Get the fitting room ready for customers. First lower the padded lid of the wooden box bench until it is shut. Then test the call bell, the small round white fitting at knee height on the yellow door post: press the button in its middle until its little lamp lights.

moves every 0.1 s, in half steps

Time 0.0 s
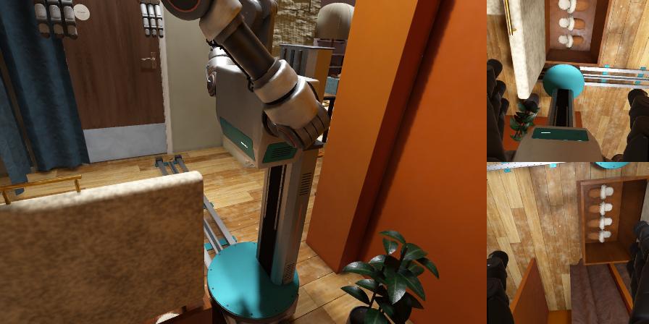C525 R413499524500600500544500410126t500425645i523574647m500574647r477574647e462472584 L399500415500600500456500590126t500576645i523426647m500426647r477426647e473477397

hold
B500499503
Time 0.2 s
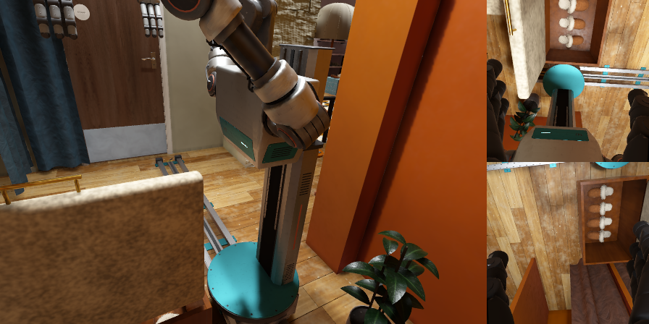C525 R413499524500600500544500410126t500425645i523574647m500574647r477574647e462472584 L399500415500600500456500590126t500576645i523426647m500426647r477426647e473477397

B500497511
B500495521
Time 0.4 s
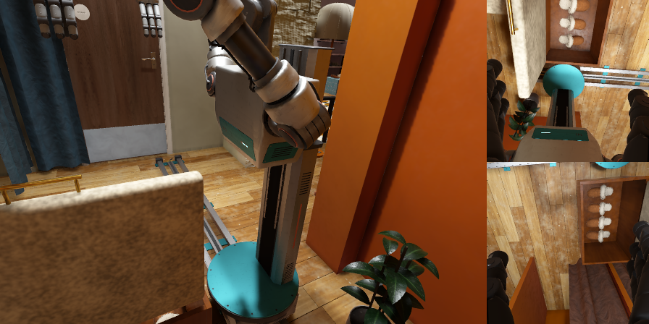C525 R412499522500600500546500411126t500425645i523574647m500574647r477574647e460472584 L400500413500600500454500589126t500576645i523426647m500426647r477426647e474477397

B500492532
B500489541
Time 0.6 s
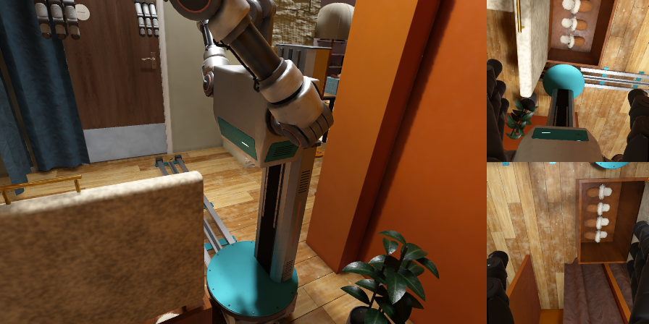C525 R409499517500600500550500414126t500425645i523574647m500574647r477574647e455472582 L403500408500600500449500586126t500576645i523426647m500426647r477426647e477477396

B499486550
B498484558
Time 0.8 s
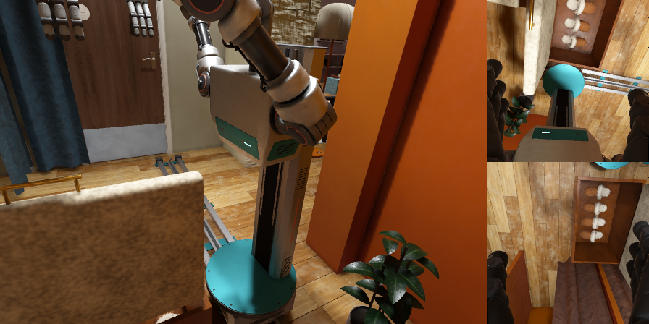C525 R404499511500600500557500418126t500425645i523574647m500574647r477574647e446472579 L407500401500600500443500582126t500576645i523426647m500426647r477426647e482477396

B498483565
B497481570
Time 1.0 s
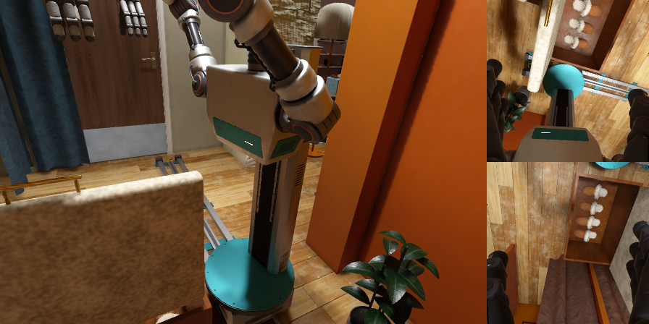C525 R400499502500600500565500424126t500425645i523574647m500574647r477574647e435472574 L415500394500600500435500576126t500576645i523426647m500426647r477426647e489477396

B496480574
B494479577
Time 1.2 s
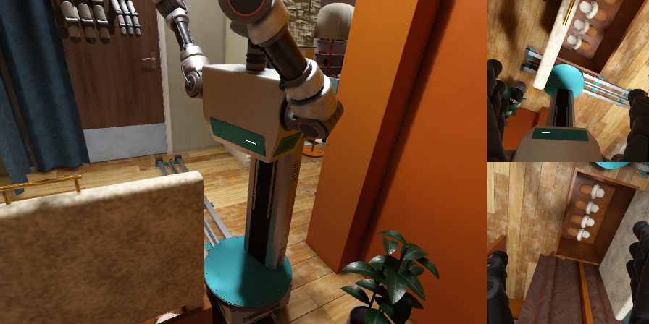C525 R397499492500600500574500432126t500425645i523574647m500574647r477574647e423472568 L423500386500600500426500567126t500576645i523426647m500426647r477426647e497477396

B493480578
B492480578
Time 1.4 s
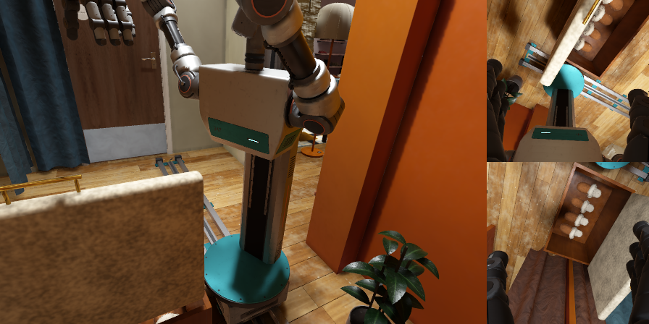C525 R395499482500600500581500442126t500425645i523574647m500574647r477574647e412472560 L435500380500600500419500558126t500576645i523426647m500426647r477426647e506477399

B490481576
B490483573
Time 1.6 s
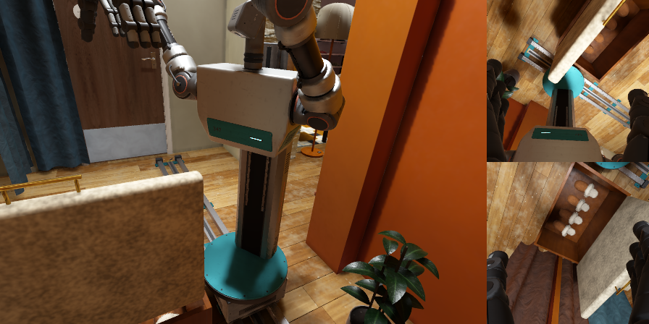C525 R395499472500600500588500452126t500425645i523574647m500574647r477574647e403472552 L446500375500600500412500548126t500576645i523426647m500426647r477426647e515477403

B491485568
B490486562
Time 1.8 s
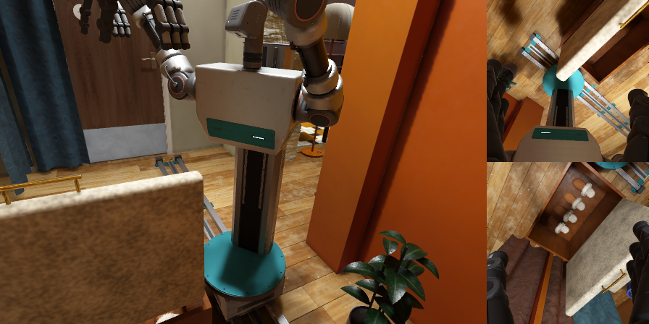C525 R397499464500600500592500461126t500425645i523574647m500574647r477574647e395472543 L458500372500600500408500539126t500576645i523426647m500426647r477426647e523477407

B490489554
B492491546
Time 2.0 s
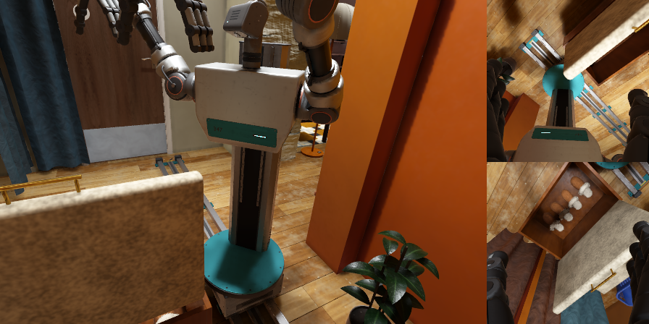C525 R398499459500600500594500467126t500425645i523574647m500574647r477574647e391472536 L465500371500600500406500533126t500576645i523426647m500426647r477426647e530477411

B494493537
B495495528
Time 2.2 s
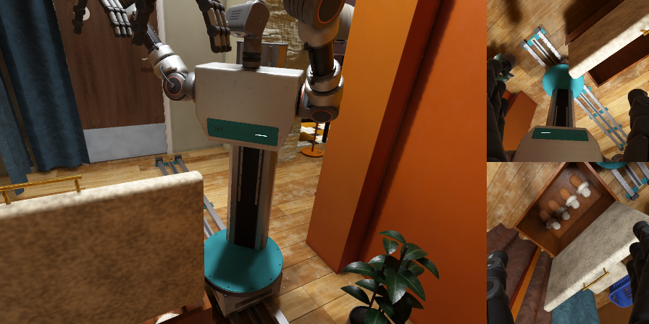C525 R400499454500600500596500472126t500425645i523574647m500574647r477574647e388472531 L472499371500600500404500527126t500576645i523426647m500426647r477426647e534477414

B497497517
hold
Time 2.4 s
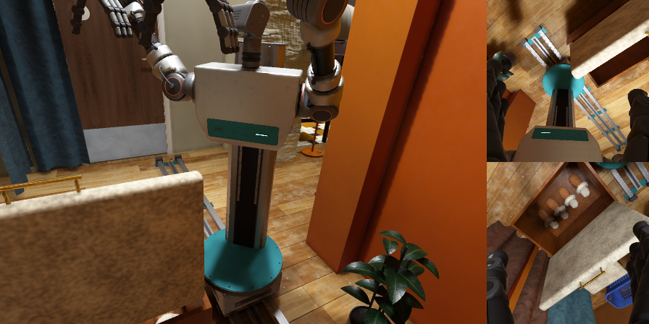C525 R401499452500600500597500475126t500425645i523574647m500574647r477574647e387472528 L475500371500600500403500524126t500576645i523426647m500426647r477426647e536477416

hold
hold
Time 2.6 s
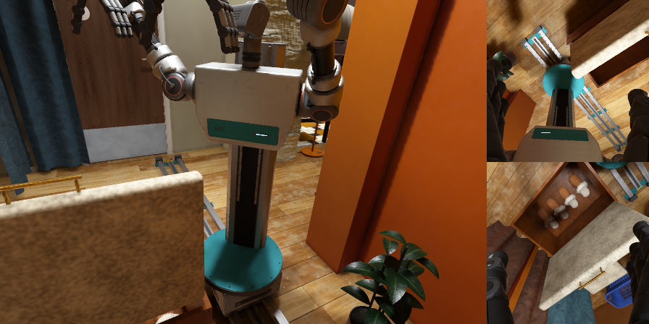C525 R401499452500600500597500475126t500425645i523574647m500574647r477574647e387472528 L475500371500600500403500524126t500576645i523426647m500426647r477426647e536477416

hold
hold
hold
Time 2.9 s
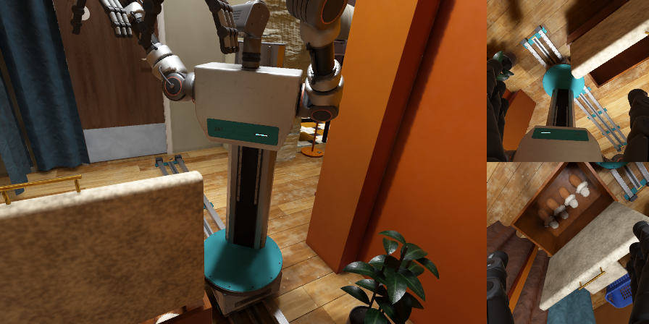C525 R401499452500600500597500475126t500425645i523574647m500574647r477574647e387472528 L475500371500600500403500524126t500576645i523426647m500426647r477426647e536477416

R500502500 L500502500
R500512500e500512500 L500512500e500512500
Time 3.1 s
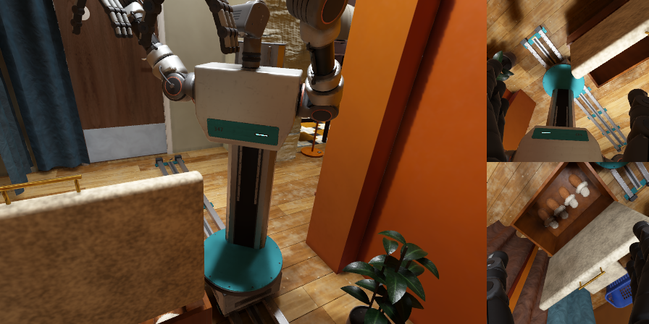C525 R401499452500600500597500475126t500425645i523574647m500574647r477574647e387472528 L475500371500600500403500524126t500576645i523426647m500426647r477426647e536477416

R500526500e500526500 L500526500e500526500
R500538500e500538500 L500538500e500538500
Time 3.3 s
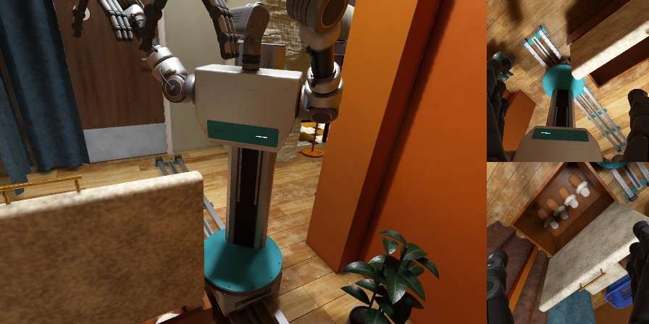C525 R401502452500600500597500475126t500425645i523574647m500574647r477574647e386475528 L475503371500600500403500524126t500576645i523426647m500426647r477426647e536480416

R498546499e499542502 L500546500e504540501
R500552500e496546502 L500552500e507538500
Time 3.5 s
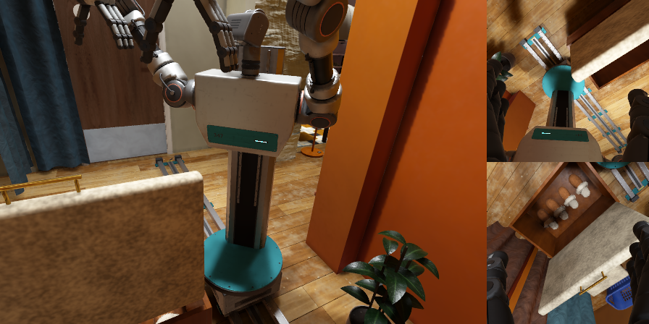C525 R401507452500600500597500475126t500425645i523574647m500574647r477574647e386479528 L475508371500600500403500524126t500576645i523426647m500426647r477426647e537484416

R500546500e497542500 L500546500e504538501
R500540500e500540500 L500540500e500540500
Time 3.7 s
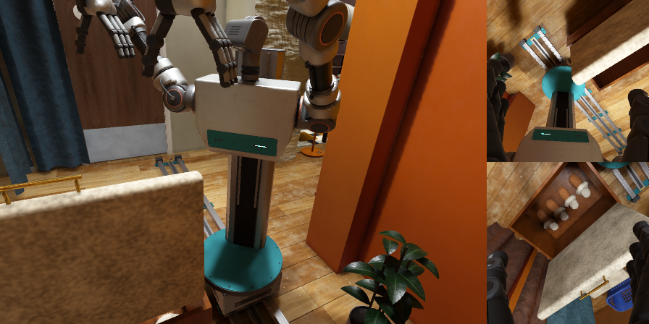C525 R401513452500600500597500475126t500425645i523574647m500574647r477574647e386484528 L475513371500600500403500525126t500576645i523426647m500426647r477426647e537488416

R500538500e500540500 L500540500e500540500
R500540500e500540500 L500542500e500540500
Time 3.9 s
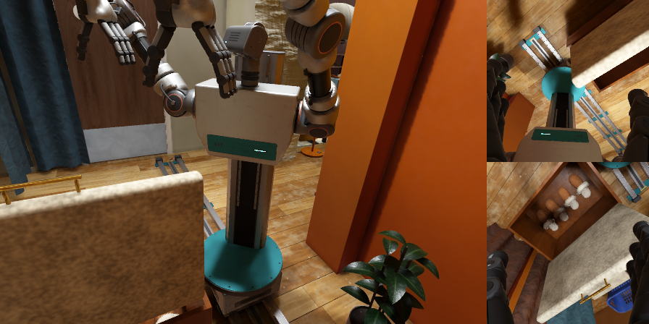C525 R401517452500600500597500475126t500425645i523574647m500574647r477574647e386489528 L475518371500600500403500525126t500576645i523426647m500426647r477426647e537493416

R500540500e500540500 L500540500e500540500
R500540500e500540500 L500538500e500540500
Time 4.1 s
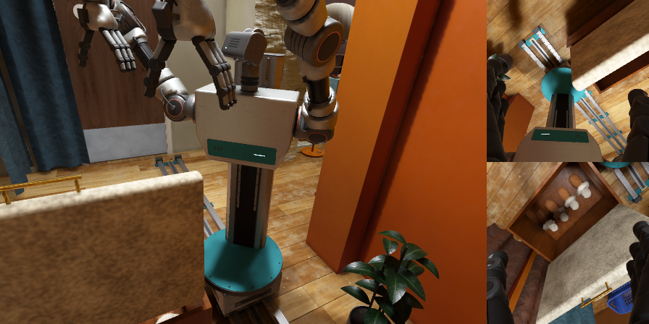C525 R401521452500600500597500475126t500425645i523574647m500574647r477574647e386493528 L475522371500600500403500525126t500576645i523426647m500426647r477426647e538497416

R500538500e500540500 L500538500e500540500
R500538500e500540500 L500538500e500540500
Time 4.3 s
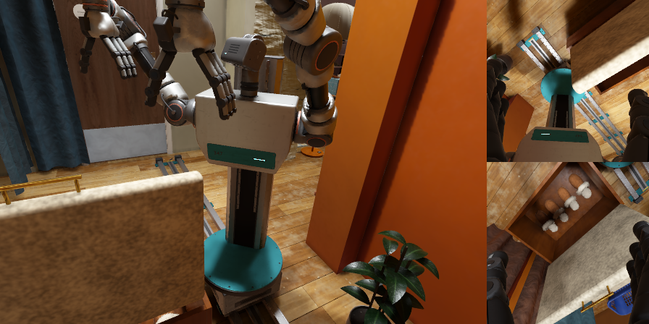C525 R401526452500600500597500475126t500425645i523574647m500574647r477574647e386498528 L475527371500600500403500524126t500576645i523426647m500426647r477426647e538501416

R500538500e501538498 L500538500e500540500
R500538500e500538500 L500540500e500540500
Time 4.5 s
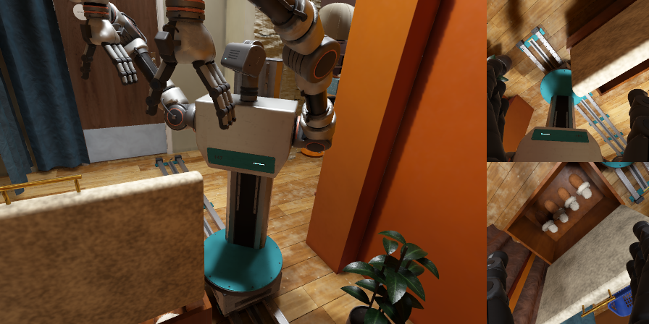C525 R401530452500600500597500475126t500425645i523574647m500574647r477574647e386502528 L475531371500600500403500524126t500576645i523426647m500426647r477426647e537506416

R500536500e501538498 L500538500e497540500
R500530500e504536498 L500528500e493544500
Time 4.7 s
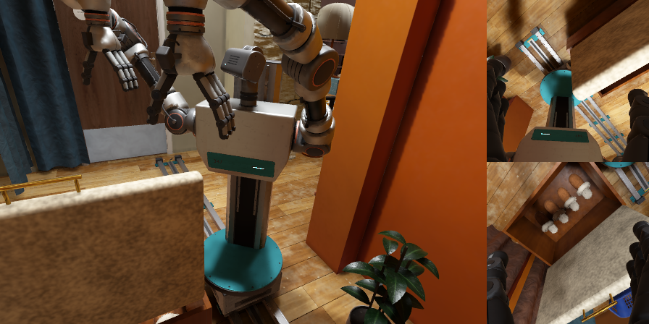C525 R401534452500600500597500475126t500425645i523574647m500574647r477574647e386506528 L475535371500600500403500524126t500576645i523426647m500426647r477426647e537510416

R500518500e504524498 L500516500e490534500
hold
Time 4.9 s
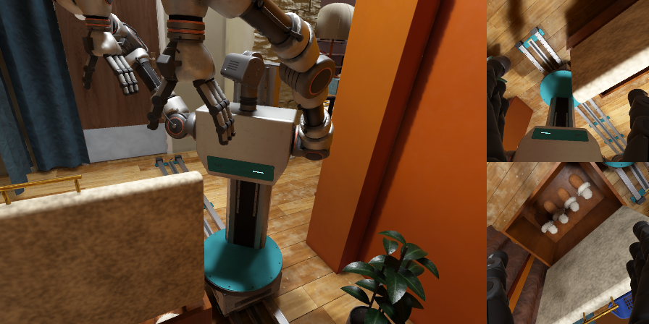C525 R401536452500600500597500475126t500425645i523574647m500574647r477574647e387509528 L475537371500600500403500524126t500576645i523426647m500426647r477426647e536514416

hold
hold
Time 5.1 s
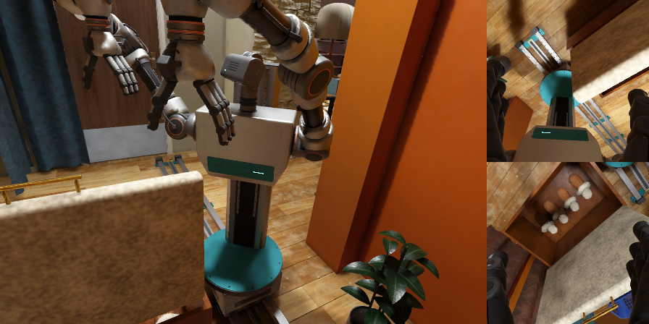C525 R401536452500600500597500475126t500425645i523574647m500574647r477574647e387509528 L475537371500600500403500524126t500576645i523426647m500426647r477426647e536515416

hold
hold
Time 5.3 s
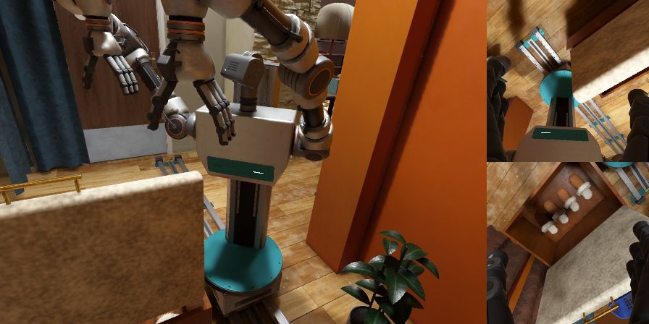C525 R401536452500600500597500475126t500425645i523574647m500574647r477574647e387509528 L475537371500600500403500524126t500576645i523426647m500426647r477426647e536514416

R508498486500502500500t500505500i500495500m500495500r500495500
R516492467498506499500t500510500i500490500m500490500r500490500
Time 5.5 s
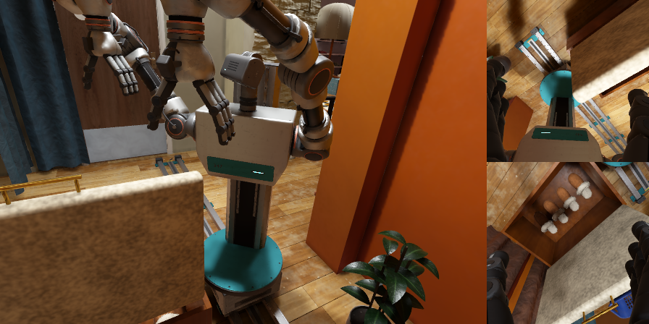C525 R402536450500600500597500474126t500427645i523571647m500571647r477571647e387508527 L475537371500600500403500524126t500576645i523426647m500426647r477426647e536514416

R527488443498510499500t500511500i500489500m500489500r500489500e502486445
R534484424498512496500t500510499i500489499m500489499r500489499e493490419
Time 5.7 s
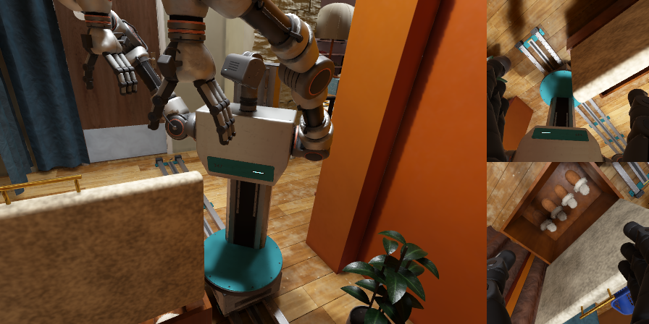C525 R405534443500600499595499470111t500434646i523563647m500563647r477563647e388507521 L475537371500600500403500524126t500576645i523426647m500426647r477426647e536514416

R537484409496514495500t500508499i500489499m500489499r500489499e500490410
R540484404495518497500t500507500i500489500m500489500r500489500e502492403
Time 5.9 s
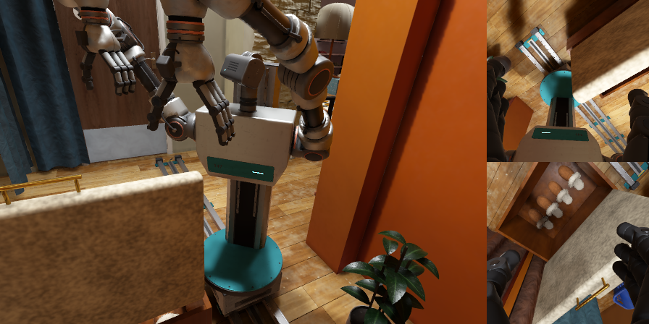C525 R409532432502600498593497465099t500439645i523556646m500556646r477556646e388505511 L475537371500600500403500524126t500576645i523426647m500426647r477426647e536515416

R538486404495520494500t500506500i500488500m500488500r500488500e511492408
R534488402495522494500t500506500i500487500m500487500r500487500e514496410
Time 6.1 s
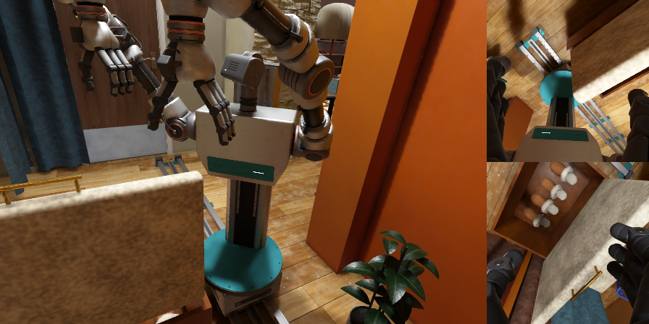C525 R413531421504600496590495457089t500442645i523549647m500549647r477549647e389504501 L475537371500600500403500524126t500576645i523426647m500426647r477426647e536514416

R528492400495524494500t500508500i500488500m500488500r500488500e501516398
R523498397493526493500t500509499i500488500m500488500r500488500e484540384
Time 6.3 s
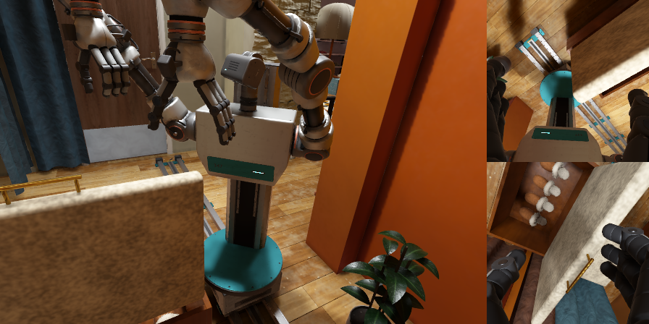C525 R417530410506600494586492449078t500446645i523542647m500542647r477542647e390505489 L475537371500600500403500524126t500576645i523426647m500426647r477426647e536514416

R513510397492530494500t500510499i500488500m500488500r500488500e479558380
R504518400491532491500t500510500i500489500m500489500r500489500e476570384
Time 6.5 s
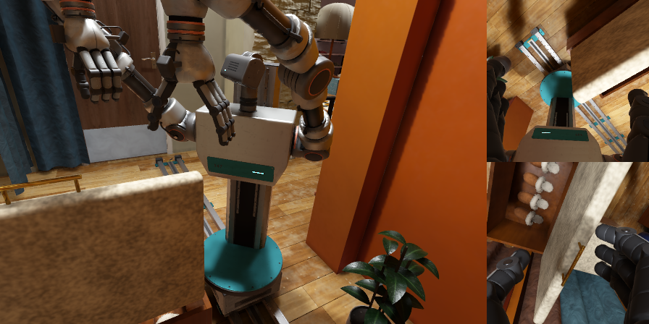C525 R418531399507599491579489440066t500451645i523535647m500535647r477535647e387511475 L475537371500600500403500524126t500576645i523426647m500426647r477426647e536515416

R493530409491534491500t500511500i500495500m500495500r500495500e480566410
R478544419491536491500t500511500i500496500m500496500r500496500e485548445
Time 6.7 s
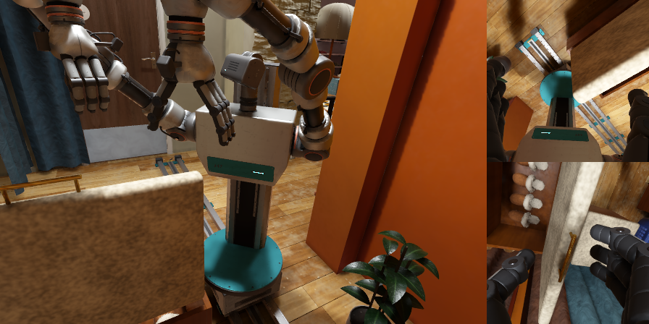C525 R417535389509599487570484430057t500457645i523531647m500531647r477531647e385519465 L475537371500600500403500524126t500576645i523426647m500426647r477426647e536514416

R468558434491534491500t500512500e483530483
R460570445491532491500t500504500i500499500m500499500r500499500
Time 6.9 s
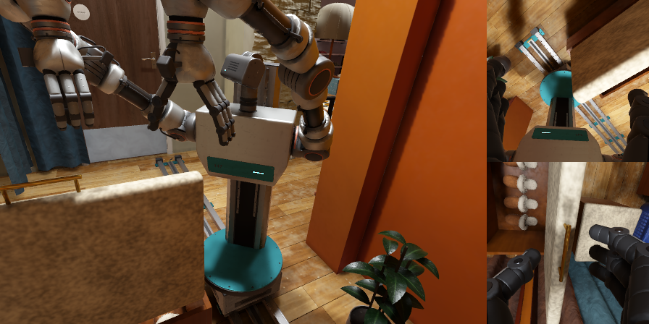C525 R413542381510598483559480422049t500463645i523530647m500530647r477530647e384522462 L475537371500600500403500524126t500576645i523426647m500426647r477426647e536515416

R455574456492530494500t500507499i500494499m500494499r500494499
R454572465493526495500t500502500i500499500m500499500r500499500
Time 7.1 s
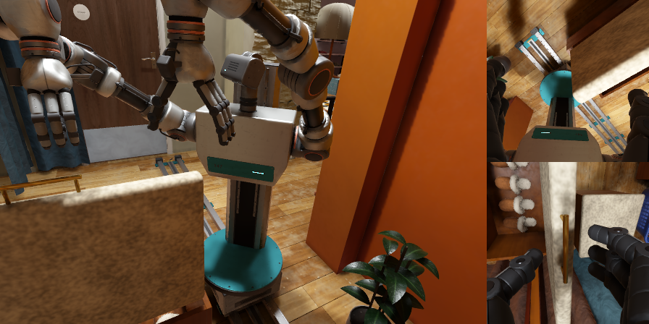C525 R408550377510597480550477416045t500465645i523528646m500528646r477528646e380526462 L475537371500600500403500524126t500576645i523426647m500426647r477426647e536515416

R464558478495520497500t500505500
R478538490495512497500t500506499i500498500m500498500r500498500
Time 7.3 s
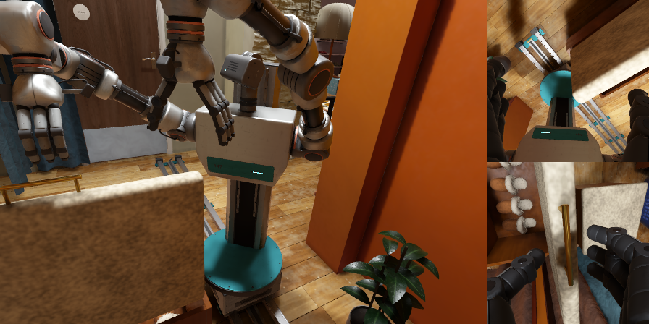C525 R404556375510597477544475414044t500467645i523528646m500528646r477528646e378528463 L475537371500600500403500524126t500576645i523426647m500426647r477426647e536515416

R490518498t500515497i500493499m500493499r500493499
Rt500501500i500501500m500501500r500501500
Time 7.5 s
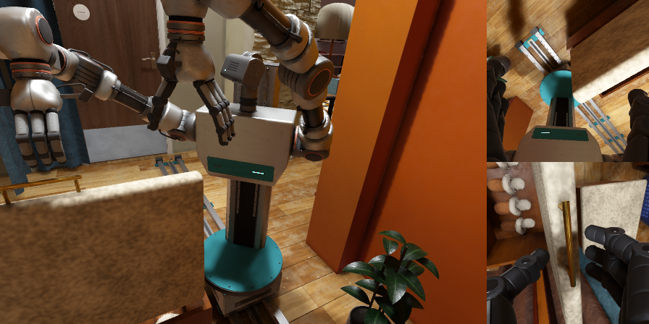C525 R403557375511597476543474413033t500474643i523525646m500525646r477525646e376529464 L475537371500600500403500524126t500576645i523426647m500426647r477426647e536515416

Rt500498501
hold
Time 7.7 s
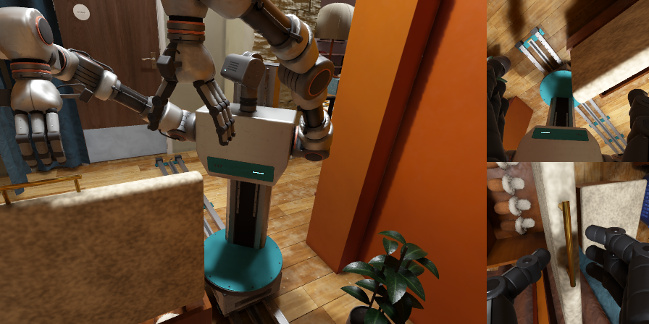C525 R403557374511597476543474413039t500471644i523528646m500528646r477528646e376529464 L475537371500600500403500524126t500576645i523426647m500426647r477426647e536515416

R498500499t500501501i500497500m500497500r500497500
R498508496t500504500
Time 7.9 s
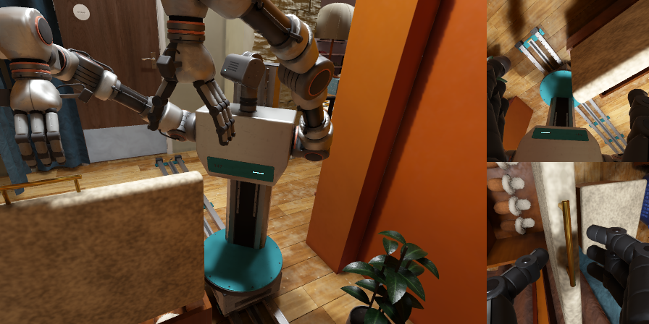C525 R403558374511597476543474413038t500471645i523527646m500527646r477527646e376529464 L475537371500600500403500524126t500576645i523426647m500426647r477426647e536515416

R496516492t500505500
R492526487t500505500i500496500m500496500r500496500e494514491
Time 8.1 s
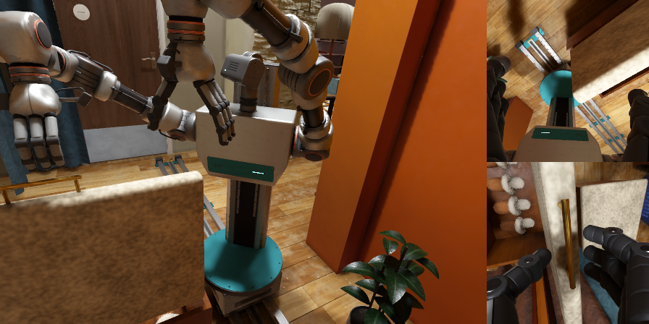C525 R402560373511597476543474413033t500474645i523524646m500524646r477524646e376530463 L475537371500600500403500524126t500576645i523426647m500426647r477426647e536515416

R491532484t500505500i500496500m500496500r500496500e494518488
R490534483t500505500i500496500m500496500r500496500e494518488
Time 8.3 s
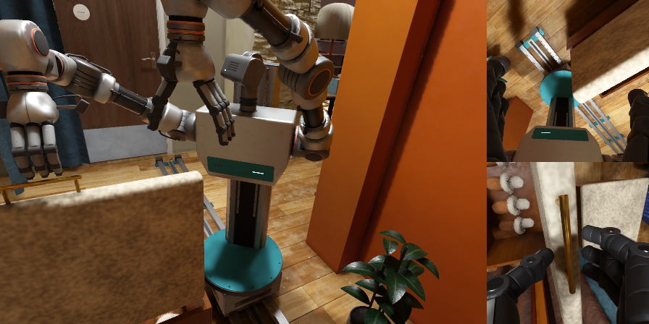C525 R401564371511597476543474413028t500476645i523522646m500522646r477522646e375532462 L475537371500600500403500524126t500576645i523426647m500426647r477426647e536515416

R490534483t500505500i500496500m500496500r500496500
R490528486t500505500i500496500m500496500r500496500
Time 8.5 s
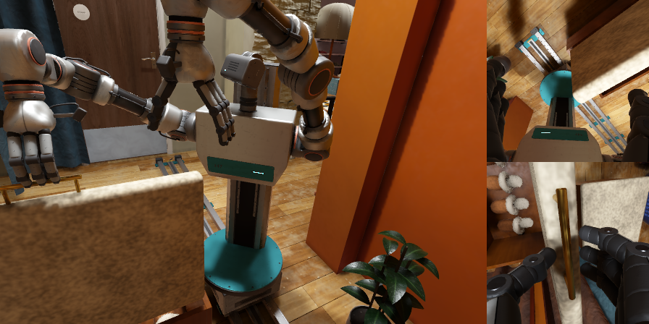C525 R400567370511597477543474413023t500479645i523520646m500520646r477520646e374534461 L475537371500600500403500524126t500576645i523426647m500426647r477426647e536515416

R494520491t500505500i500496500m500496500r500496500
R496510495t500505500i500496500m500496500r500496500
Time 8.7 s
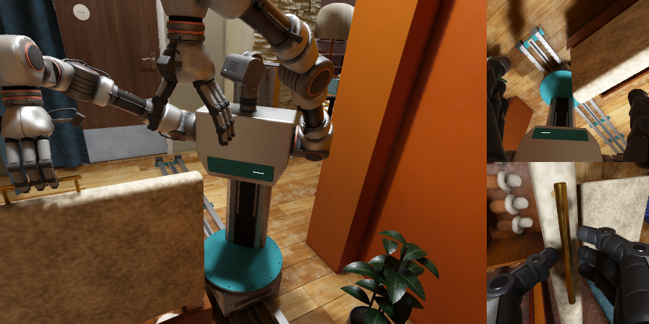C525 R400569369511597476543474413019t500481645i523518646m500518646r477518646e374535461 L475537371500600500403500524126t500576645i523426647m500426647r477426647e536515416

Rt500505500i500496500m500496500r500496500
Rt500505500i500496500m500496500r500496500
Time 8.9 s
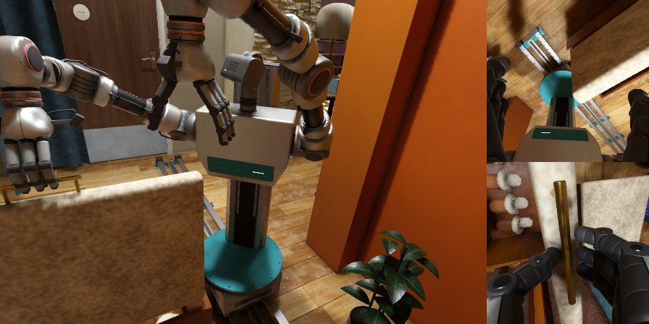C525 R400569369511597476543474413013t500484645i523515646m500515646r477515646e374535461 L475537371500600500403500524126t500576645i523426647m500426647r477426647e536515416

Rt500505500i500496500m500496500r500496500
Rt500505500i500496500m500496500r500496500
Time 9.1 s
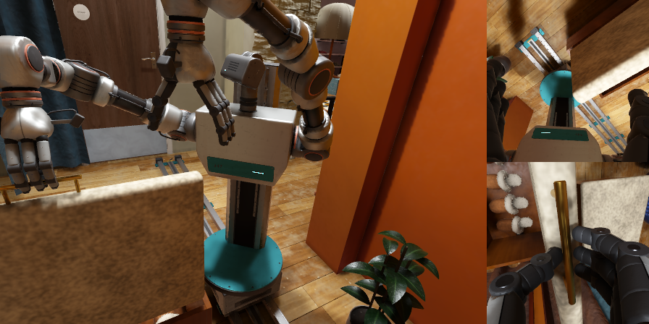C525 R400569369511597476543474413009t500487645i523513646m500513646r477513646e374535461 L475537371500600500403500524126t500576645i523426647m500426647r477426647e536515416

Rt500499500i500496500m500496500r500496500
Rt500499500i500496500m500496500r500496500
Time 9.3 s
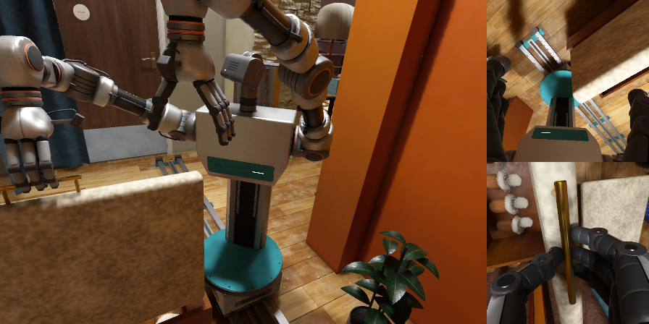C525 R400569369511597476543474413007t500487645i523511646m500511646r477511647e374535461 L475537371500600500403500524126t500576645i523426647m500426647r477426647e536515416

Ri500496500m500495500r500498500
Ri500495500m500501500r500501500
Rt500502499i500499500m500499500r500499500
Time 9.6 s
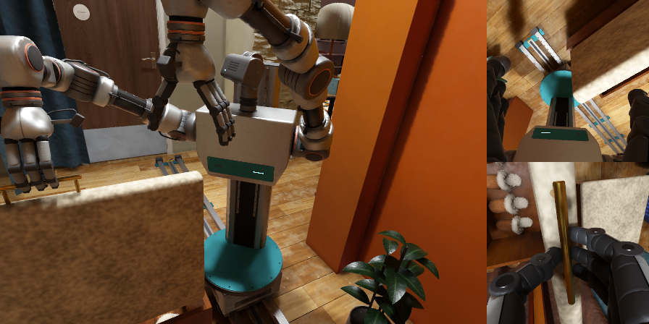C525 R400569369511597476543474414006t500486645i523509647m500510647r477511647e374535460 L475537371500600500403500524126t500576645i523426647m500426647r477426647e536515416

R499500504t500512495i500495498m500495498r500494498
R494502513t500522489i500490495m500488495r500488495
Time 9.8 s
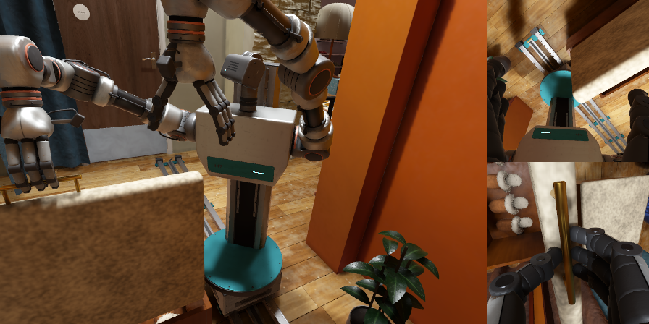C525 R400569369511597476543474413005t500487645i523510647m500510647r477511647e374535461 L475537371500600500403500524126t500576645i523426647m500426647r477426647e536515416

R487502525498500499500t500527484i500485492m500484493r500484493
R477504547494500498500t500524486i500484492
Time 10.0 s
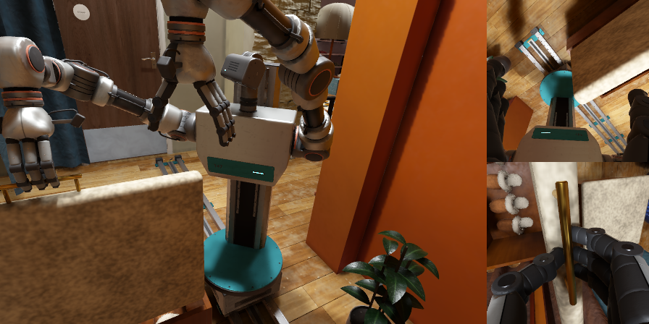C525 R399570371511596476543474414002t500490644i523509647m500510646r477510646e372535463 L475537370500600500403500524126t500576645i523426647m500426647r477426647e536515416

R466508566491500496500t500524486i500484492m500484492r500484492
R458512585490500493500r500484493e437538590
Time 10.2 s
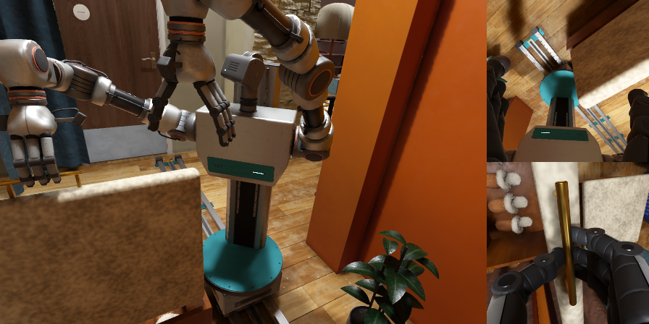C525 R395571377512595472542470415001t500490643i523509646m500509646r477509646e367537471 L475537370500600500403500524126t500576645i523426647m500426647r477426647e536515416

R451518595490500493500e436552602
R451524598490500493500i500485493m500485493e443560606
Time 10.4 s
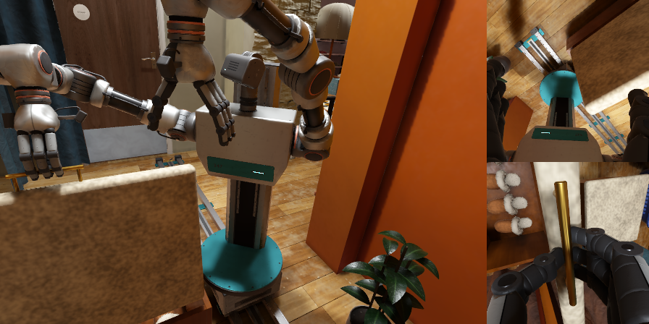C525 R390573387514594468541465416001t500490644i523508646m500509646r477509646e360543482 L475537371500600500403500524126t500576645i523426647m500426647r477426647e536514416

R451528598490500493500e451570605
R452534596489498495500
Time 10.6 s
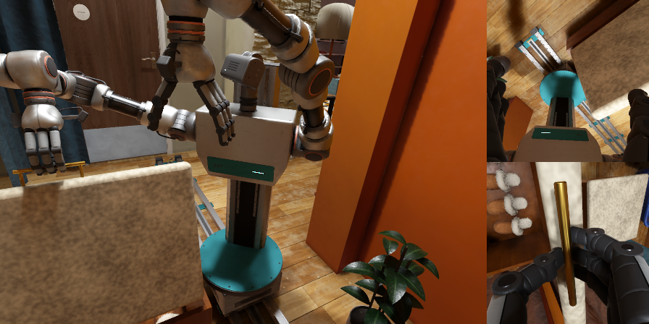C525 R385576397516592464540460418001t500490644i523508646m500509646r477509646e354551494 L475537371500600500403500524126t500576645i523426647m500426647r477426647e536514416

R454538594489498495500
R454544590490500493500
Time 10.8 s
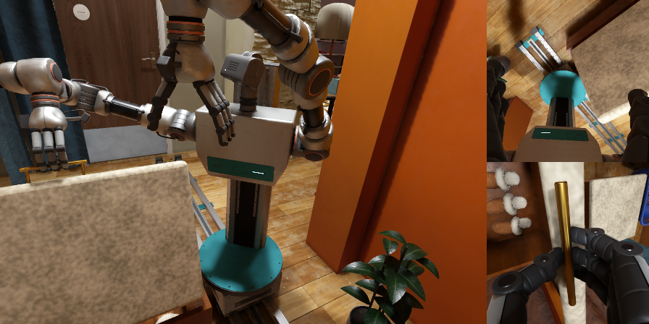C525 R380580408518589459540455420001t500490644i523508646m500508646r477509646e351560506 L475537371500600500403500524126t500576645i523426647m500426647r477426647e536514416

R456548587490500493500
R458552585490500493500
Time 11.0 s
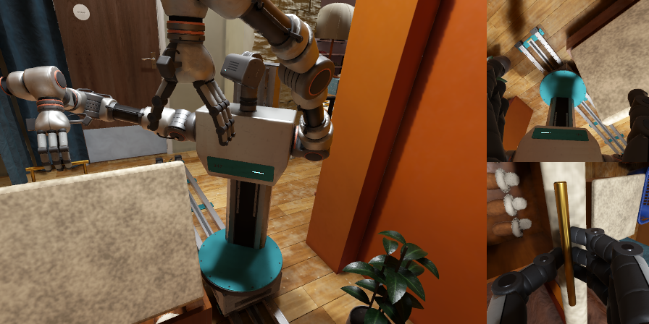C525 R375586417521587455539451422001t500490644i523508646m500508646r477509646e350572517 L475537371500600500403500524126t500576645i523426647m500426647r477426647e536514416

R459556583490500493500
R461560580492500494500
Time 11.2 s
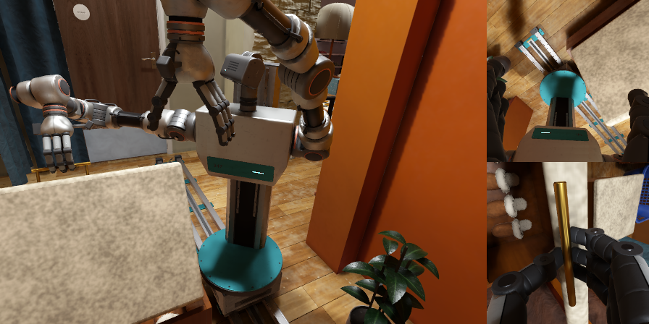C525 R371592426523584451537446424001t500490644i523508645m500508645r477508646e351585526 L475537371500600500403500524126t500576645i523426647m500426647r477426647e536514416

R463564577491500496500e533606575
R463568574489500495500e543600574
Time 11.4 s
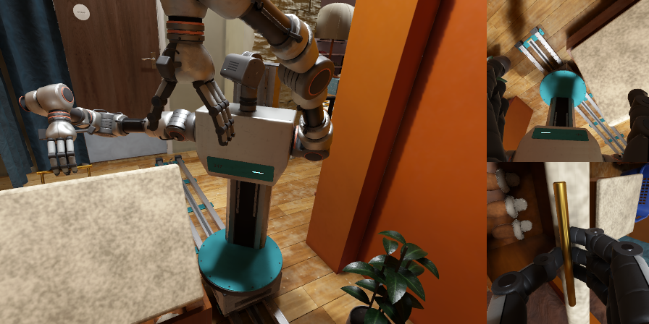C525 R368597432524582449536443426001t500490644i523508645m500508645r477508646e355597535 L475537371500600500403500524126t500576645i523426647m500426647r477426647e536514416

R464572572490500493500
R467576568490500493500
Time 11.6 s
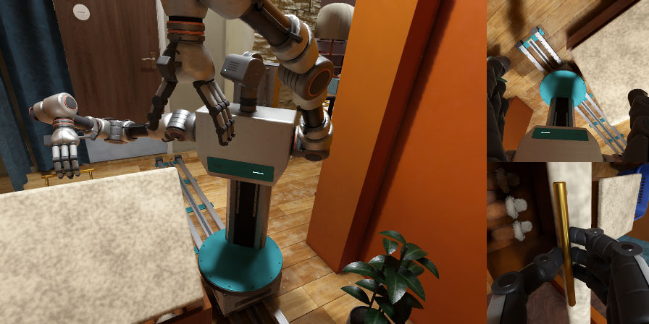C525 R363607443526578444535438430001t500489644i523507645m500508645r477508646e361608543 L475537371500600500403500524126t500576645i523426647m500426647r477426647e536515416

R470578564489500495500
R471582563491500496500i500487495m500487495r500487494
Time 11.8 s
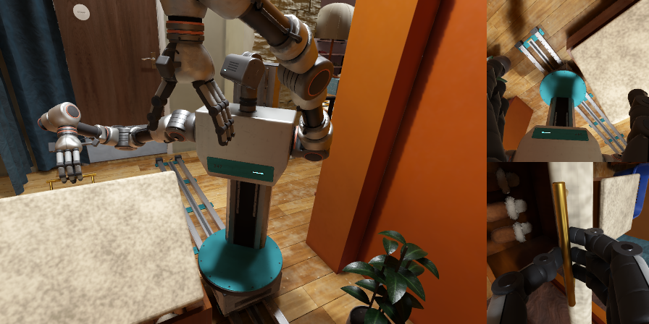C525 R359616450528575440533434433000t500489644i523507645m500507645r477508645e368618549 L475537371500600500403500524126t500576645i523426647m500426647r477426647e536515416

R472586558491500496500
R475588553489500495500
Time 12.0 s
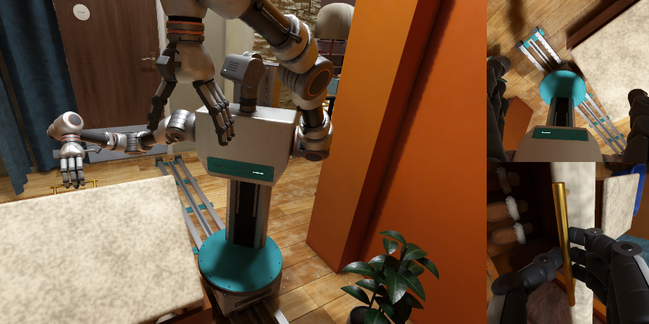C525 R356625456530572437532431436000t500489644i523507645m500507645r477507645e376626554 L475537371500600500403500524126t500576645i523426647m500426647r477426647e536515416

R477590550489500495500
R478594546490498493500
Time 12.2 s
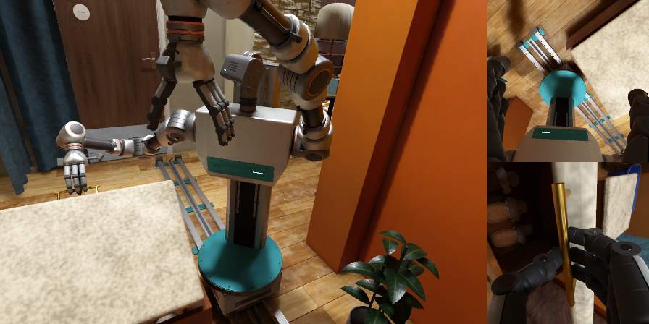C525 R353635461531568434530427439000t500489644i523506645m500507645r477507645e383633557 L475537371500600500403500524126t500576645i523426647m500426647r477426647e536515416

R480596542490500493500
R483598539491500496500
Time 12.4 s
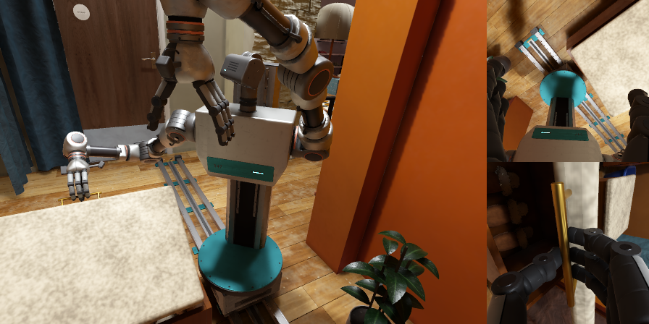C525 R351646466534564431528423443000t500489644i523506645m500506645r477507645e390638558 L475537371500600500403500524126t500576645i523426647m500426647r477426647e536515416

R485600536491500496500
R487602530489500495500
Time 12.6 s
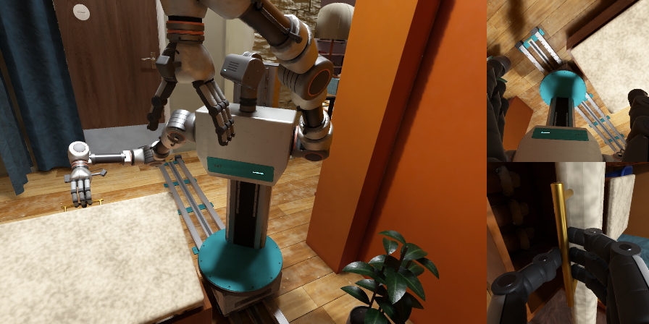C525 R349657470535560428527420446000t500488645i523506645m500506645r477507645e395642559 L475537371500600500403500524126t500576645i523426647m500426647r477426647e536515416

R489602526489500495500t500526485i500489495m500490496r500489496
R491604520491500496500
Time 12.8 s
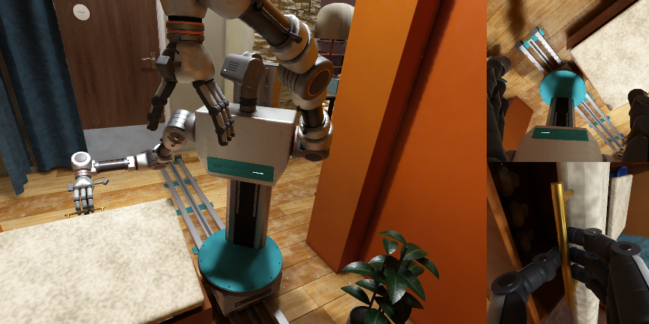C525 R348669472536555425525417450000t500488645i523506645m500506645r477506645e399646557 L475537371500600500403500524126t500576645i523426647m500426647r477426647e536515416

R493604517491500496500e521532473
R495602514491500496500t500526484i500489495m500489495r500489495e516532467
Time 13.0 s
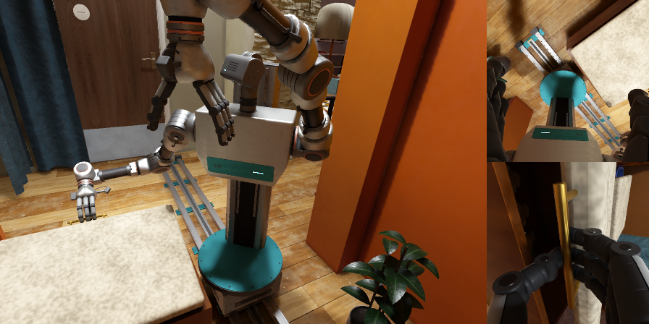C525 R347680474537551423523414454000t500491643i523505645m500506645r477506645e401649554 L475537371500600500403500524126t500576645i523426647m500426647r477426647e536515416

R496598509492500494500t500524486i500488495r500488495e507526466
R498582506493502495500t500522487i500488494m500488495r500488494
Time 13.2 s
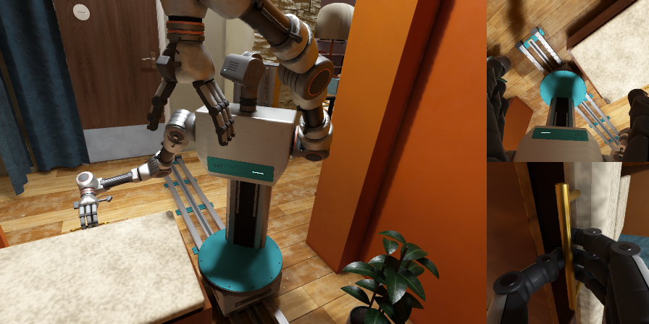C525 R347691475539547421521412458000t500493643i523505645m500506645r477506645e402653550 L475537371500600500403500524126t500576645i523426647m500426647r477426647e536515416

R499564504497502498500
R500546503498500499500
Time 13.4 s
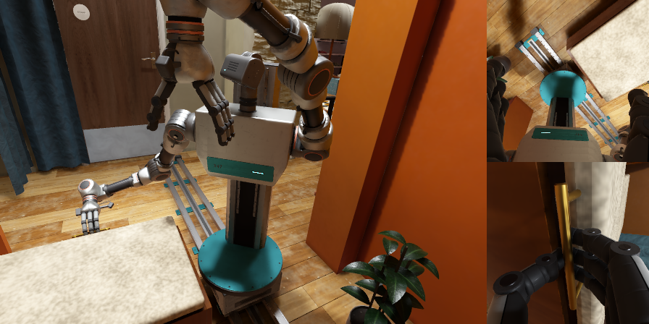C525 R347699475539545419520410460000t500492643i523505645m500505645r477505645e402655547 L475537371500600500403500524126t500576645i523426647m500426647r477426647e536515416

R500532503498500499500i500489495
R499524502498500499500
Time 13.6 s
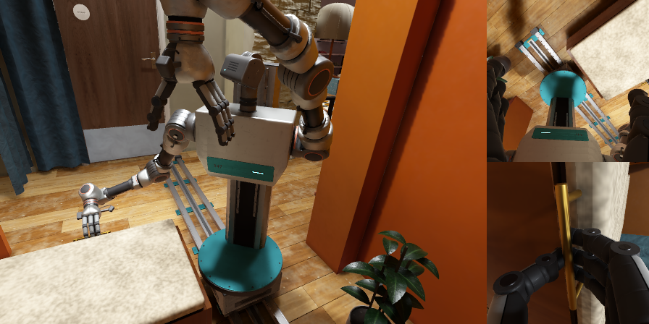C525 R347703475539543419519410461000t500492643i523504644m500505645r477505645e401655545 L475537371500600500403500524126t500576645i523426647m500426647r477426647e536515416

R500518503
R500510503
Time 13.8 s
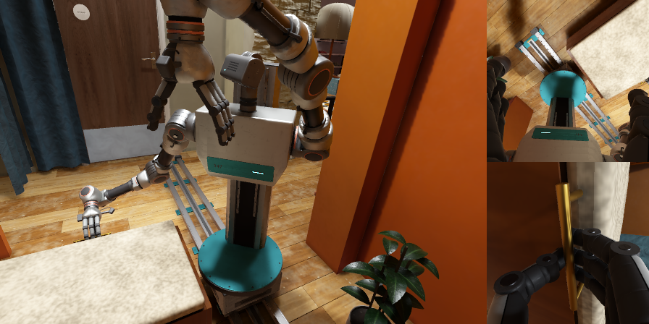C525 R347705474540542418519409462000t500494642i523505645m500505645r477505645e400656544 L475537371500600500403500524126t500576645i523426647m500426647r477426647e536515416

hold
Rt500518490i500488495r500487495
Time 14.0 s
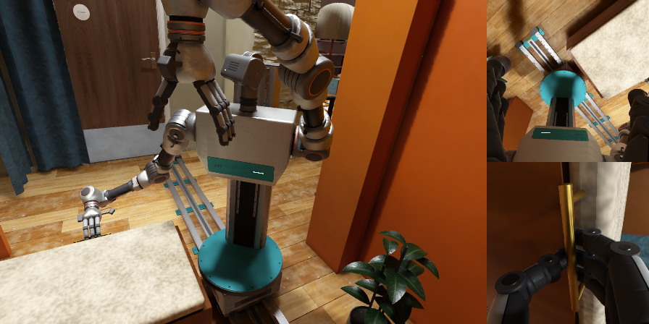C525 R347705474539542418519409462000t500496641i523505645m500506646r477505645e400656544 L475537371500600500403500524126t500576645i523426647m500426647r477426647e536515416

Ri500487494m500488494r500487494
R499502504t500513493i500490496m500490495r500490496
R498502506t500505498i500497499m500496499r500497499
R497500508t500499500i500501500m500499500r500501500
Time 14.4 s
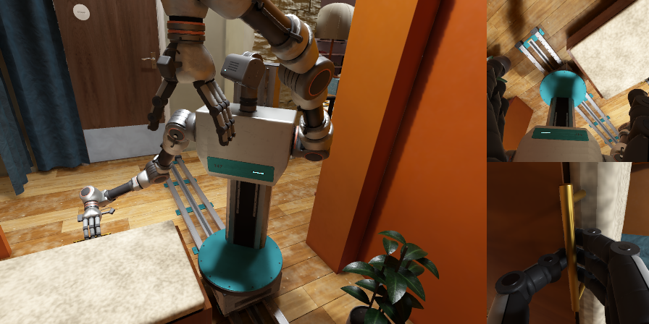C525 R347705475539543419519410462000t500495642i523505645m500508647r477506645e400656544 L475537371500600500403500524126t500576645i523426647m500426647r477426647e536515416

R496500509m500500499
R493498510500500500500t500498499i500500499m500500499r500500499
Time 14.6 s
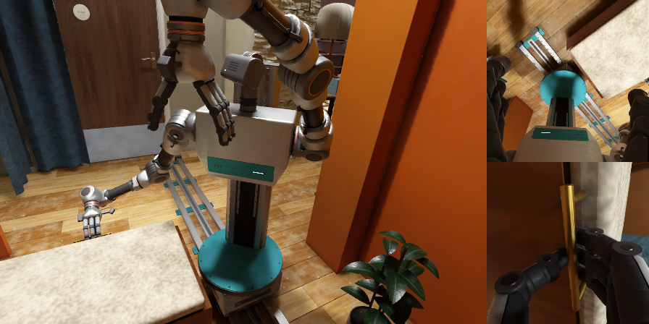C525 R347705475540543419519410462000t500494642i523508646m500508647r477509646e400656544 L475537371500600500403500524126t500576645i523426647m500426647r477426647e536515416

R491494516t500498500i500500499m500501499r500500499
R486486524t500493500i500504499m500506499r500504499
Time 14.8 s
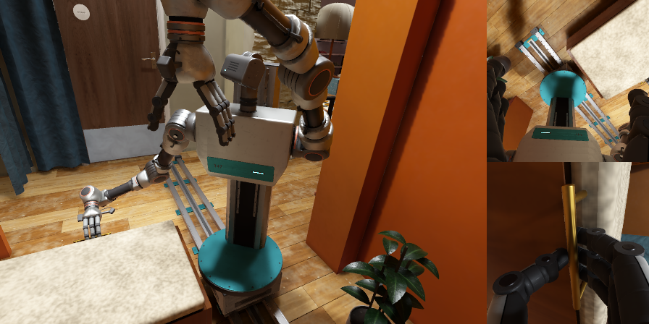C525 R347705476540542419519409462000t500493642i523510646m500510647r477511647e400655544 L475537371500600500403500524126t500576645i523426647m500426647r477426647e536515416

R477476540t500484502i500512499m500513499r500511499
R470462557t500479502i500516498m500519498r500515498
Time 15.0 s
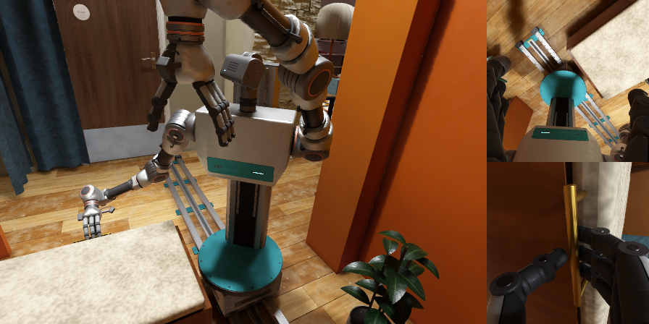C525 R346705477540543419519410462013t500488642i523518648m500518648r477518648e400655545 L475537370500600500403500524126t500576645i523426647m500426647r477426647e536515416

R462440569t500477502i500518497m500522496r500518497
R462426569t500479501i500520497m500519497r500519497e482466533
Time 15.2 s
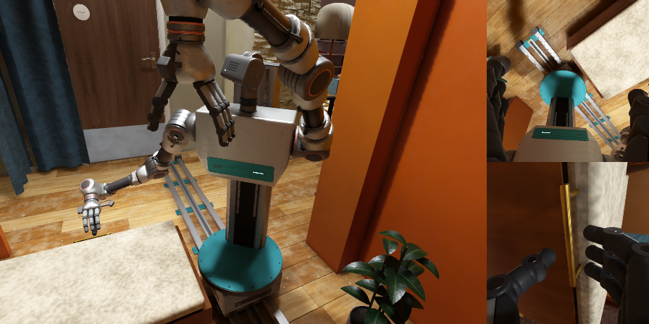C525 R342698485539543419519410461036t500475644i523527646m500529646r477527646e398651549 L475537371500600500403500525126t500576645i523426647m500426647r477426647e536515416

R478422538i500513500m500510500r500513500e493476527
R489414516i500505501m500502501r500505501
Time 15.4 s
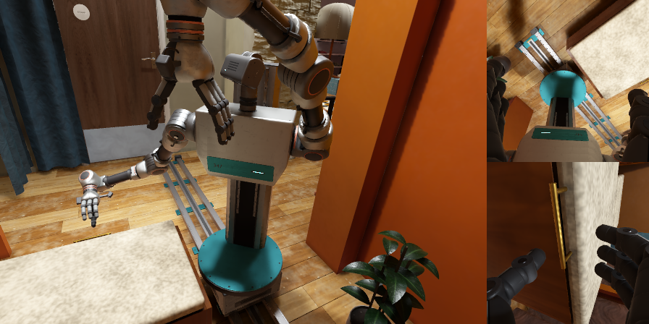C525 R340692490539543419519410462054t500467644i523537645m500539645r477537645e397648553 L475537371500600500403500525126t500576645i523426647m500426647r477426647e536514416

R495410507
R498412503m500498501
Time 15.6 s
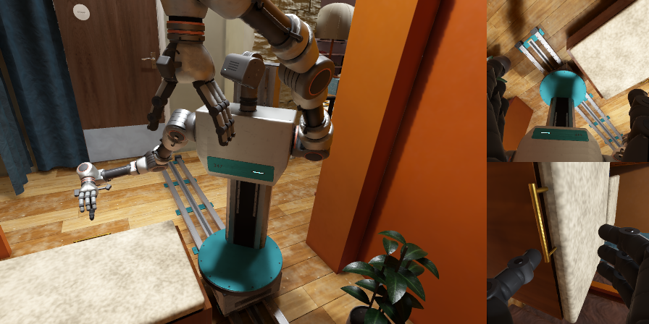C525 R339680491539543419519410461060t500462644i523539646m500539646r477539646e397646556 L475537371500600500403500524126t500576645i523426647m500426647r477426647e536514416

R499424502
R500438500
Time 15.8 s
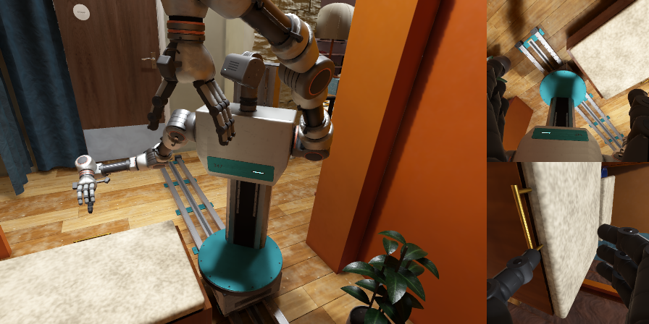C525 R339672491539543419519410461059t500461644i523539646m500538646r477539646e397643559 L475537371500600500403500524126t500576645i523426647m500426647r477426647e536514416

R500454500e498494506
R498468499
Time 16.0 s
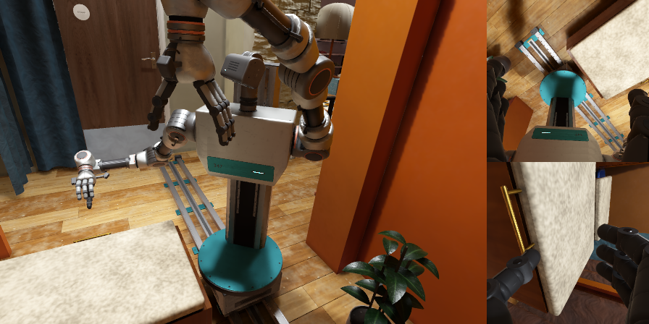C525 R339666491539543419519410461059t500461644i523538646m500538646r477539646e397642560 L475537371500600500403500524126t500576645i523426647m500426647r477426647e536514416

hold
R500496500
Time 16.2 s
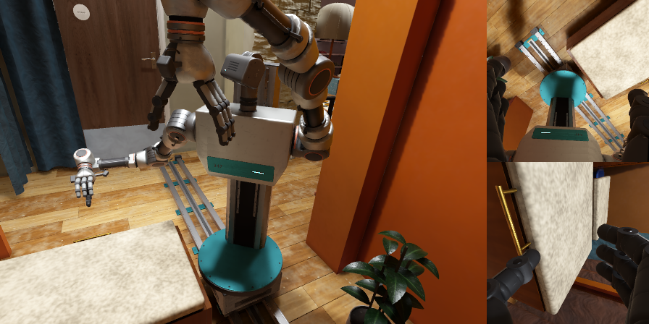C525 R339664491539543419519410461059t500461644i523538646m500538647r477539646e397642560 L475537371500600500403500524126t500576645i523426647m500426647r477426647e536514416

hold
hold
hold
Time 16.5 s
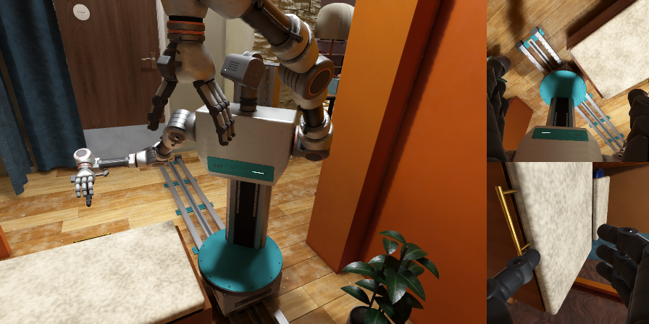C525 R339664491539543419519410462059t500461644i523538646m500538647r477539646e397642560 L475537371500600500403500524126t500576645i523426647m500426647r477426647e536514416

B498499503
B495496508
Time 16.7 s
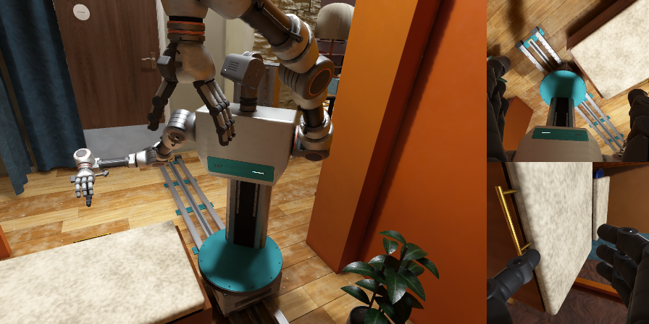C525 R339664491540543419519410462059t500461644i523538646m500538647r477538646e397642560 L475537371500600500403500524126t500576645i523426647m500426647r477426647e536514417

B491492515
B487489522
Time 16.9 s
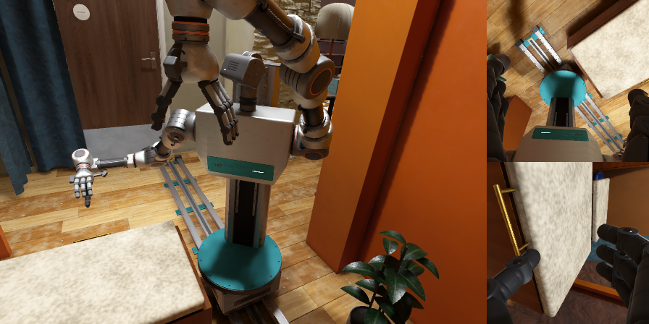C525 R339664489541543420520410462059t500461644i523538646m500538647r477538646e394642560 L477537372500600500402500522126t500576645i523426647m500426647r477426647e537514419

R500500500 B483486528
B479483533
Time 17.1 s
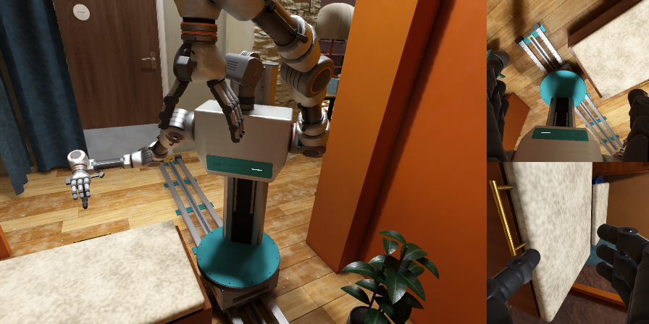C525 R338664486545543421521410463059t500461644i523538646m500538647r477538646e390642559 L481537375500600500402500518126t500576645i523426647m500426647r477426647e539514425

B474480538
B469478543
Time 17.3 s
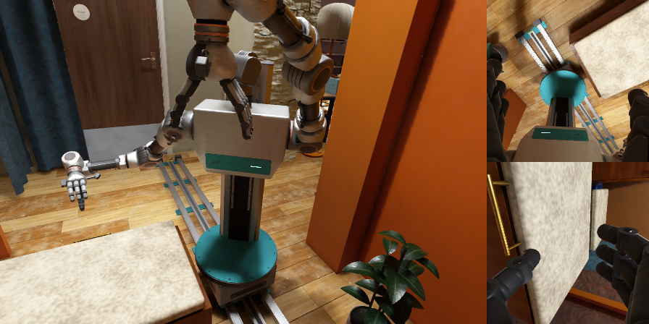C525 R336664483549543424524410464059t500461644i523538646m500538647r477538646e385642558 L486537380500600500401500512126t500576645i523426647m500426647r477426647e541514433

B465477548
B460475553
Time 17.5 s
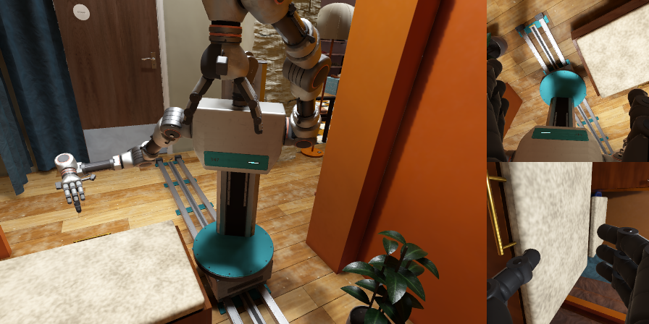C525 R335664479555543428526410466059t500461644i523538646m500538647r477538646e378642558 L492537388500600500400500505126t500576645i523426647m500426647r477426647e543514444

B455474558
B450475561
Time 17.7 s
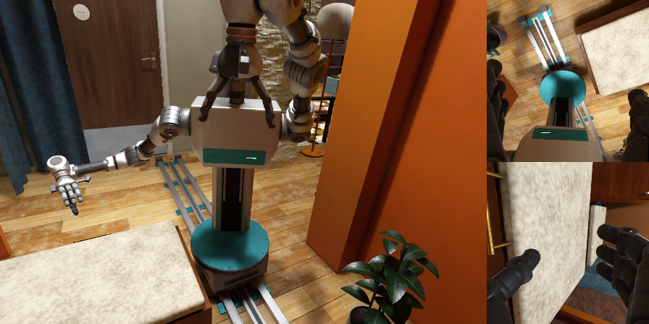C525 R335664475561543433529410469059t500461644i523538646m500538647r477538646e371642557 L499537397500600500400500496126t500576645i523426647m500426647r477426647e545514458

B445475564
B441476567
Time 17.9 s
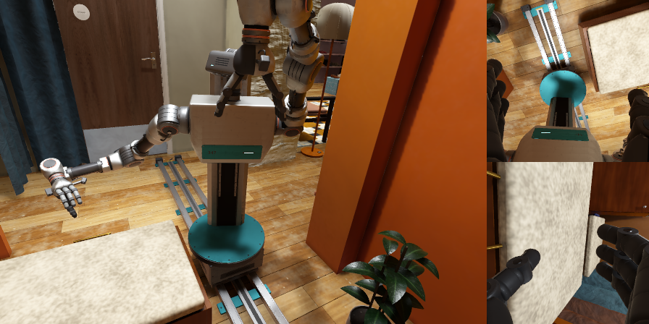C525 R336664471567543439532410472059t500461644i523538646m500538647r477538646e363642557 L507537411500600500401500486126t500576645i523426647m500426647r477426647e546514476

B437479569
B433481571
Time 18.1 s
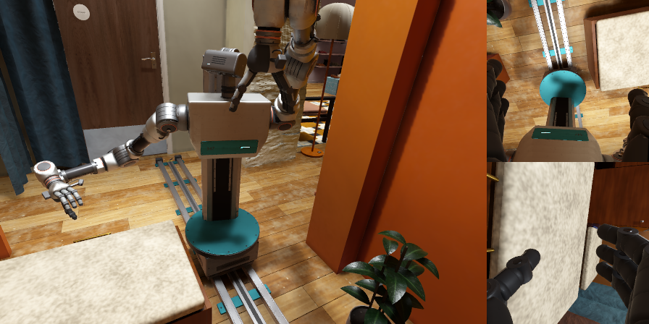C525 R339664469573543447535410475059t500461644i523538646m500538647r477538646e357642557 L515537426500600500403500476126t500576645i523426647m500426647r477426647e547514495

B431484573
B429488573
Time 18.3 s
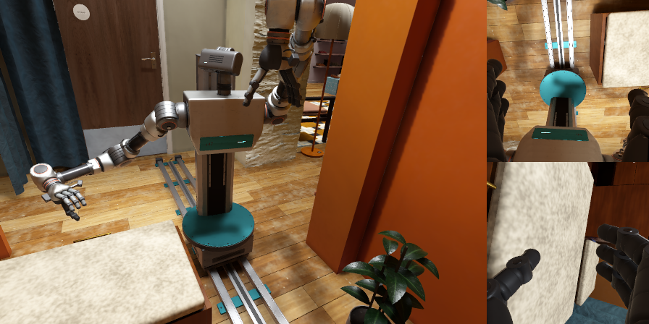C525 R343664467579543455537410479059t500461644i523538646m500538647r477538646e351642557 L523537445500600500406500465126t500576645i523426647m500426647r477426647e547514517

B428492573
B428496573
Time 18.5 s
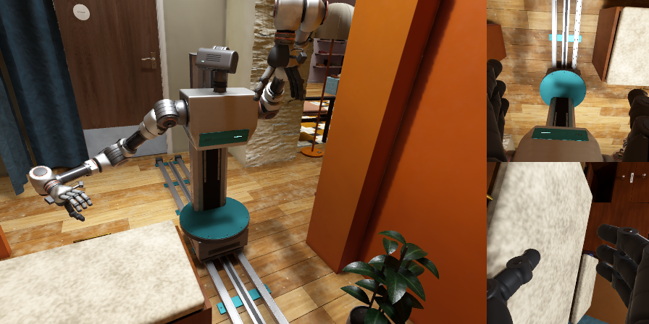C525 R349664468583543465539410484059t500461644i523538646m500538647r477538646e347642557 L530537466500600500411500455126t500576645i523426647m500426647r477426647e546514540

B430500572
B432504570
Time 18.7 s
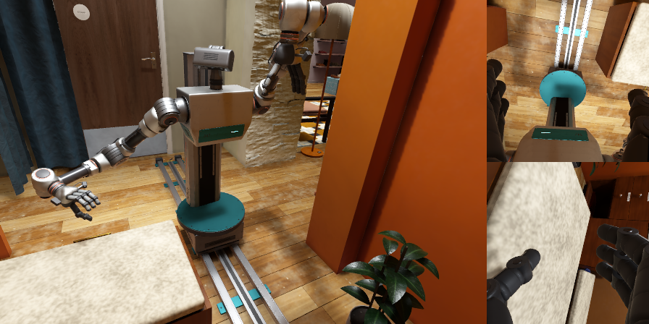C525 R356664469587543474541410488059t500461644i523538646m500538647r477538646e344642558 L536537488500600500416500445126t500576645i523426647m500426647r477426647e544514563

B434508568
B438511566
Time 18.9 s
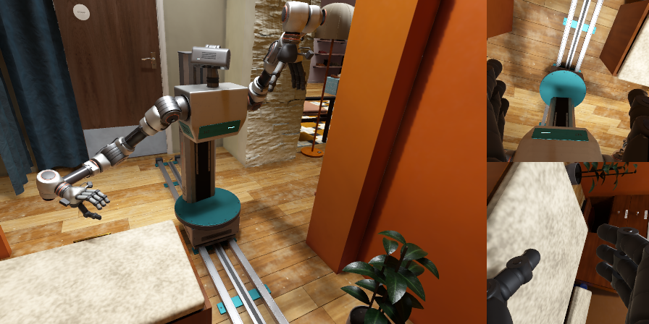C525 R365664472589543483542410492059t500461644i523538646m500538647r477538646e343642559 L542537510500600500423500437126t500576645i523426647m500426647r477426647e542514586

B442513563
B447514560
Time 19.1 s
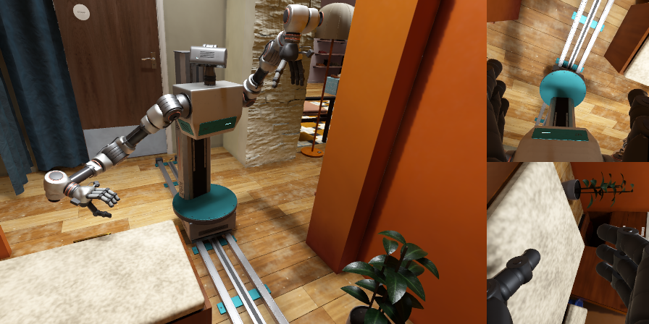C525 R373664476590543492543410497059t500461644i523538646m500538647r477538646e344642561 L546537531500600500429500429126t500576645i523426647m500426647r477426647e539514607

B452515556
B458517552
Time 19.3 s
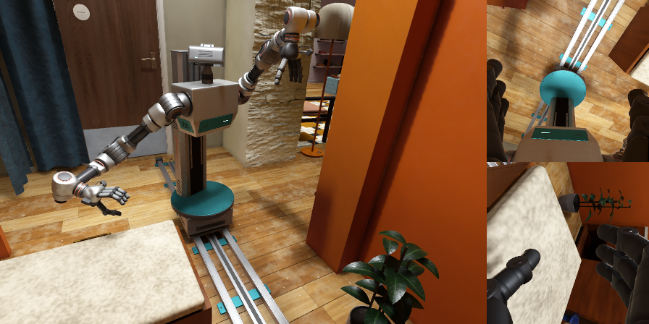C525 R382664480590543500543410500059t500461644i523538646m500538647r477538646e345642562 L549537550500600500436500423126t500576645i523426647m500426647r477426647e535514625

B463517547
B468515542
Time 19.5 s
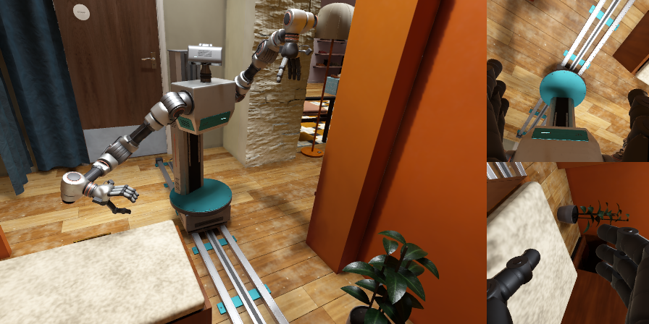C525 R390664485590543507543410504059t500461644i523538646m500538647r477538646e347642563 L552537567500600500442500419126t500576645i523426647m500426647r477426647e532514640

B473514536
B478512531
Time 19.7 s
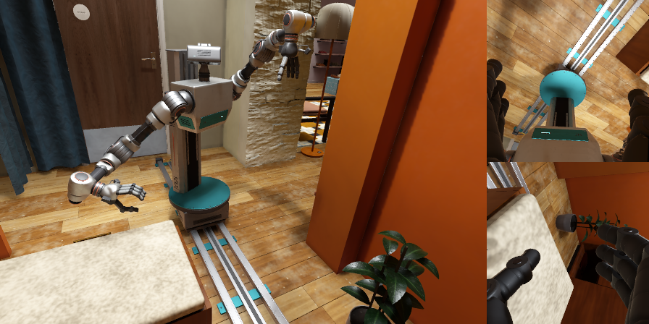C525 R396664488590543512542410506059t500461644i523538646m500538647r477538646e349642564 L553537580500600500446500416126t500576645i523426647m500426647r477426647e529514652

B482510525
B487509519
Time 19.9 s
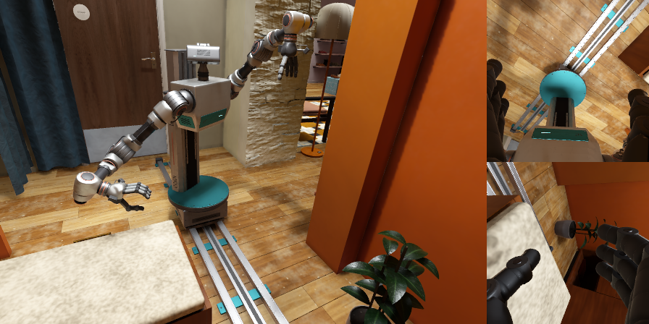C525 R401664491589543516542410508059t500461644i523538646m500538647r477538646e350642565 L554537589500600500450500413126t500576645i523426647m500426647r477426647e527514660

B491506513
B495502507
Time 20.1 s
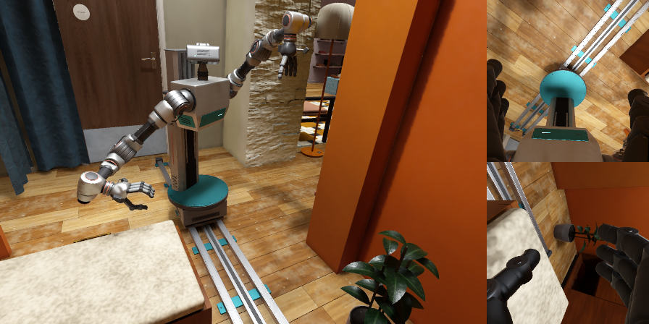C525 R403664493589543517542410509059t500461644i523538646m500538647r477538646e351642566 L554537593500600500451500413126t500576645i523426647m500426647r477426647e526514664

hold
hold
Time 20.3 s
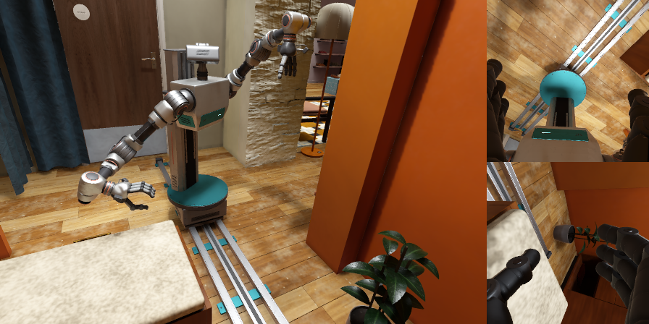C525 R404664493589543518542410509059t500461644i523538646m500538647r477538646e351642566 L554537594500600500452500412126t500576645i523426647m500426647r477426647e525514665

hold
hold
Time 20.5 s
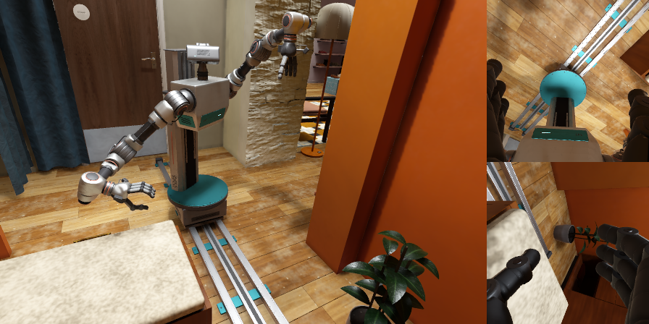C525 R404664493589543518542410509059t500461644i523538646m500538647r477538646e351642566 L554537594500600500452500412126t500576645i523426647m500426647r477426647e525514664

hold
hold
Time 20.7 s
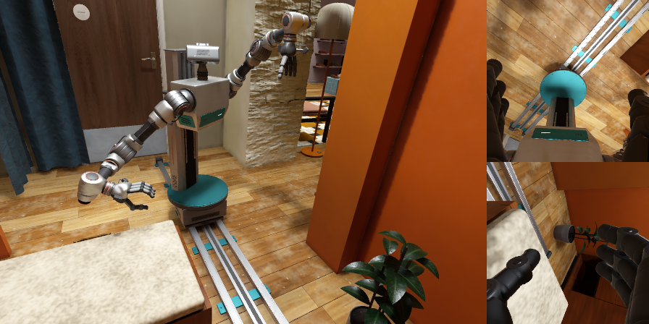C525 R404664493589543518542410509059t500461644i523538646m500538647r477538646e351642566 L554537594500600500452500412126t500576645i523426647m500426647r477426647e525514665

hold
L512504511496496502500
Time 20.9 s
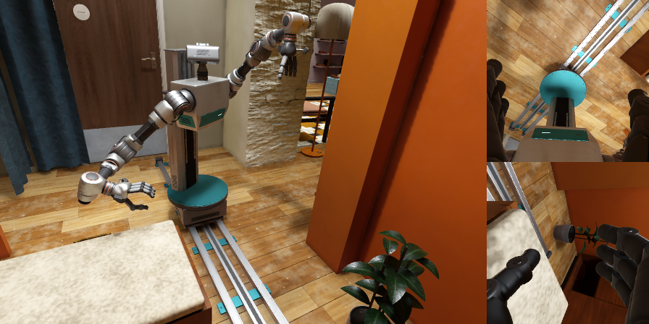C525 R404664493589543518542410509059t500461644i523538646m500538647r477538646e351642566 L554537594500600500452500412126t500576645i523426647m500426647r477426647e525514665

L526508526492492504500e532494542
L545516544488488506500e552500568
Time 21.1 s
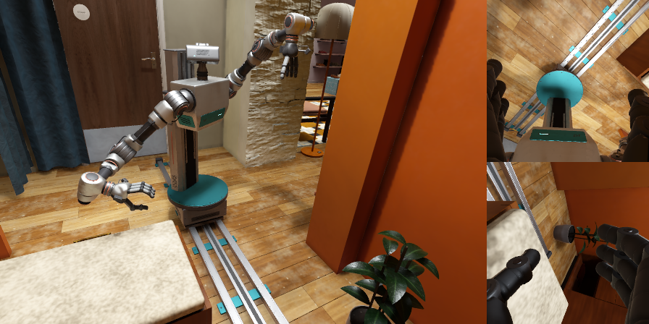C525 R404664493589543518542410509059t500461644i523538646m500538647r477538646e351642566 L558538598498600496456496410126t500576645i523426647m500426647r477426647e528514669

L561524555484484509500e560502588
L570530564480482511500e564510601
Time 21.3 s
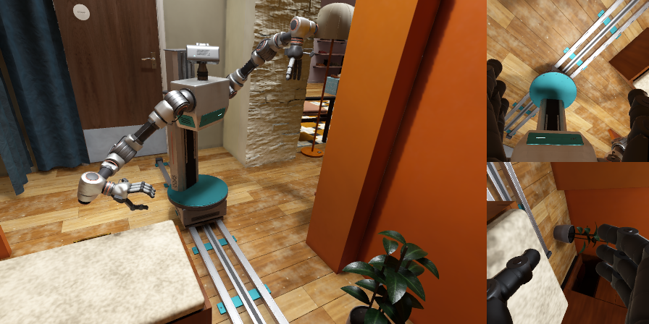C525 R404664493589543518542410509059t500461644i523538646m500538647r477538646e351642566 L565541604495599489462488408126t500576645i523426647m500426647r477426647e535514679

L571538566479480512500e566522607
L572544565479478512500
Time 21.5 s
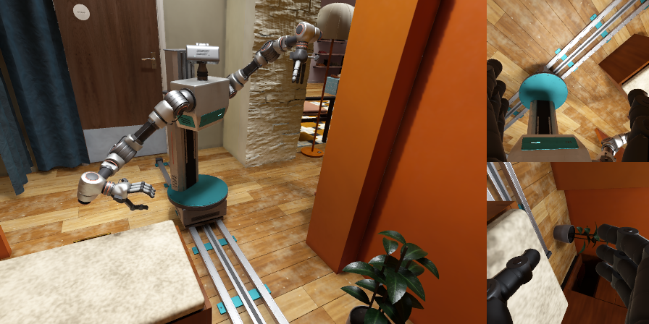C525 R404664493589543518542410509059t500461644i523538646m500538647r477538646e351642566 L573546611491598481470479407126t500576645i523426647m500426647r477426647e543516690

L570548564478478511500
L567554561478476511500e551550602
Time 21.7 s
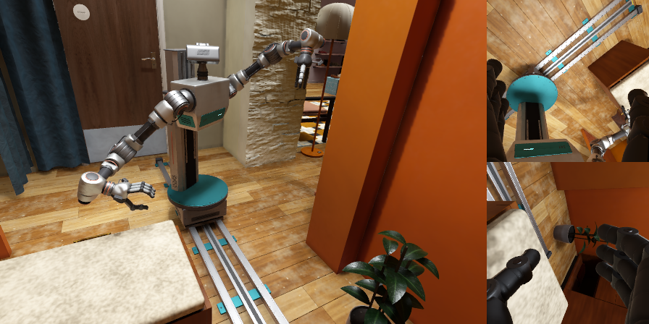C525 R404664493589543518542410509059t500461644i523538646m500538647r477538646e351642566 L581551617489595472479470407126t500576645i523426647m500426647r477426647e548520702

L565558560479476512500
L565566557479478512500
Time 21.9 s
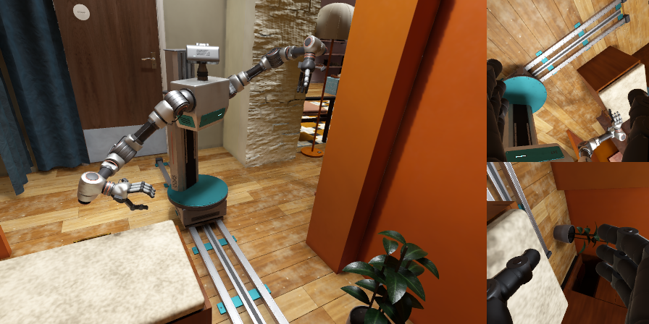C525 R404664493589543518542410509059t500461644i523538646m500538647r477538646e351642566 L588558624487592463489462408126t500576645i523426647m500426647r477426647e554526712

L563568554476478513500
L559572551476476513500
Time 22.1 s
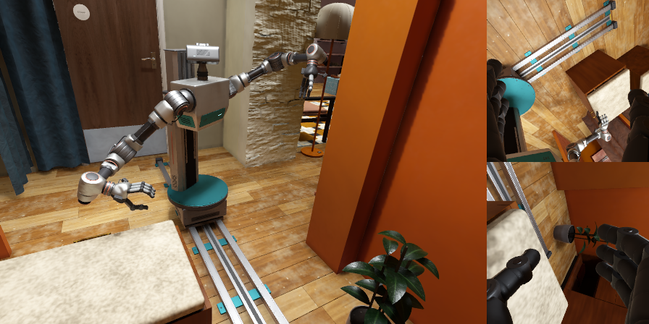C525 R404664493589543518542410509059t500461644i523538646m500538647r477538646e351642566 L595566629487588454499453412126t500576645i523426647m500426647r477426647e557533722

L556576549478476511500
L554580545478478511500
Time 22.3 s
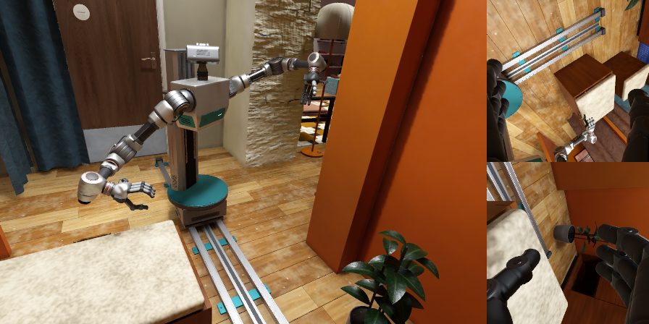C525 R404664493589543518542410509059t500461644i523538646m500538647r477538646e351642566 L601574634487583445509446416126t500576645i523426647m500426647r477426647e560540731

L552582541476478513500e509564565
L550586537476476513500
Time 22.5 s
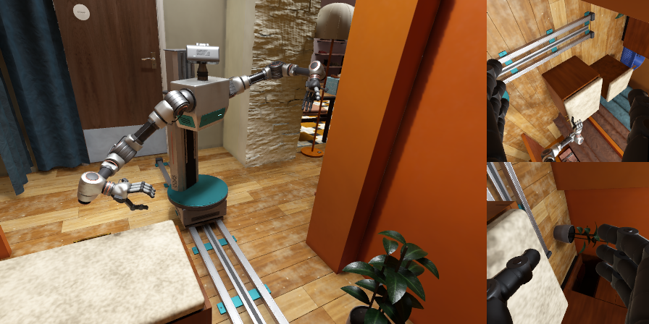C525 R404664493589543518542410509059t500461644i523538646m500538647r477538646e351642566 L607583638488577437519440423126t500576645i523426647m500426647r477426647e561548738

L548588536478476511500
L546590532478476511500
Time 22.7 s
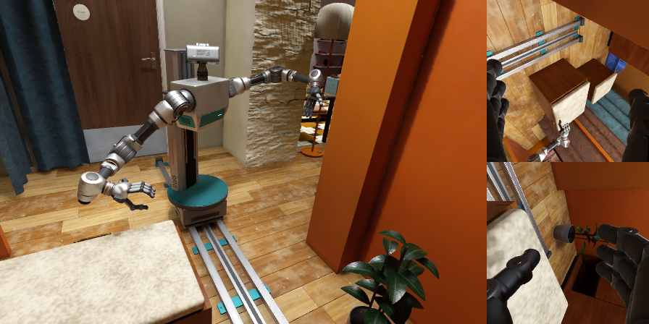C525 R404664493589543518542410509059t500461644i523538646m500538647r477538646e351642566 L612593642491571430529434430126t500576645i523426647m500426647r477426647e562556744

L544592528476476513500
L540594523476476513500
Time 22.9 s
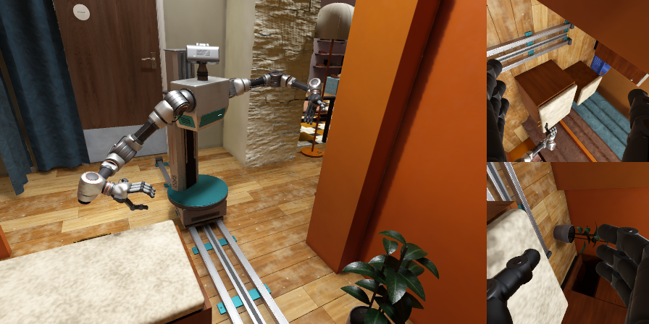C525 R404664493589543518542410509059t500461644i523538646m500538647r477538646e351642566 L617603645494564423539430439126t500576645i523426647m500426647r477426647e562564748

L540596520476476513500e495570531
L537598516476476513500e496570524
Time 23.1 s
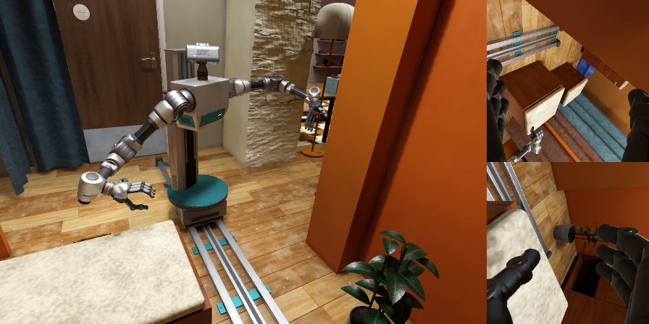C525 R404664493589543518542410509059t500461644i523538646m500538647r477538646e351642566 L621614646498556417547428450126t500576645i523426647m500426647r477426647e562572751

L536598511476476513500e500572514
L533598506476474513500
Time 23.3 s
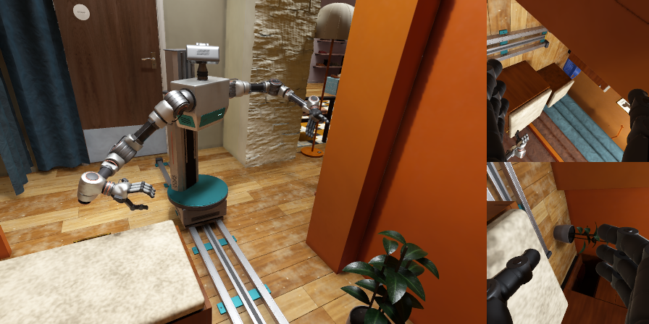C525 R404664493589543518542410509059t500461644i523538646m500538647r477538646e351642566 L625624647503549413555427461126t500576645i523426647m500426647r477426647e561580753

L532596503475474512500
L530596499475476512500
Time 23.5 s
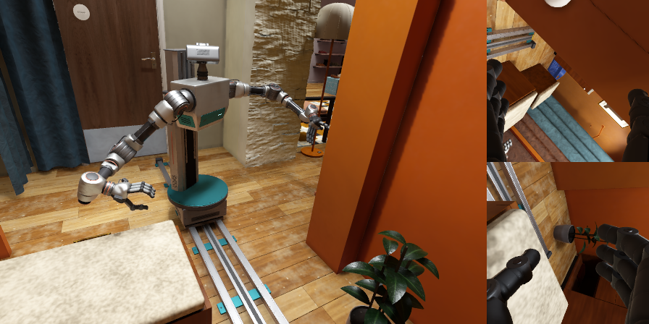C525 R404664493589543518542410509059t500461644i523538646m500538647r477538646e351642566 L629635648509541409562426473126t500576645i523426647m500426647r477426647e561589753

L529596493475476512500
L528594488476474513500
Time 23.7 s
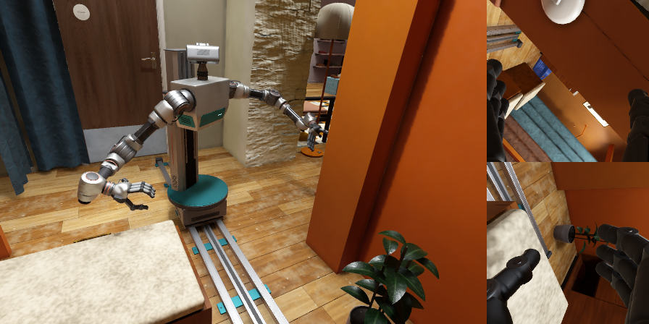C525 R404664493589543518542410509059t500461644i523538646m500538647r477538646e351642566 L632645647515533407568428485126t500576645i523426647m500426647r477426647e560598752

L527592482476474513500
L525588478475474512500e486592464
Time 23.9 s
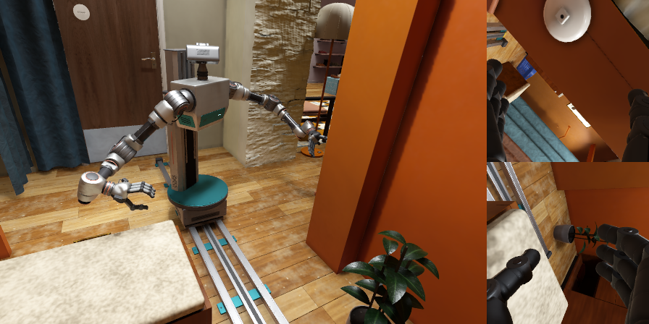C525 R404664493589543518542410509059t500461644i523538646m500538647r477538646e351642566 L635653646521528406571430495126t500576645i523426647m500426647r477426647e559609749

L524586473475474512500
L522580469478476511500
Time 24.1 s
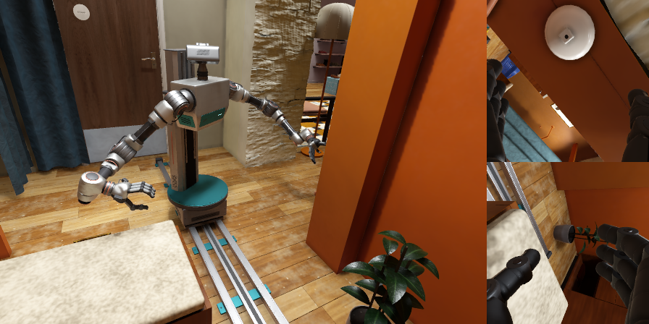C525 R404664493589543518542410509059t500461644i523538646m500538647r477538646e351642566 L638665642530519407575435511126t500576645i523426647m500426647r477426647e557618744

L519572469479478510500
L513552475483482507500
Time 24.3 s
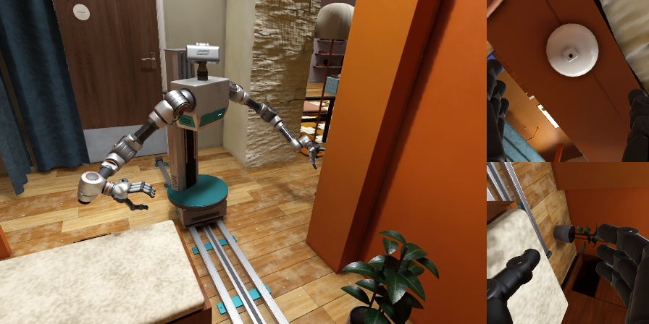C525 R404664493589543518542410509059t500461644i523538646m500538647r477538646e351642566 L640672640536514408576439521126t500576645i523426647m500426647r477426647e555627738

L507532480488486506500
L505514486
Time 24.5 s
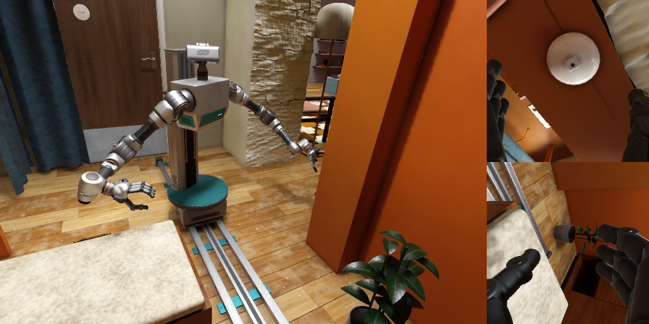C525 R404664493589543518542410509059t500461644i523538646m500538647r477538646e351642566 L641674639539512409576441525126t500576645i523426647m500426647r477426647e553632734

hold
hold
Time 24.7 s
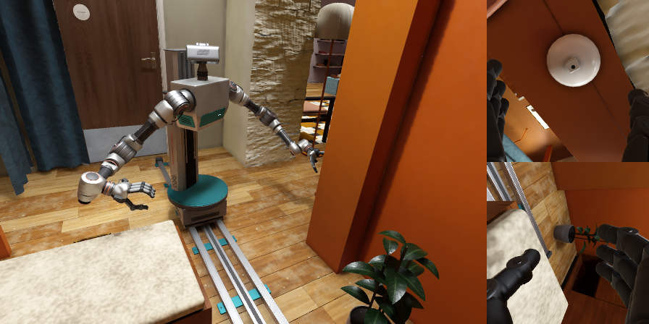C525 R404664493589543518542410509059t500461644i523538646m500538647r477538646e351642566 L641675638540511409576441526126t500576645i523426647m500426647r477426647e553633733

hold
L500498500
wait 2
L501498498
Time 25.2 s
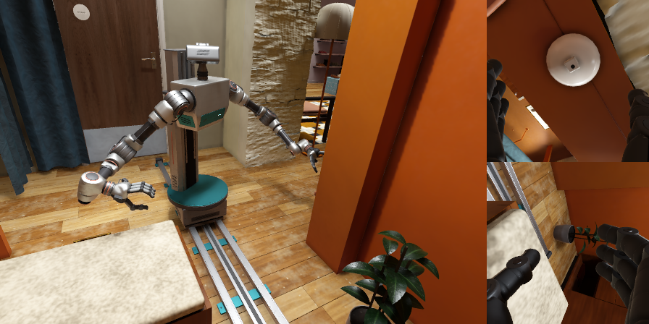C525 R404664493589543518542410509059t500461644i523538646m500538647r477538646e351642566 L641675638540511409576441526126t500576645i523426647m500426647r477426647e553633733

hold
hold
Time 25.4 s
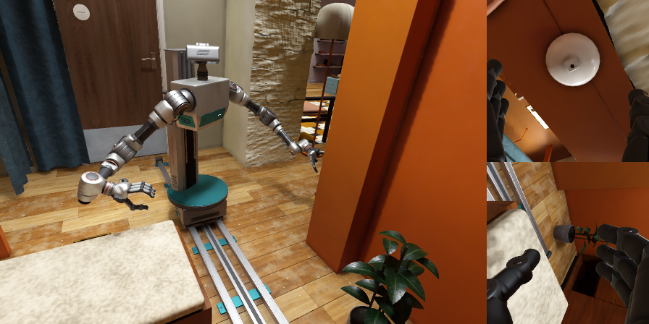C525 R404664493589543518542410509059t500461644i523538646m500538647r477538646e351642566 L641675638540511409576441526126t500576645i523426647m500426647r477426647e553633733

hold
Lt500494503i500503502m500503502r500503502
Lt500466510i500516506m500516506r500516506
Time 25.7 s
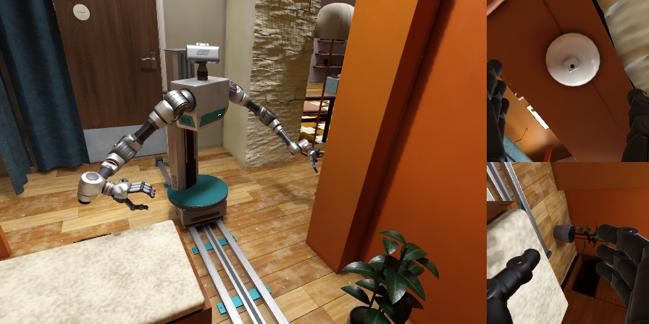C525 R404664493589543518542410509059t500461644i523538646m500538647r477538646e351642566 L641675638540511409576441526126t500573646i523427647m500427647r477427647e553633733

Lt500432508i500538510m500538510r500538510
Lt500406492i500550508m500550508r500550508
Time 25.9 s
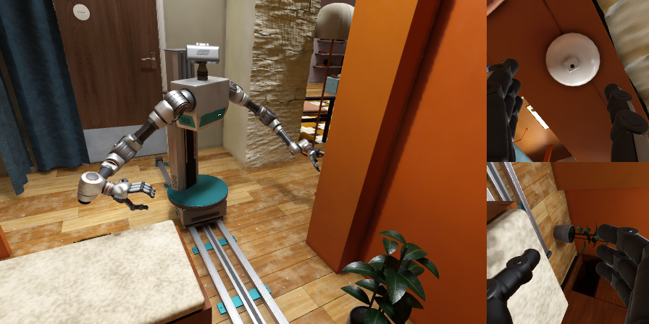C525 R404664493589543518542410509059t500461644i523538646m500538647r477538646e351642566 L641675638540511409576441526073t500538655i523448654m500448654r477448654e553633733

Lt500412479i500548504m500548504r500548504
Li500530500m500530500r500530500
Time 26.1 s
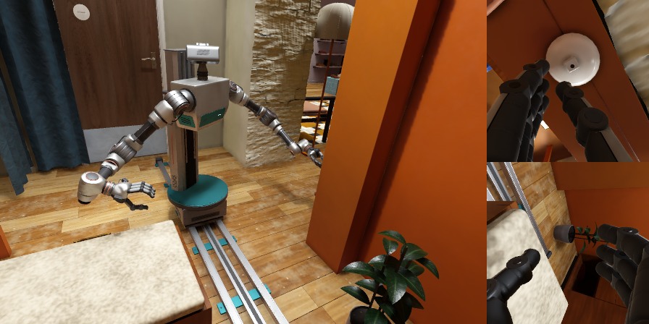C525 R404664493589543518542410509059t500461644i523538646m500538647r477538646e351642566 L641675638540511409576441526000t500486647i523477657m500475657r477477657e553633733

hold
Lt500487492i500507499m500511498r500507499
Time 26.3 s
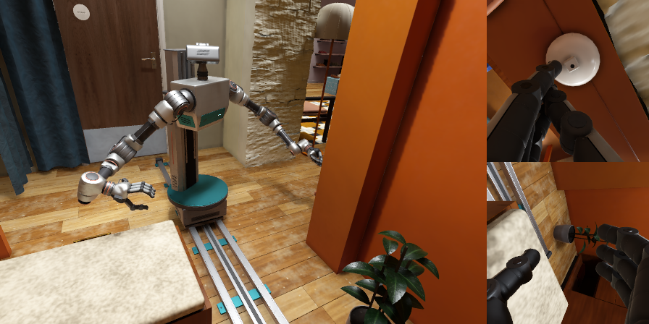C525 R404664493589543518542410509059t500461644i523538646m500538647r477538646e351642566 L641675638540511409576441526000t500479643i523485656m500469658r477485656e553633733

Lt500494495i500513491m500524491r500513491
Lt500509501i500508475m500524475r500508475
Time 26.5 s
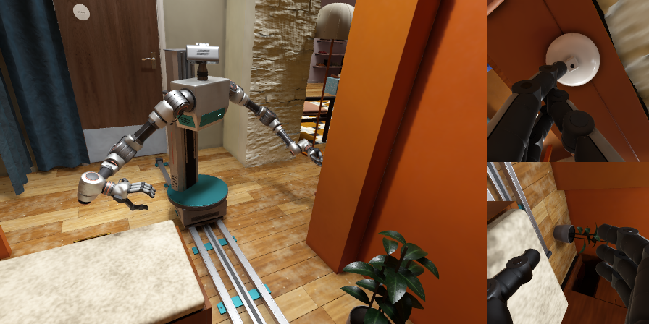C525 R404664493589543518542410509059t500461644i523538646m500538647r477538646e351642566 L641675638540511409576441526000t500481644i523494652m500473656r477494652e553633733

Lt500518501i500504459m500518458r500504459
Lt500518501i500492461m500516459r500492461
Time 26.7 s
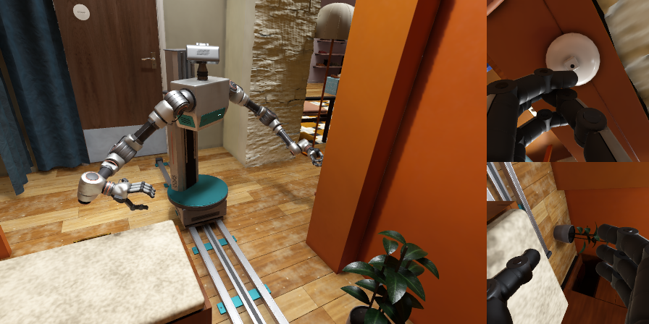C525 R404664493589543518542410509059t500461644i523538646m500538647r477538646e351642566 L641675638540511409576441526000t500486642i523499624m500474638r477499624e553633733

Lt500517502i500491479m500514468r500491479
hold
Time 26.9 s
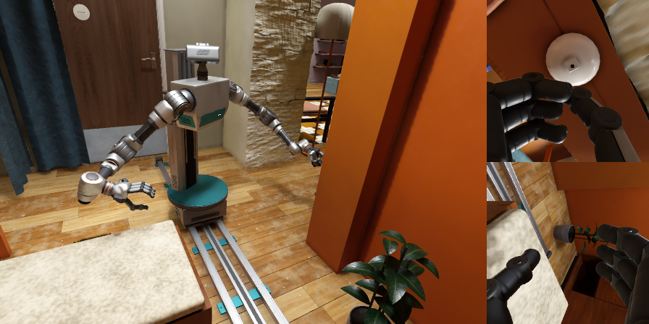C525 R404664493589543518542410509059t500461644i523538646m500538647r477538646e351642566 L641675638540511409576441526000t500497644i523492611m500488615r477492611e553633733

Lt500506500i500496497r500496497
Lt500504501m500500496
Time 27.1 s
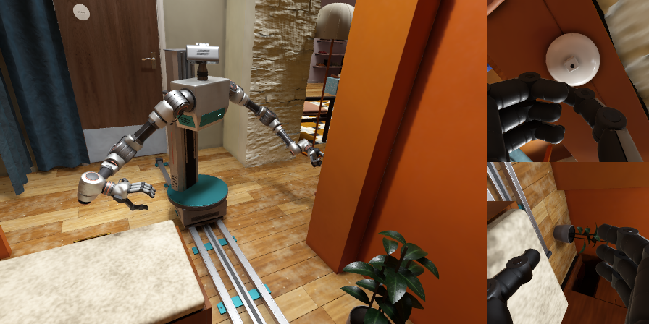C525 R404664493589543518542410509059t500461644i523538646m500538647r477538646e351642566 L641675638540511409576441526000t500499643i523490610m500486614r477490610e553633733

L503500495m500501496
L509502487t500501501m500502496
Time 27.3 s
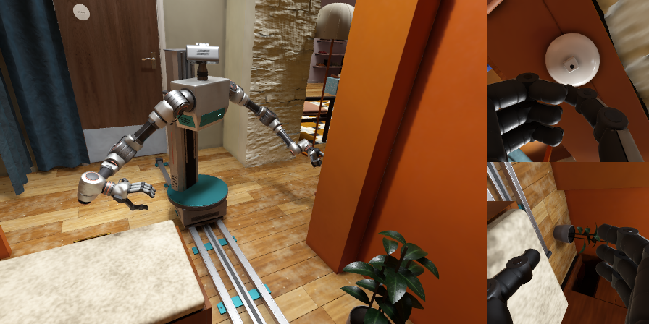C525 R404664493589543518542410509059t500461644i523538646m500538647r477538646e351642566 L642674637540511409576441526000t500501644i523489608m500487610r477489608e553633732

L516506474
L524508463
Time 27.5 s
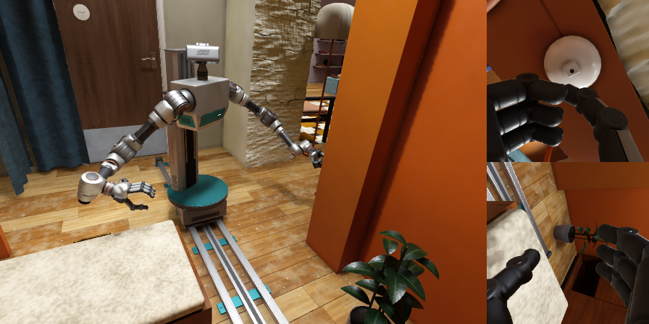C525 R404664493589543518542410509059t500461644i523538646m500538647r477538646e351642566 L644675634540511409576441526000t500501644i523489608m500488609r477489608e554633728

L527506455t500499501m500501499
L525504454
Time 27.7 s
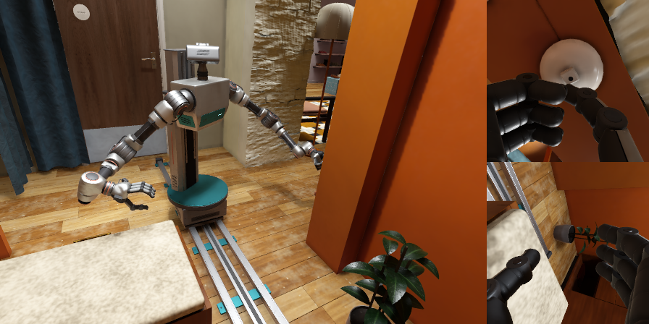C525 R404664493589543518542410509059t500461644i523538646m500538647r477538646e351642566 L647676628540511409576441526000t500501645i523489608m500488609r477489608e555633720

L521502463
L514500473t500499500
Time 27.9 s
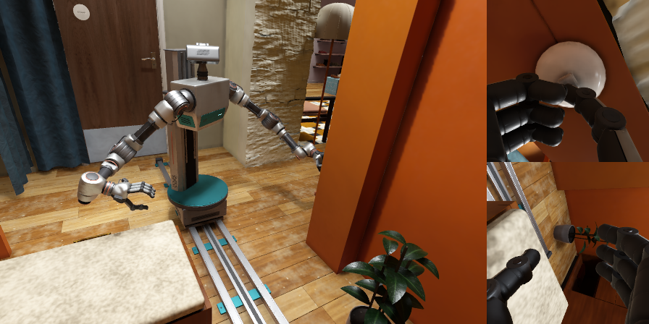C525 R404664493589543518542410509059t500461644i523538646m500538647r477538646e351642566 L649676625540511409576441526000t500500645i523489608m500489609r477489608e556633713

L511500481
L510500482
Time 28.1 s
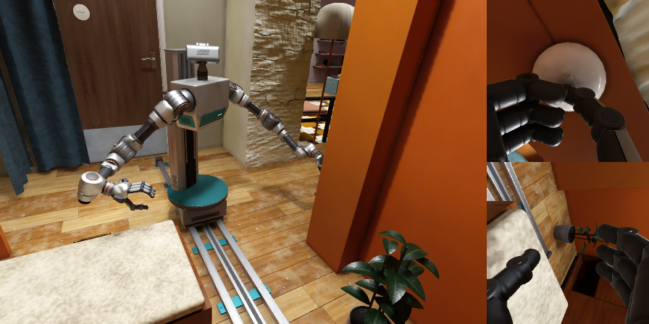C525 R404664493589543518542410509059t500461644i523538646m500538647r477538646e351642566 L650676623540511409576441526000t500498644i523489608m500489609r477489608e556633708

L508502481
L506504477t500503502
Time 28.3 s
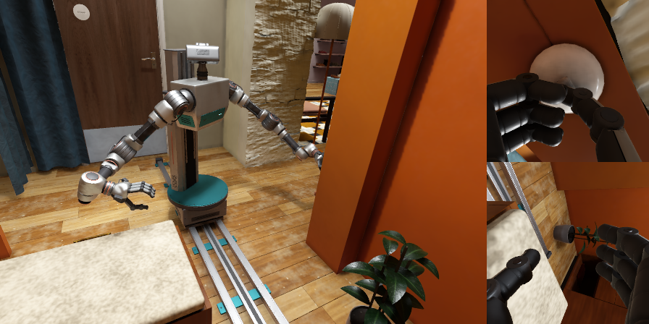C525 R404664493589543518542410509059t500461644i523538646m500538647r477538646e351642566 L651676623540511409576441527000t500495642i523489608m500489609r477489608e556633705

L506502477t500505503
hold
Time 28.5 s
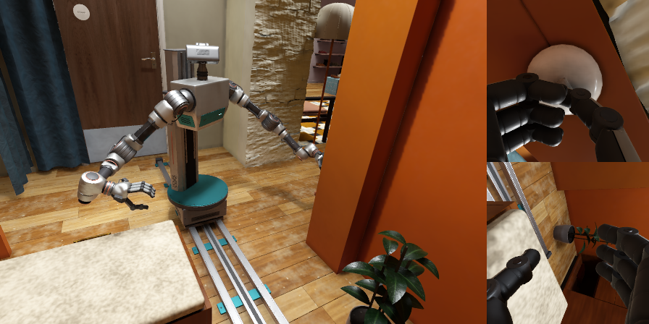C525 R404664493589543518542410509059t500461644i523538646m500538647r477538646e351642566 L651675623540511409576441526000t500493640i523489608m500489609r477489608e556633702

L499504480t500509506
hold
Lt500511507
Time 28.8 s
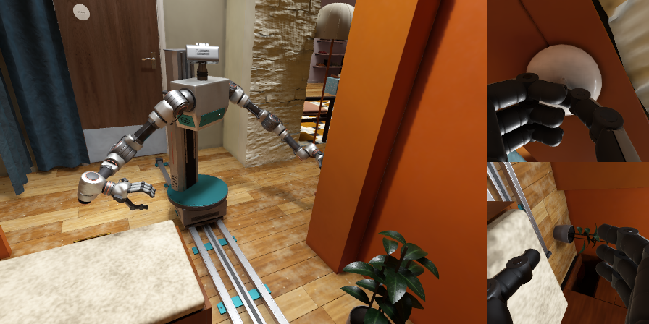C525 R404664493589543518542410509059t500461644i523538646m500538647r477538646e351642566 L651675623540511409576441526000t500493639i523489608m500489609r477489608e556633701

Lt500513508
Lt500514509
L494506484t500515509
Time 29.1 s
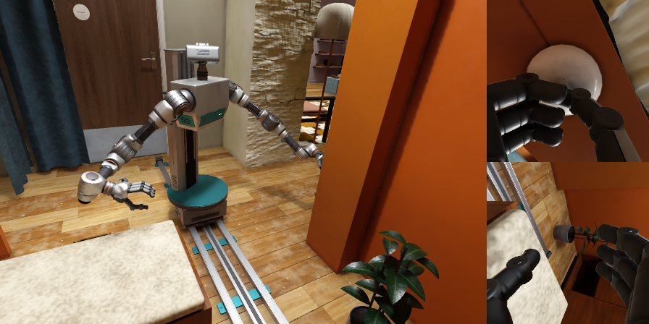C525 R404664493589543518542410509059t500461644i523538646m500538647r477538646e351642566 L651676623540511409576441526000t500493640i523489608m500489609r477489608e556633702

L489506495t500516510
L482504512t500517510
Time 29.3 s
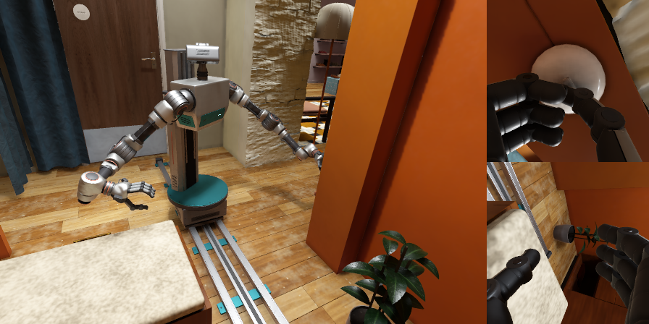C525 R404664493589543518542410509059t500461644i523538646m500538647r477538646e351642566 L650676623540512409577441526000t500498644i523489608m500489609r477489608e556633705

L476502534t500517509
L472498554e493500597
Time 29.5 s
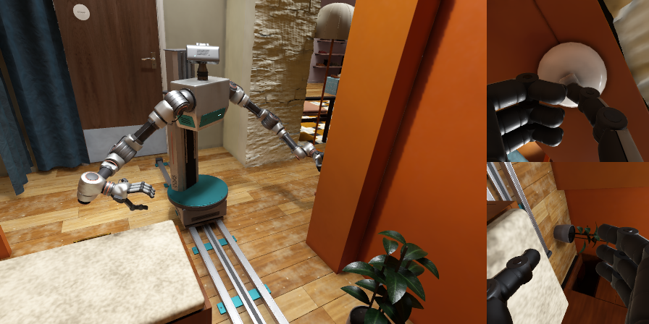C525 R404664493589543518542410509059t500461644i523538646m500538647r477538646e351642566 L647676628540512409576441526002t500509650i523489608m500489609r477489608e556634714

L469498561t500503501e488496597
L472498554t500493496
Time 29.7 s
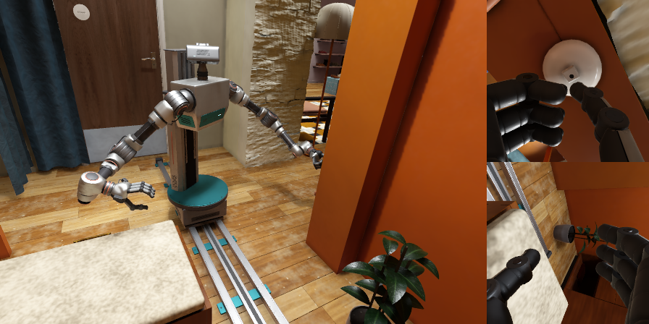C525 R404664493589543518542410509059t500461644i523538646m500538647r477538646e351642566 L644676634540512409576441526004t500511650i523489608m500489609r477489608e555633725

L480498540t500490495
L487500522t500491495
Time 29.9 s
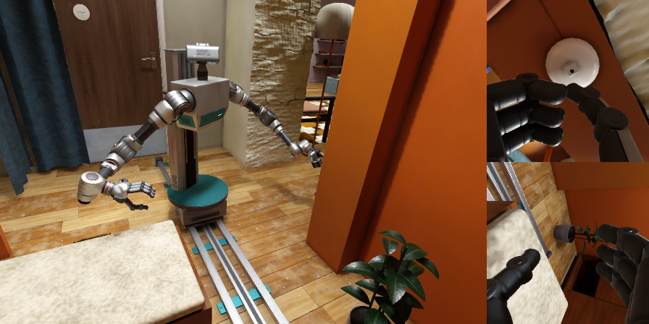C525 R404664493589543518542410509059t500461644i523538646m500538647r477538646e351642566 L642676638540512409576441526000t500505647i523489608m500489609r477489608e553633731

Lt500494497
hold
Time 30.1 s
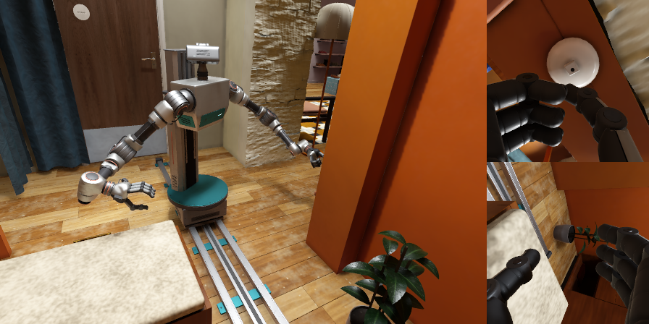C525 R404664493589543518542410509059t500461644i523538646m500538647r477538646e351642566 L642676639540512409576441526000t500501645i523489608m500489609r477489608e553633733

hold
L500500500
hold
L500502500
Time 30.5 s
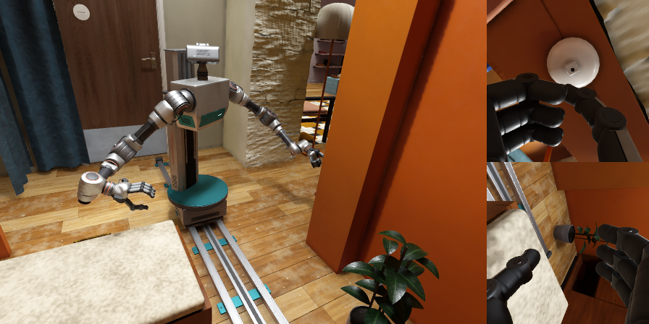C525 R404664493589543518542410509059t500461644i523538646m500538647r477538646e351642566 L642676639540511409576441526000t500500645i523489608m500489609r477489608e553633733

hold
hold
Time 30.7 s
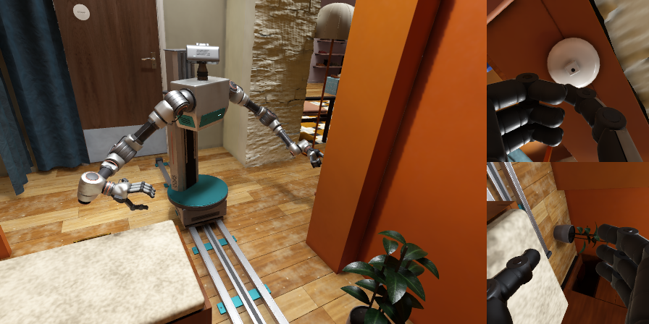C525 R404664493589543518542410509059t500461644i523538646m500538647r477538646e351642566 L642676639540511409576441526000t500500645i523489608m500489609r477489608e553633732

hold
hold
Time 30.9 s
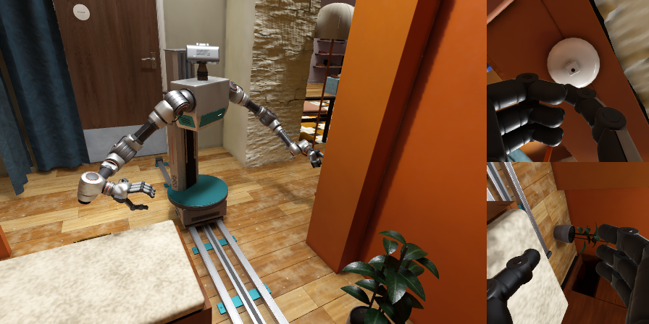C525 R404664493589543518542410509059t500461644i523538646m500538647r477538646e351642566 L642676639540511409576441526000t500500645i523489608m500489609r477489608e553633732

hold
hold
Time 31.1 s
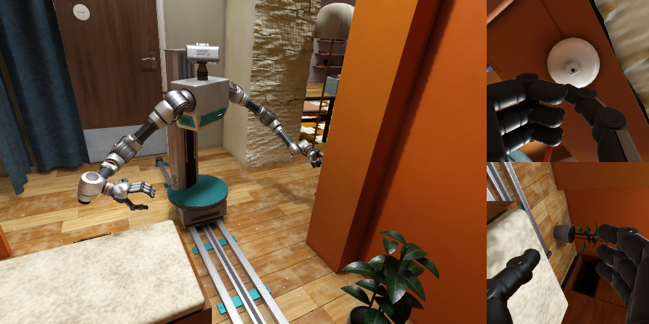C525 R404664493589543518542410509059t500461644i523538646m500538647r477538646e351642566 L642676639540511409576441526000t500500645i523489608m500489609r477489608e553633732

hold
hold
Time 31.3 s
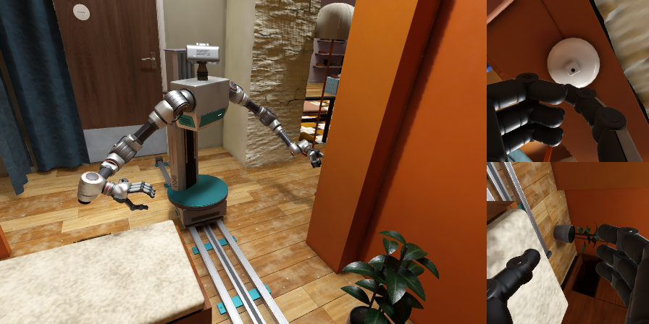C525 R404664493589543518542410509059t500461644i523538646m500538647r477538646e351642566 L642676639540511409576441526000t500500645i523489608m500489609r477489608e553633732

done
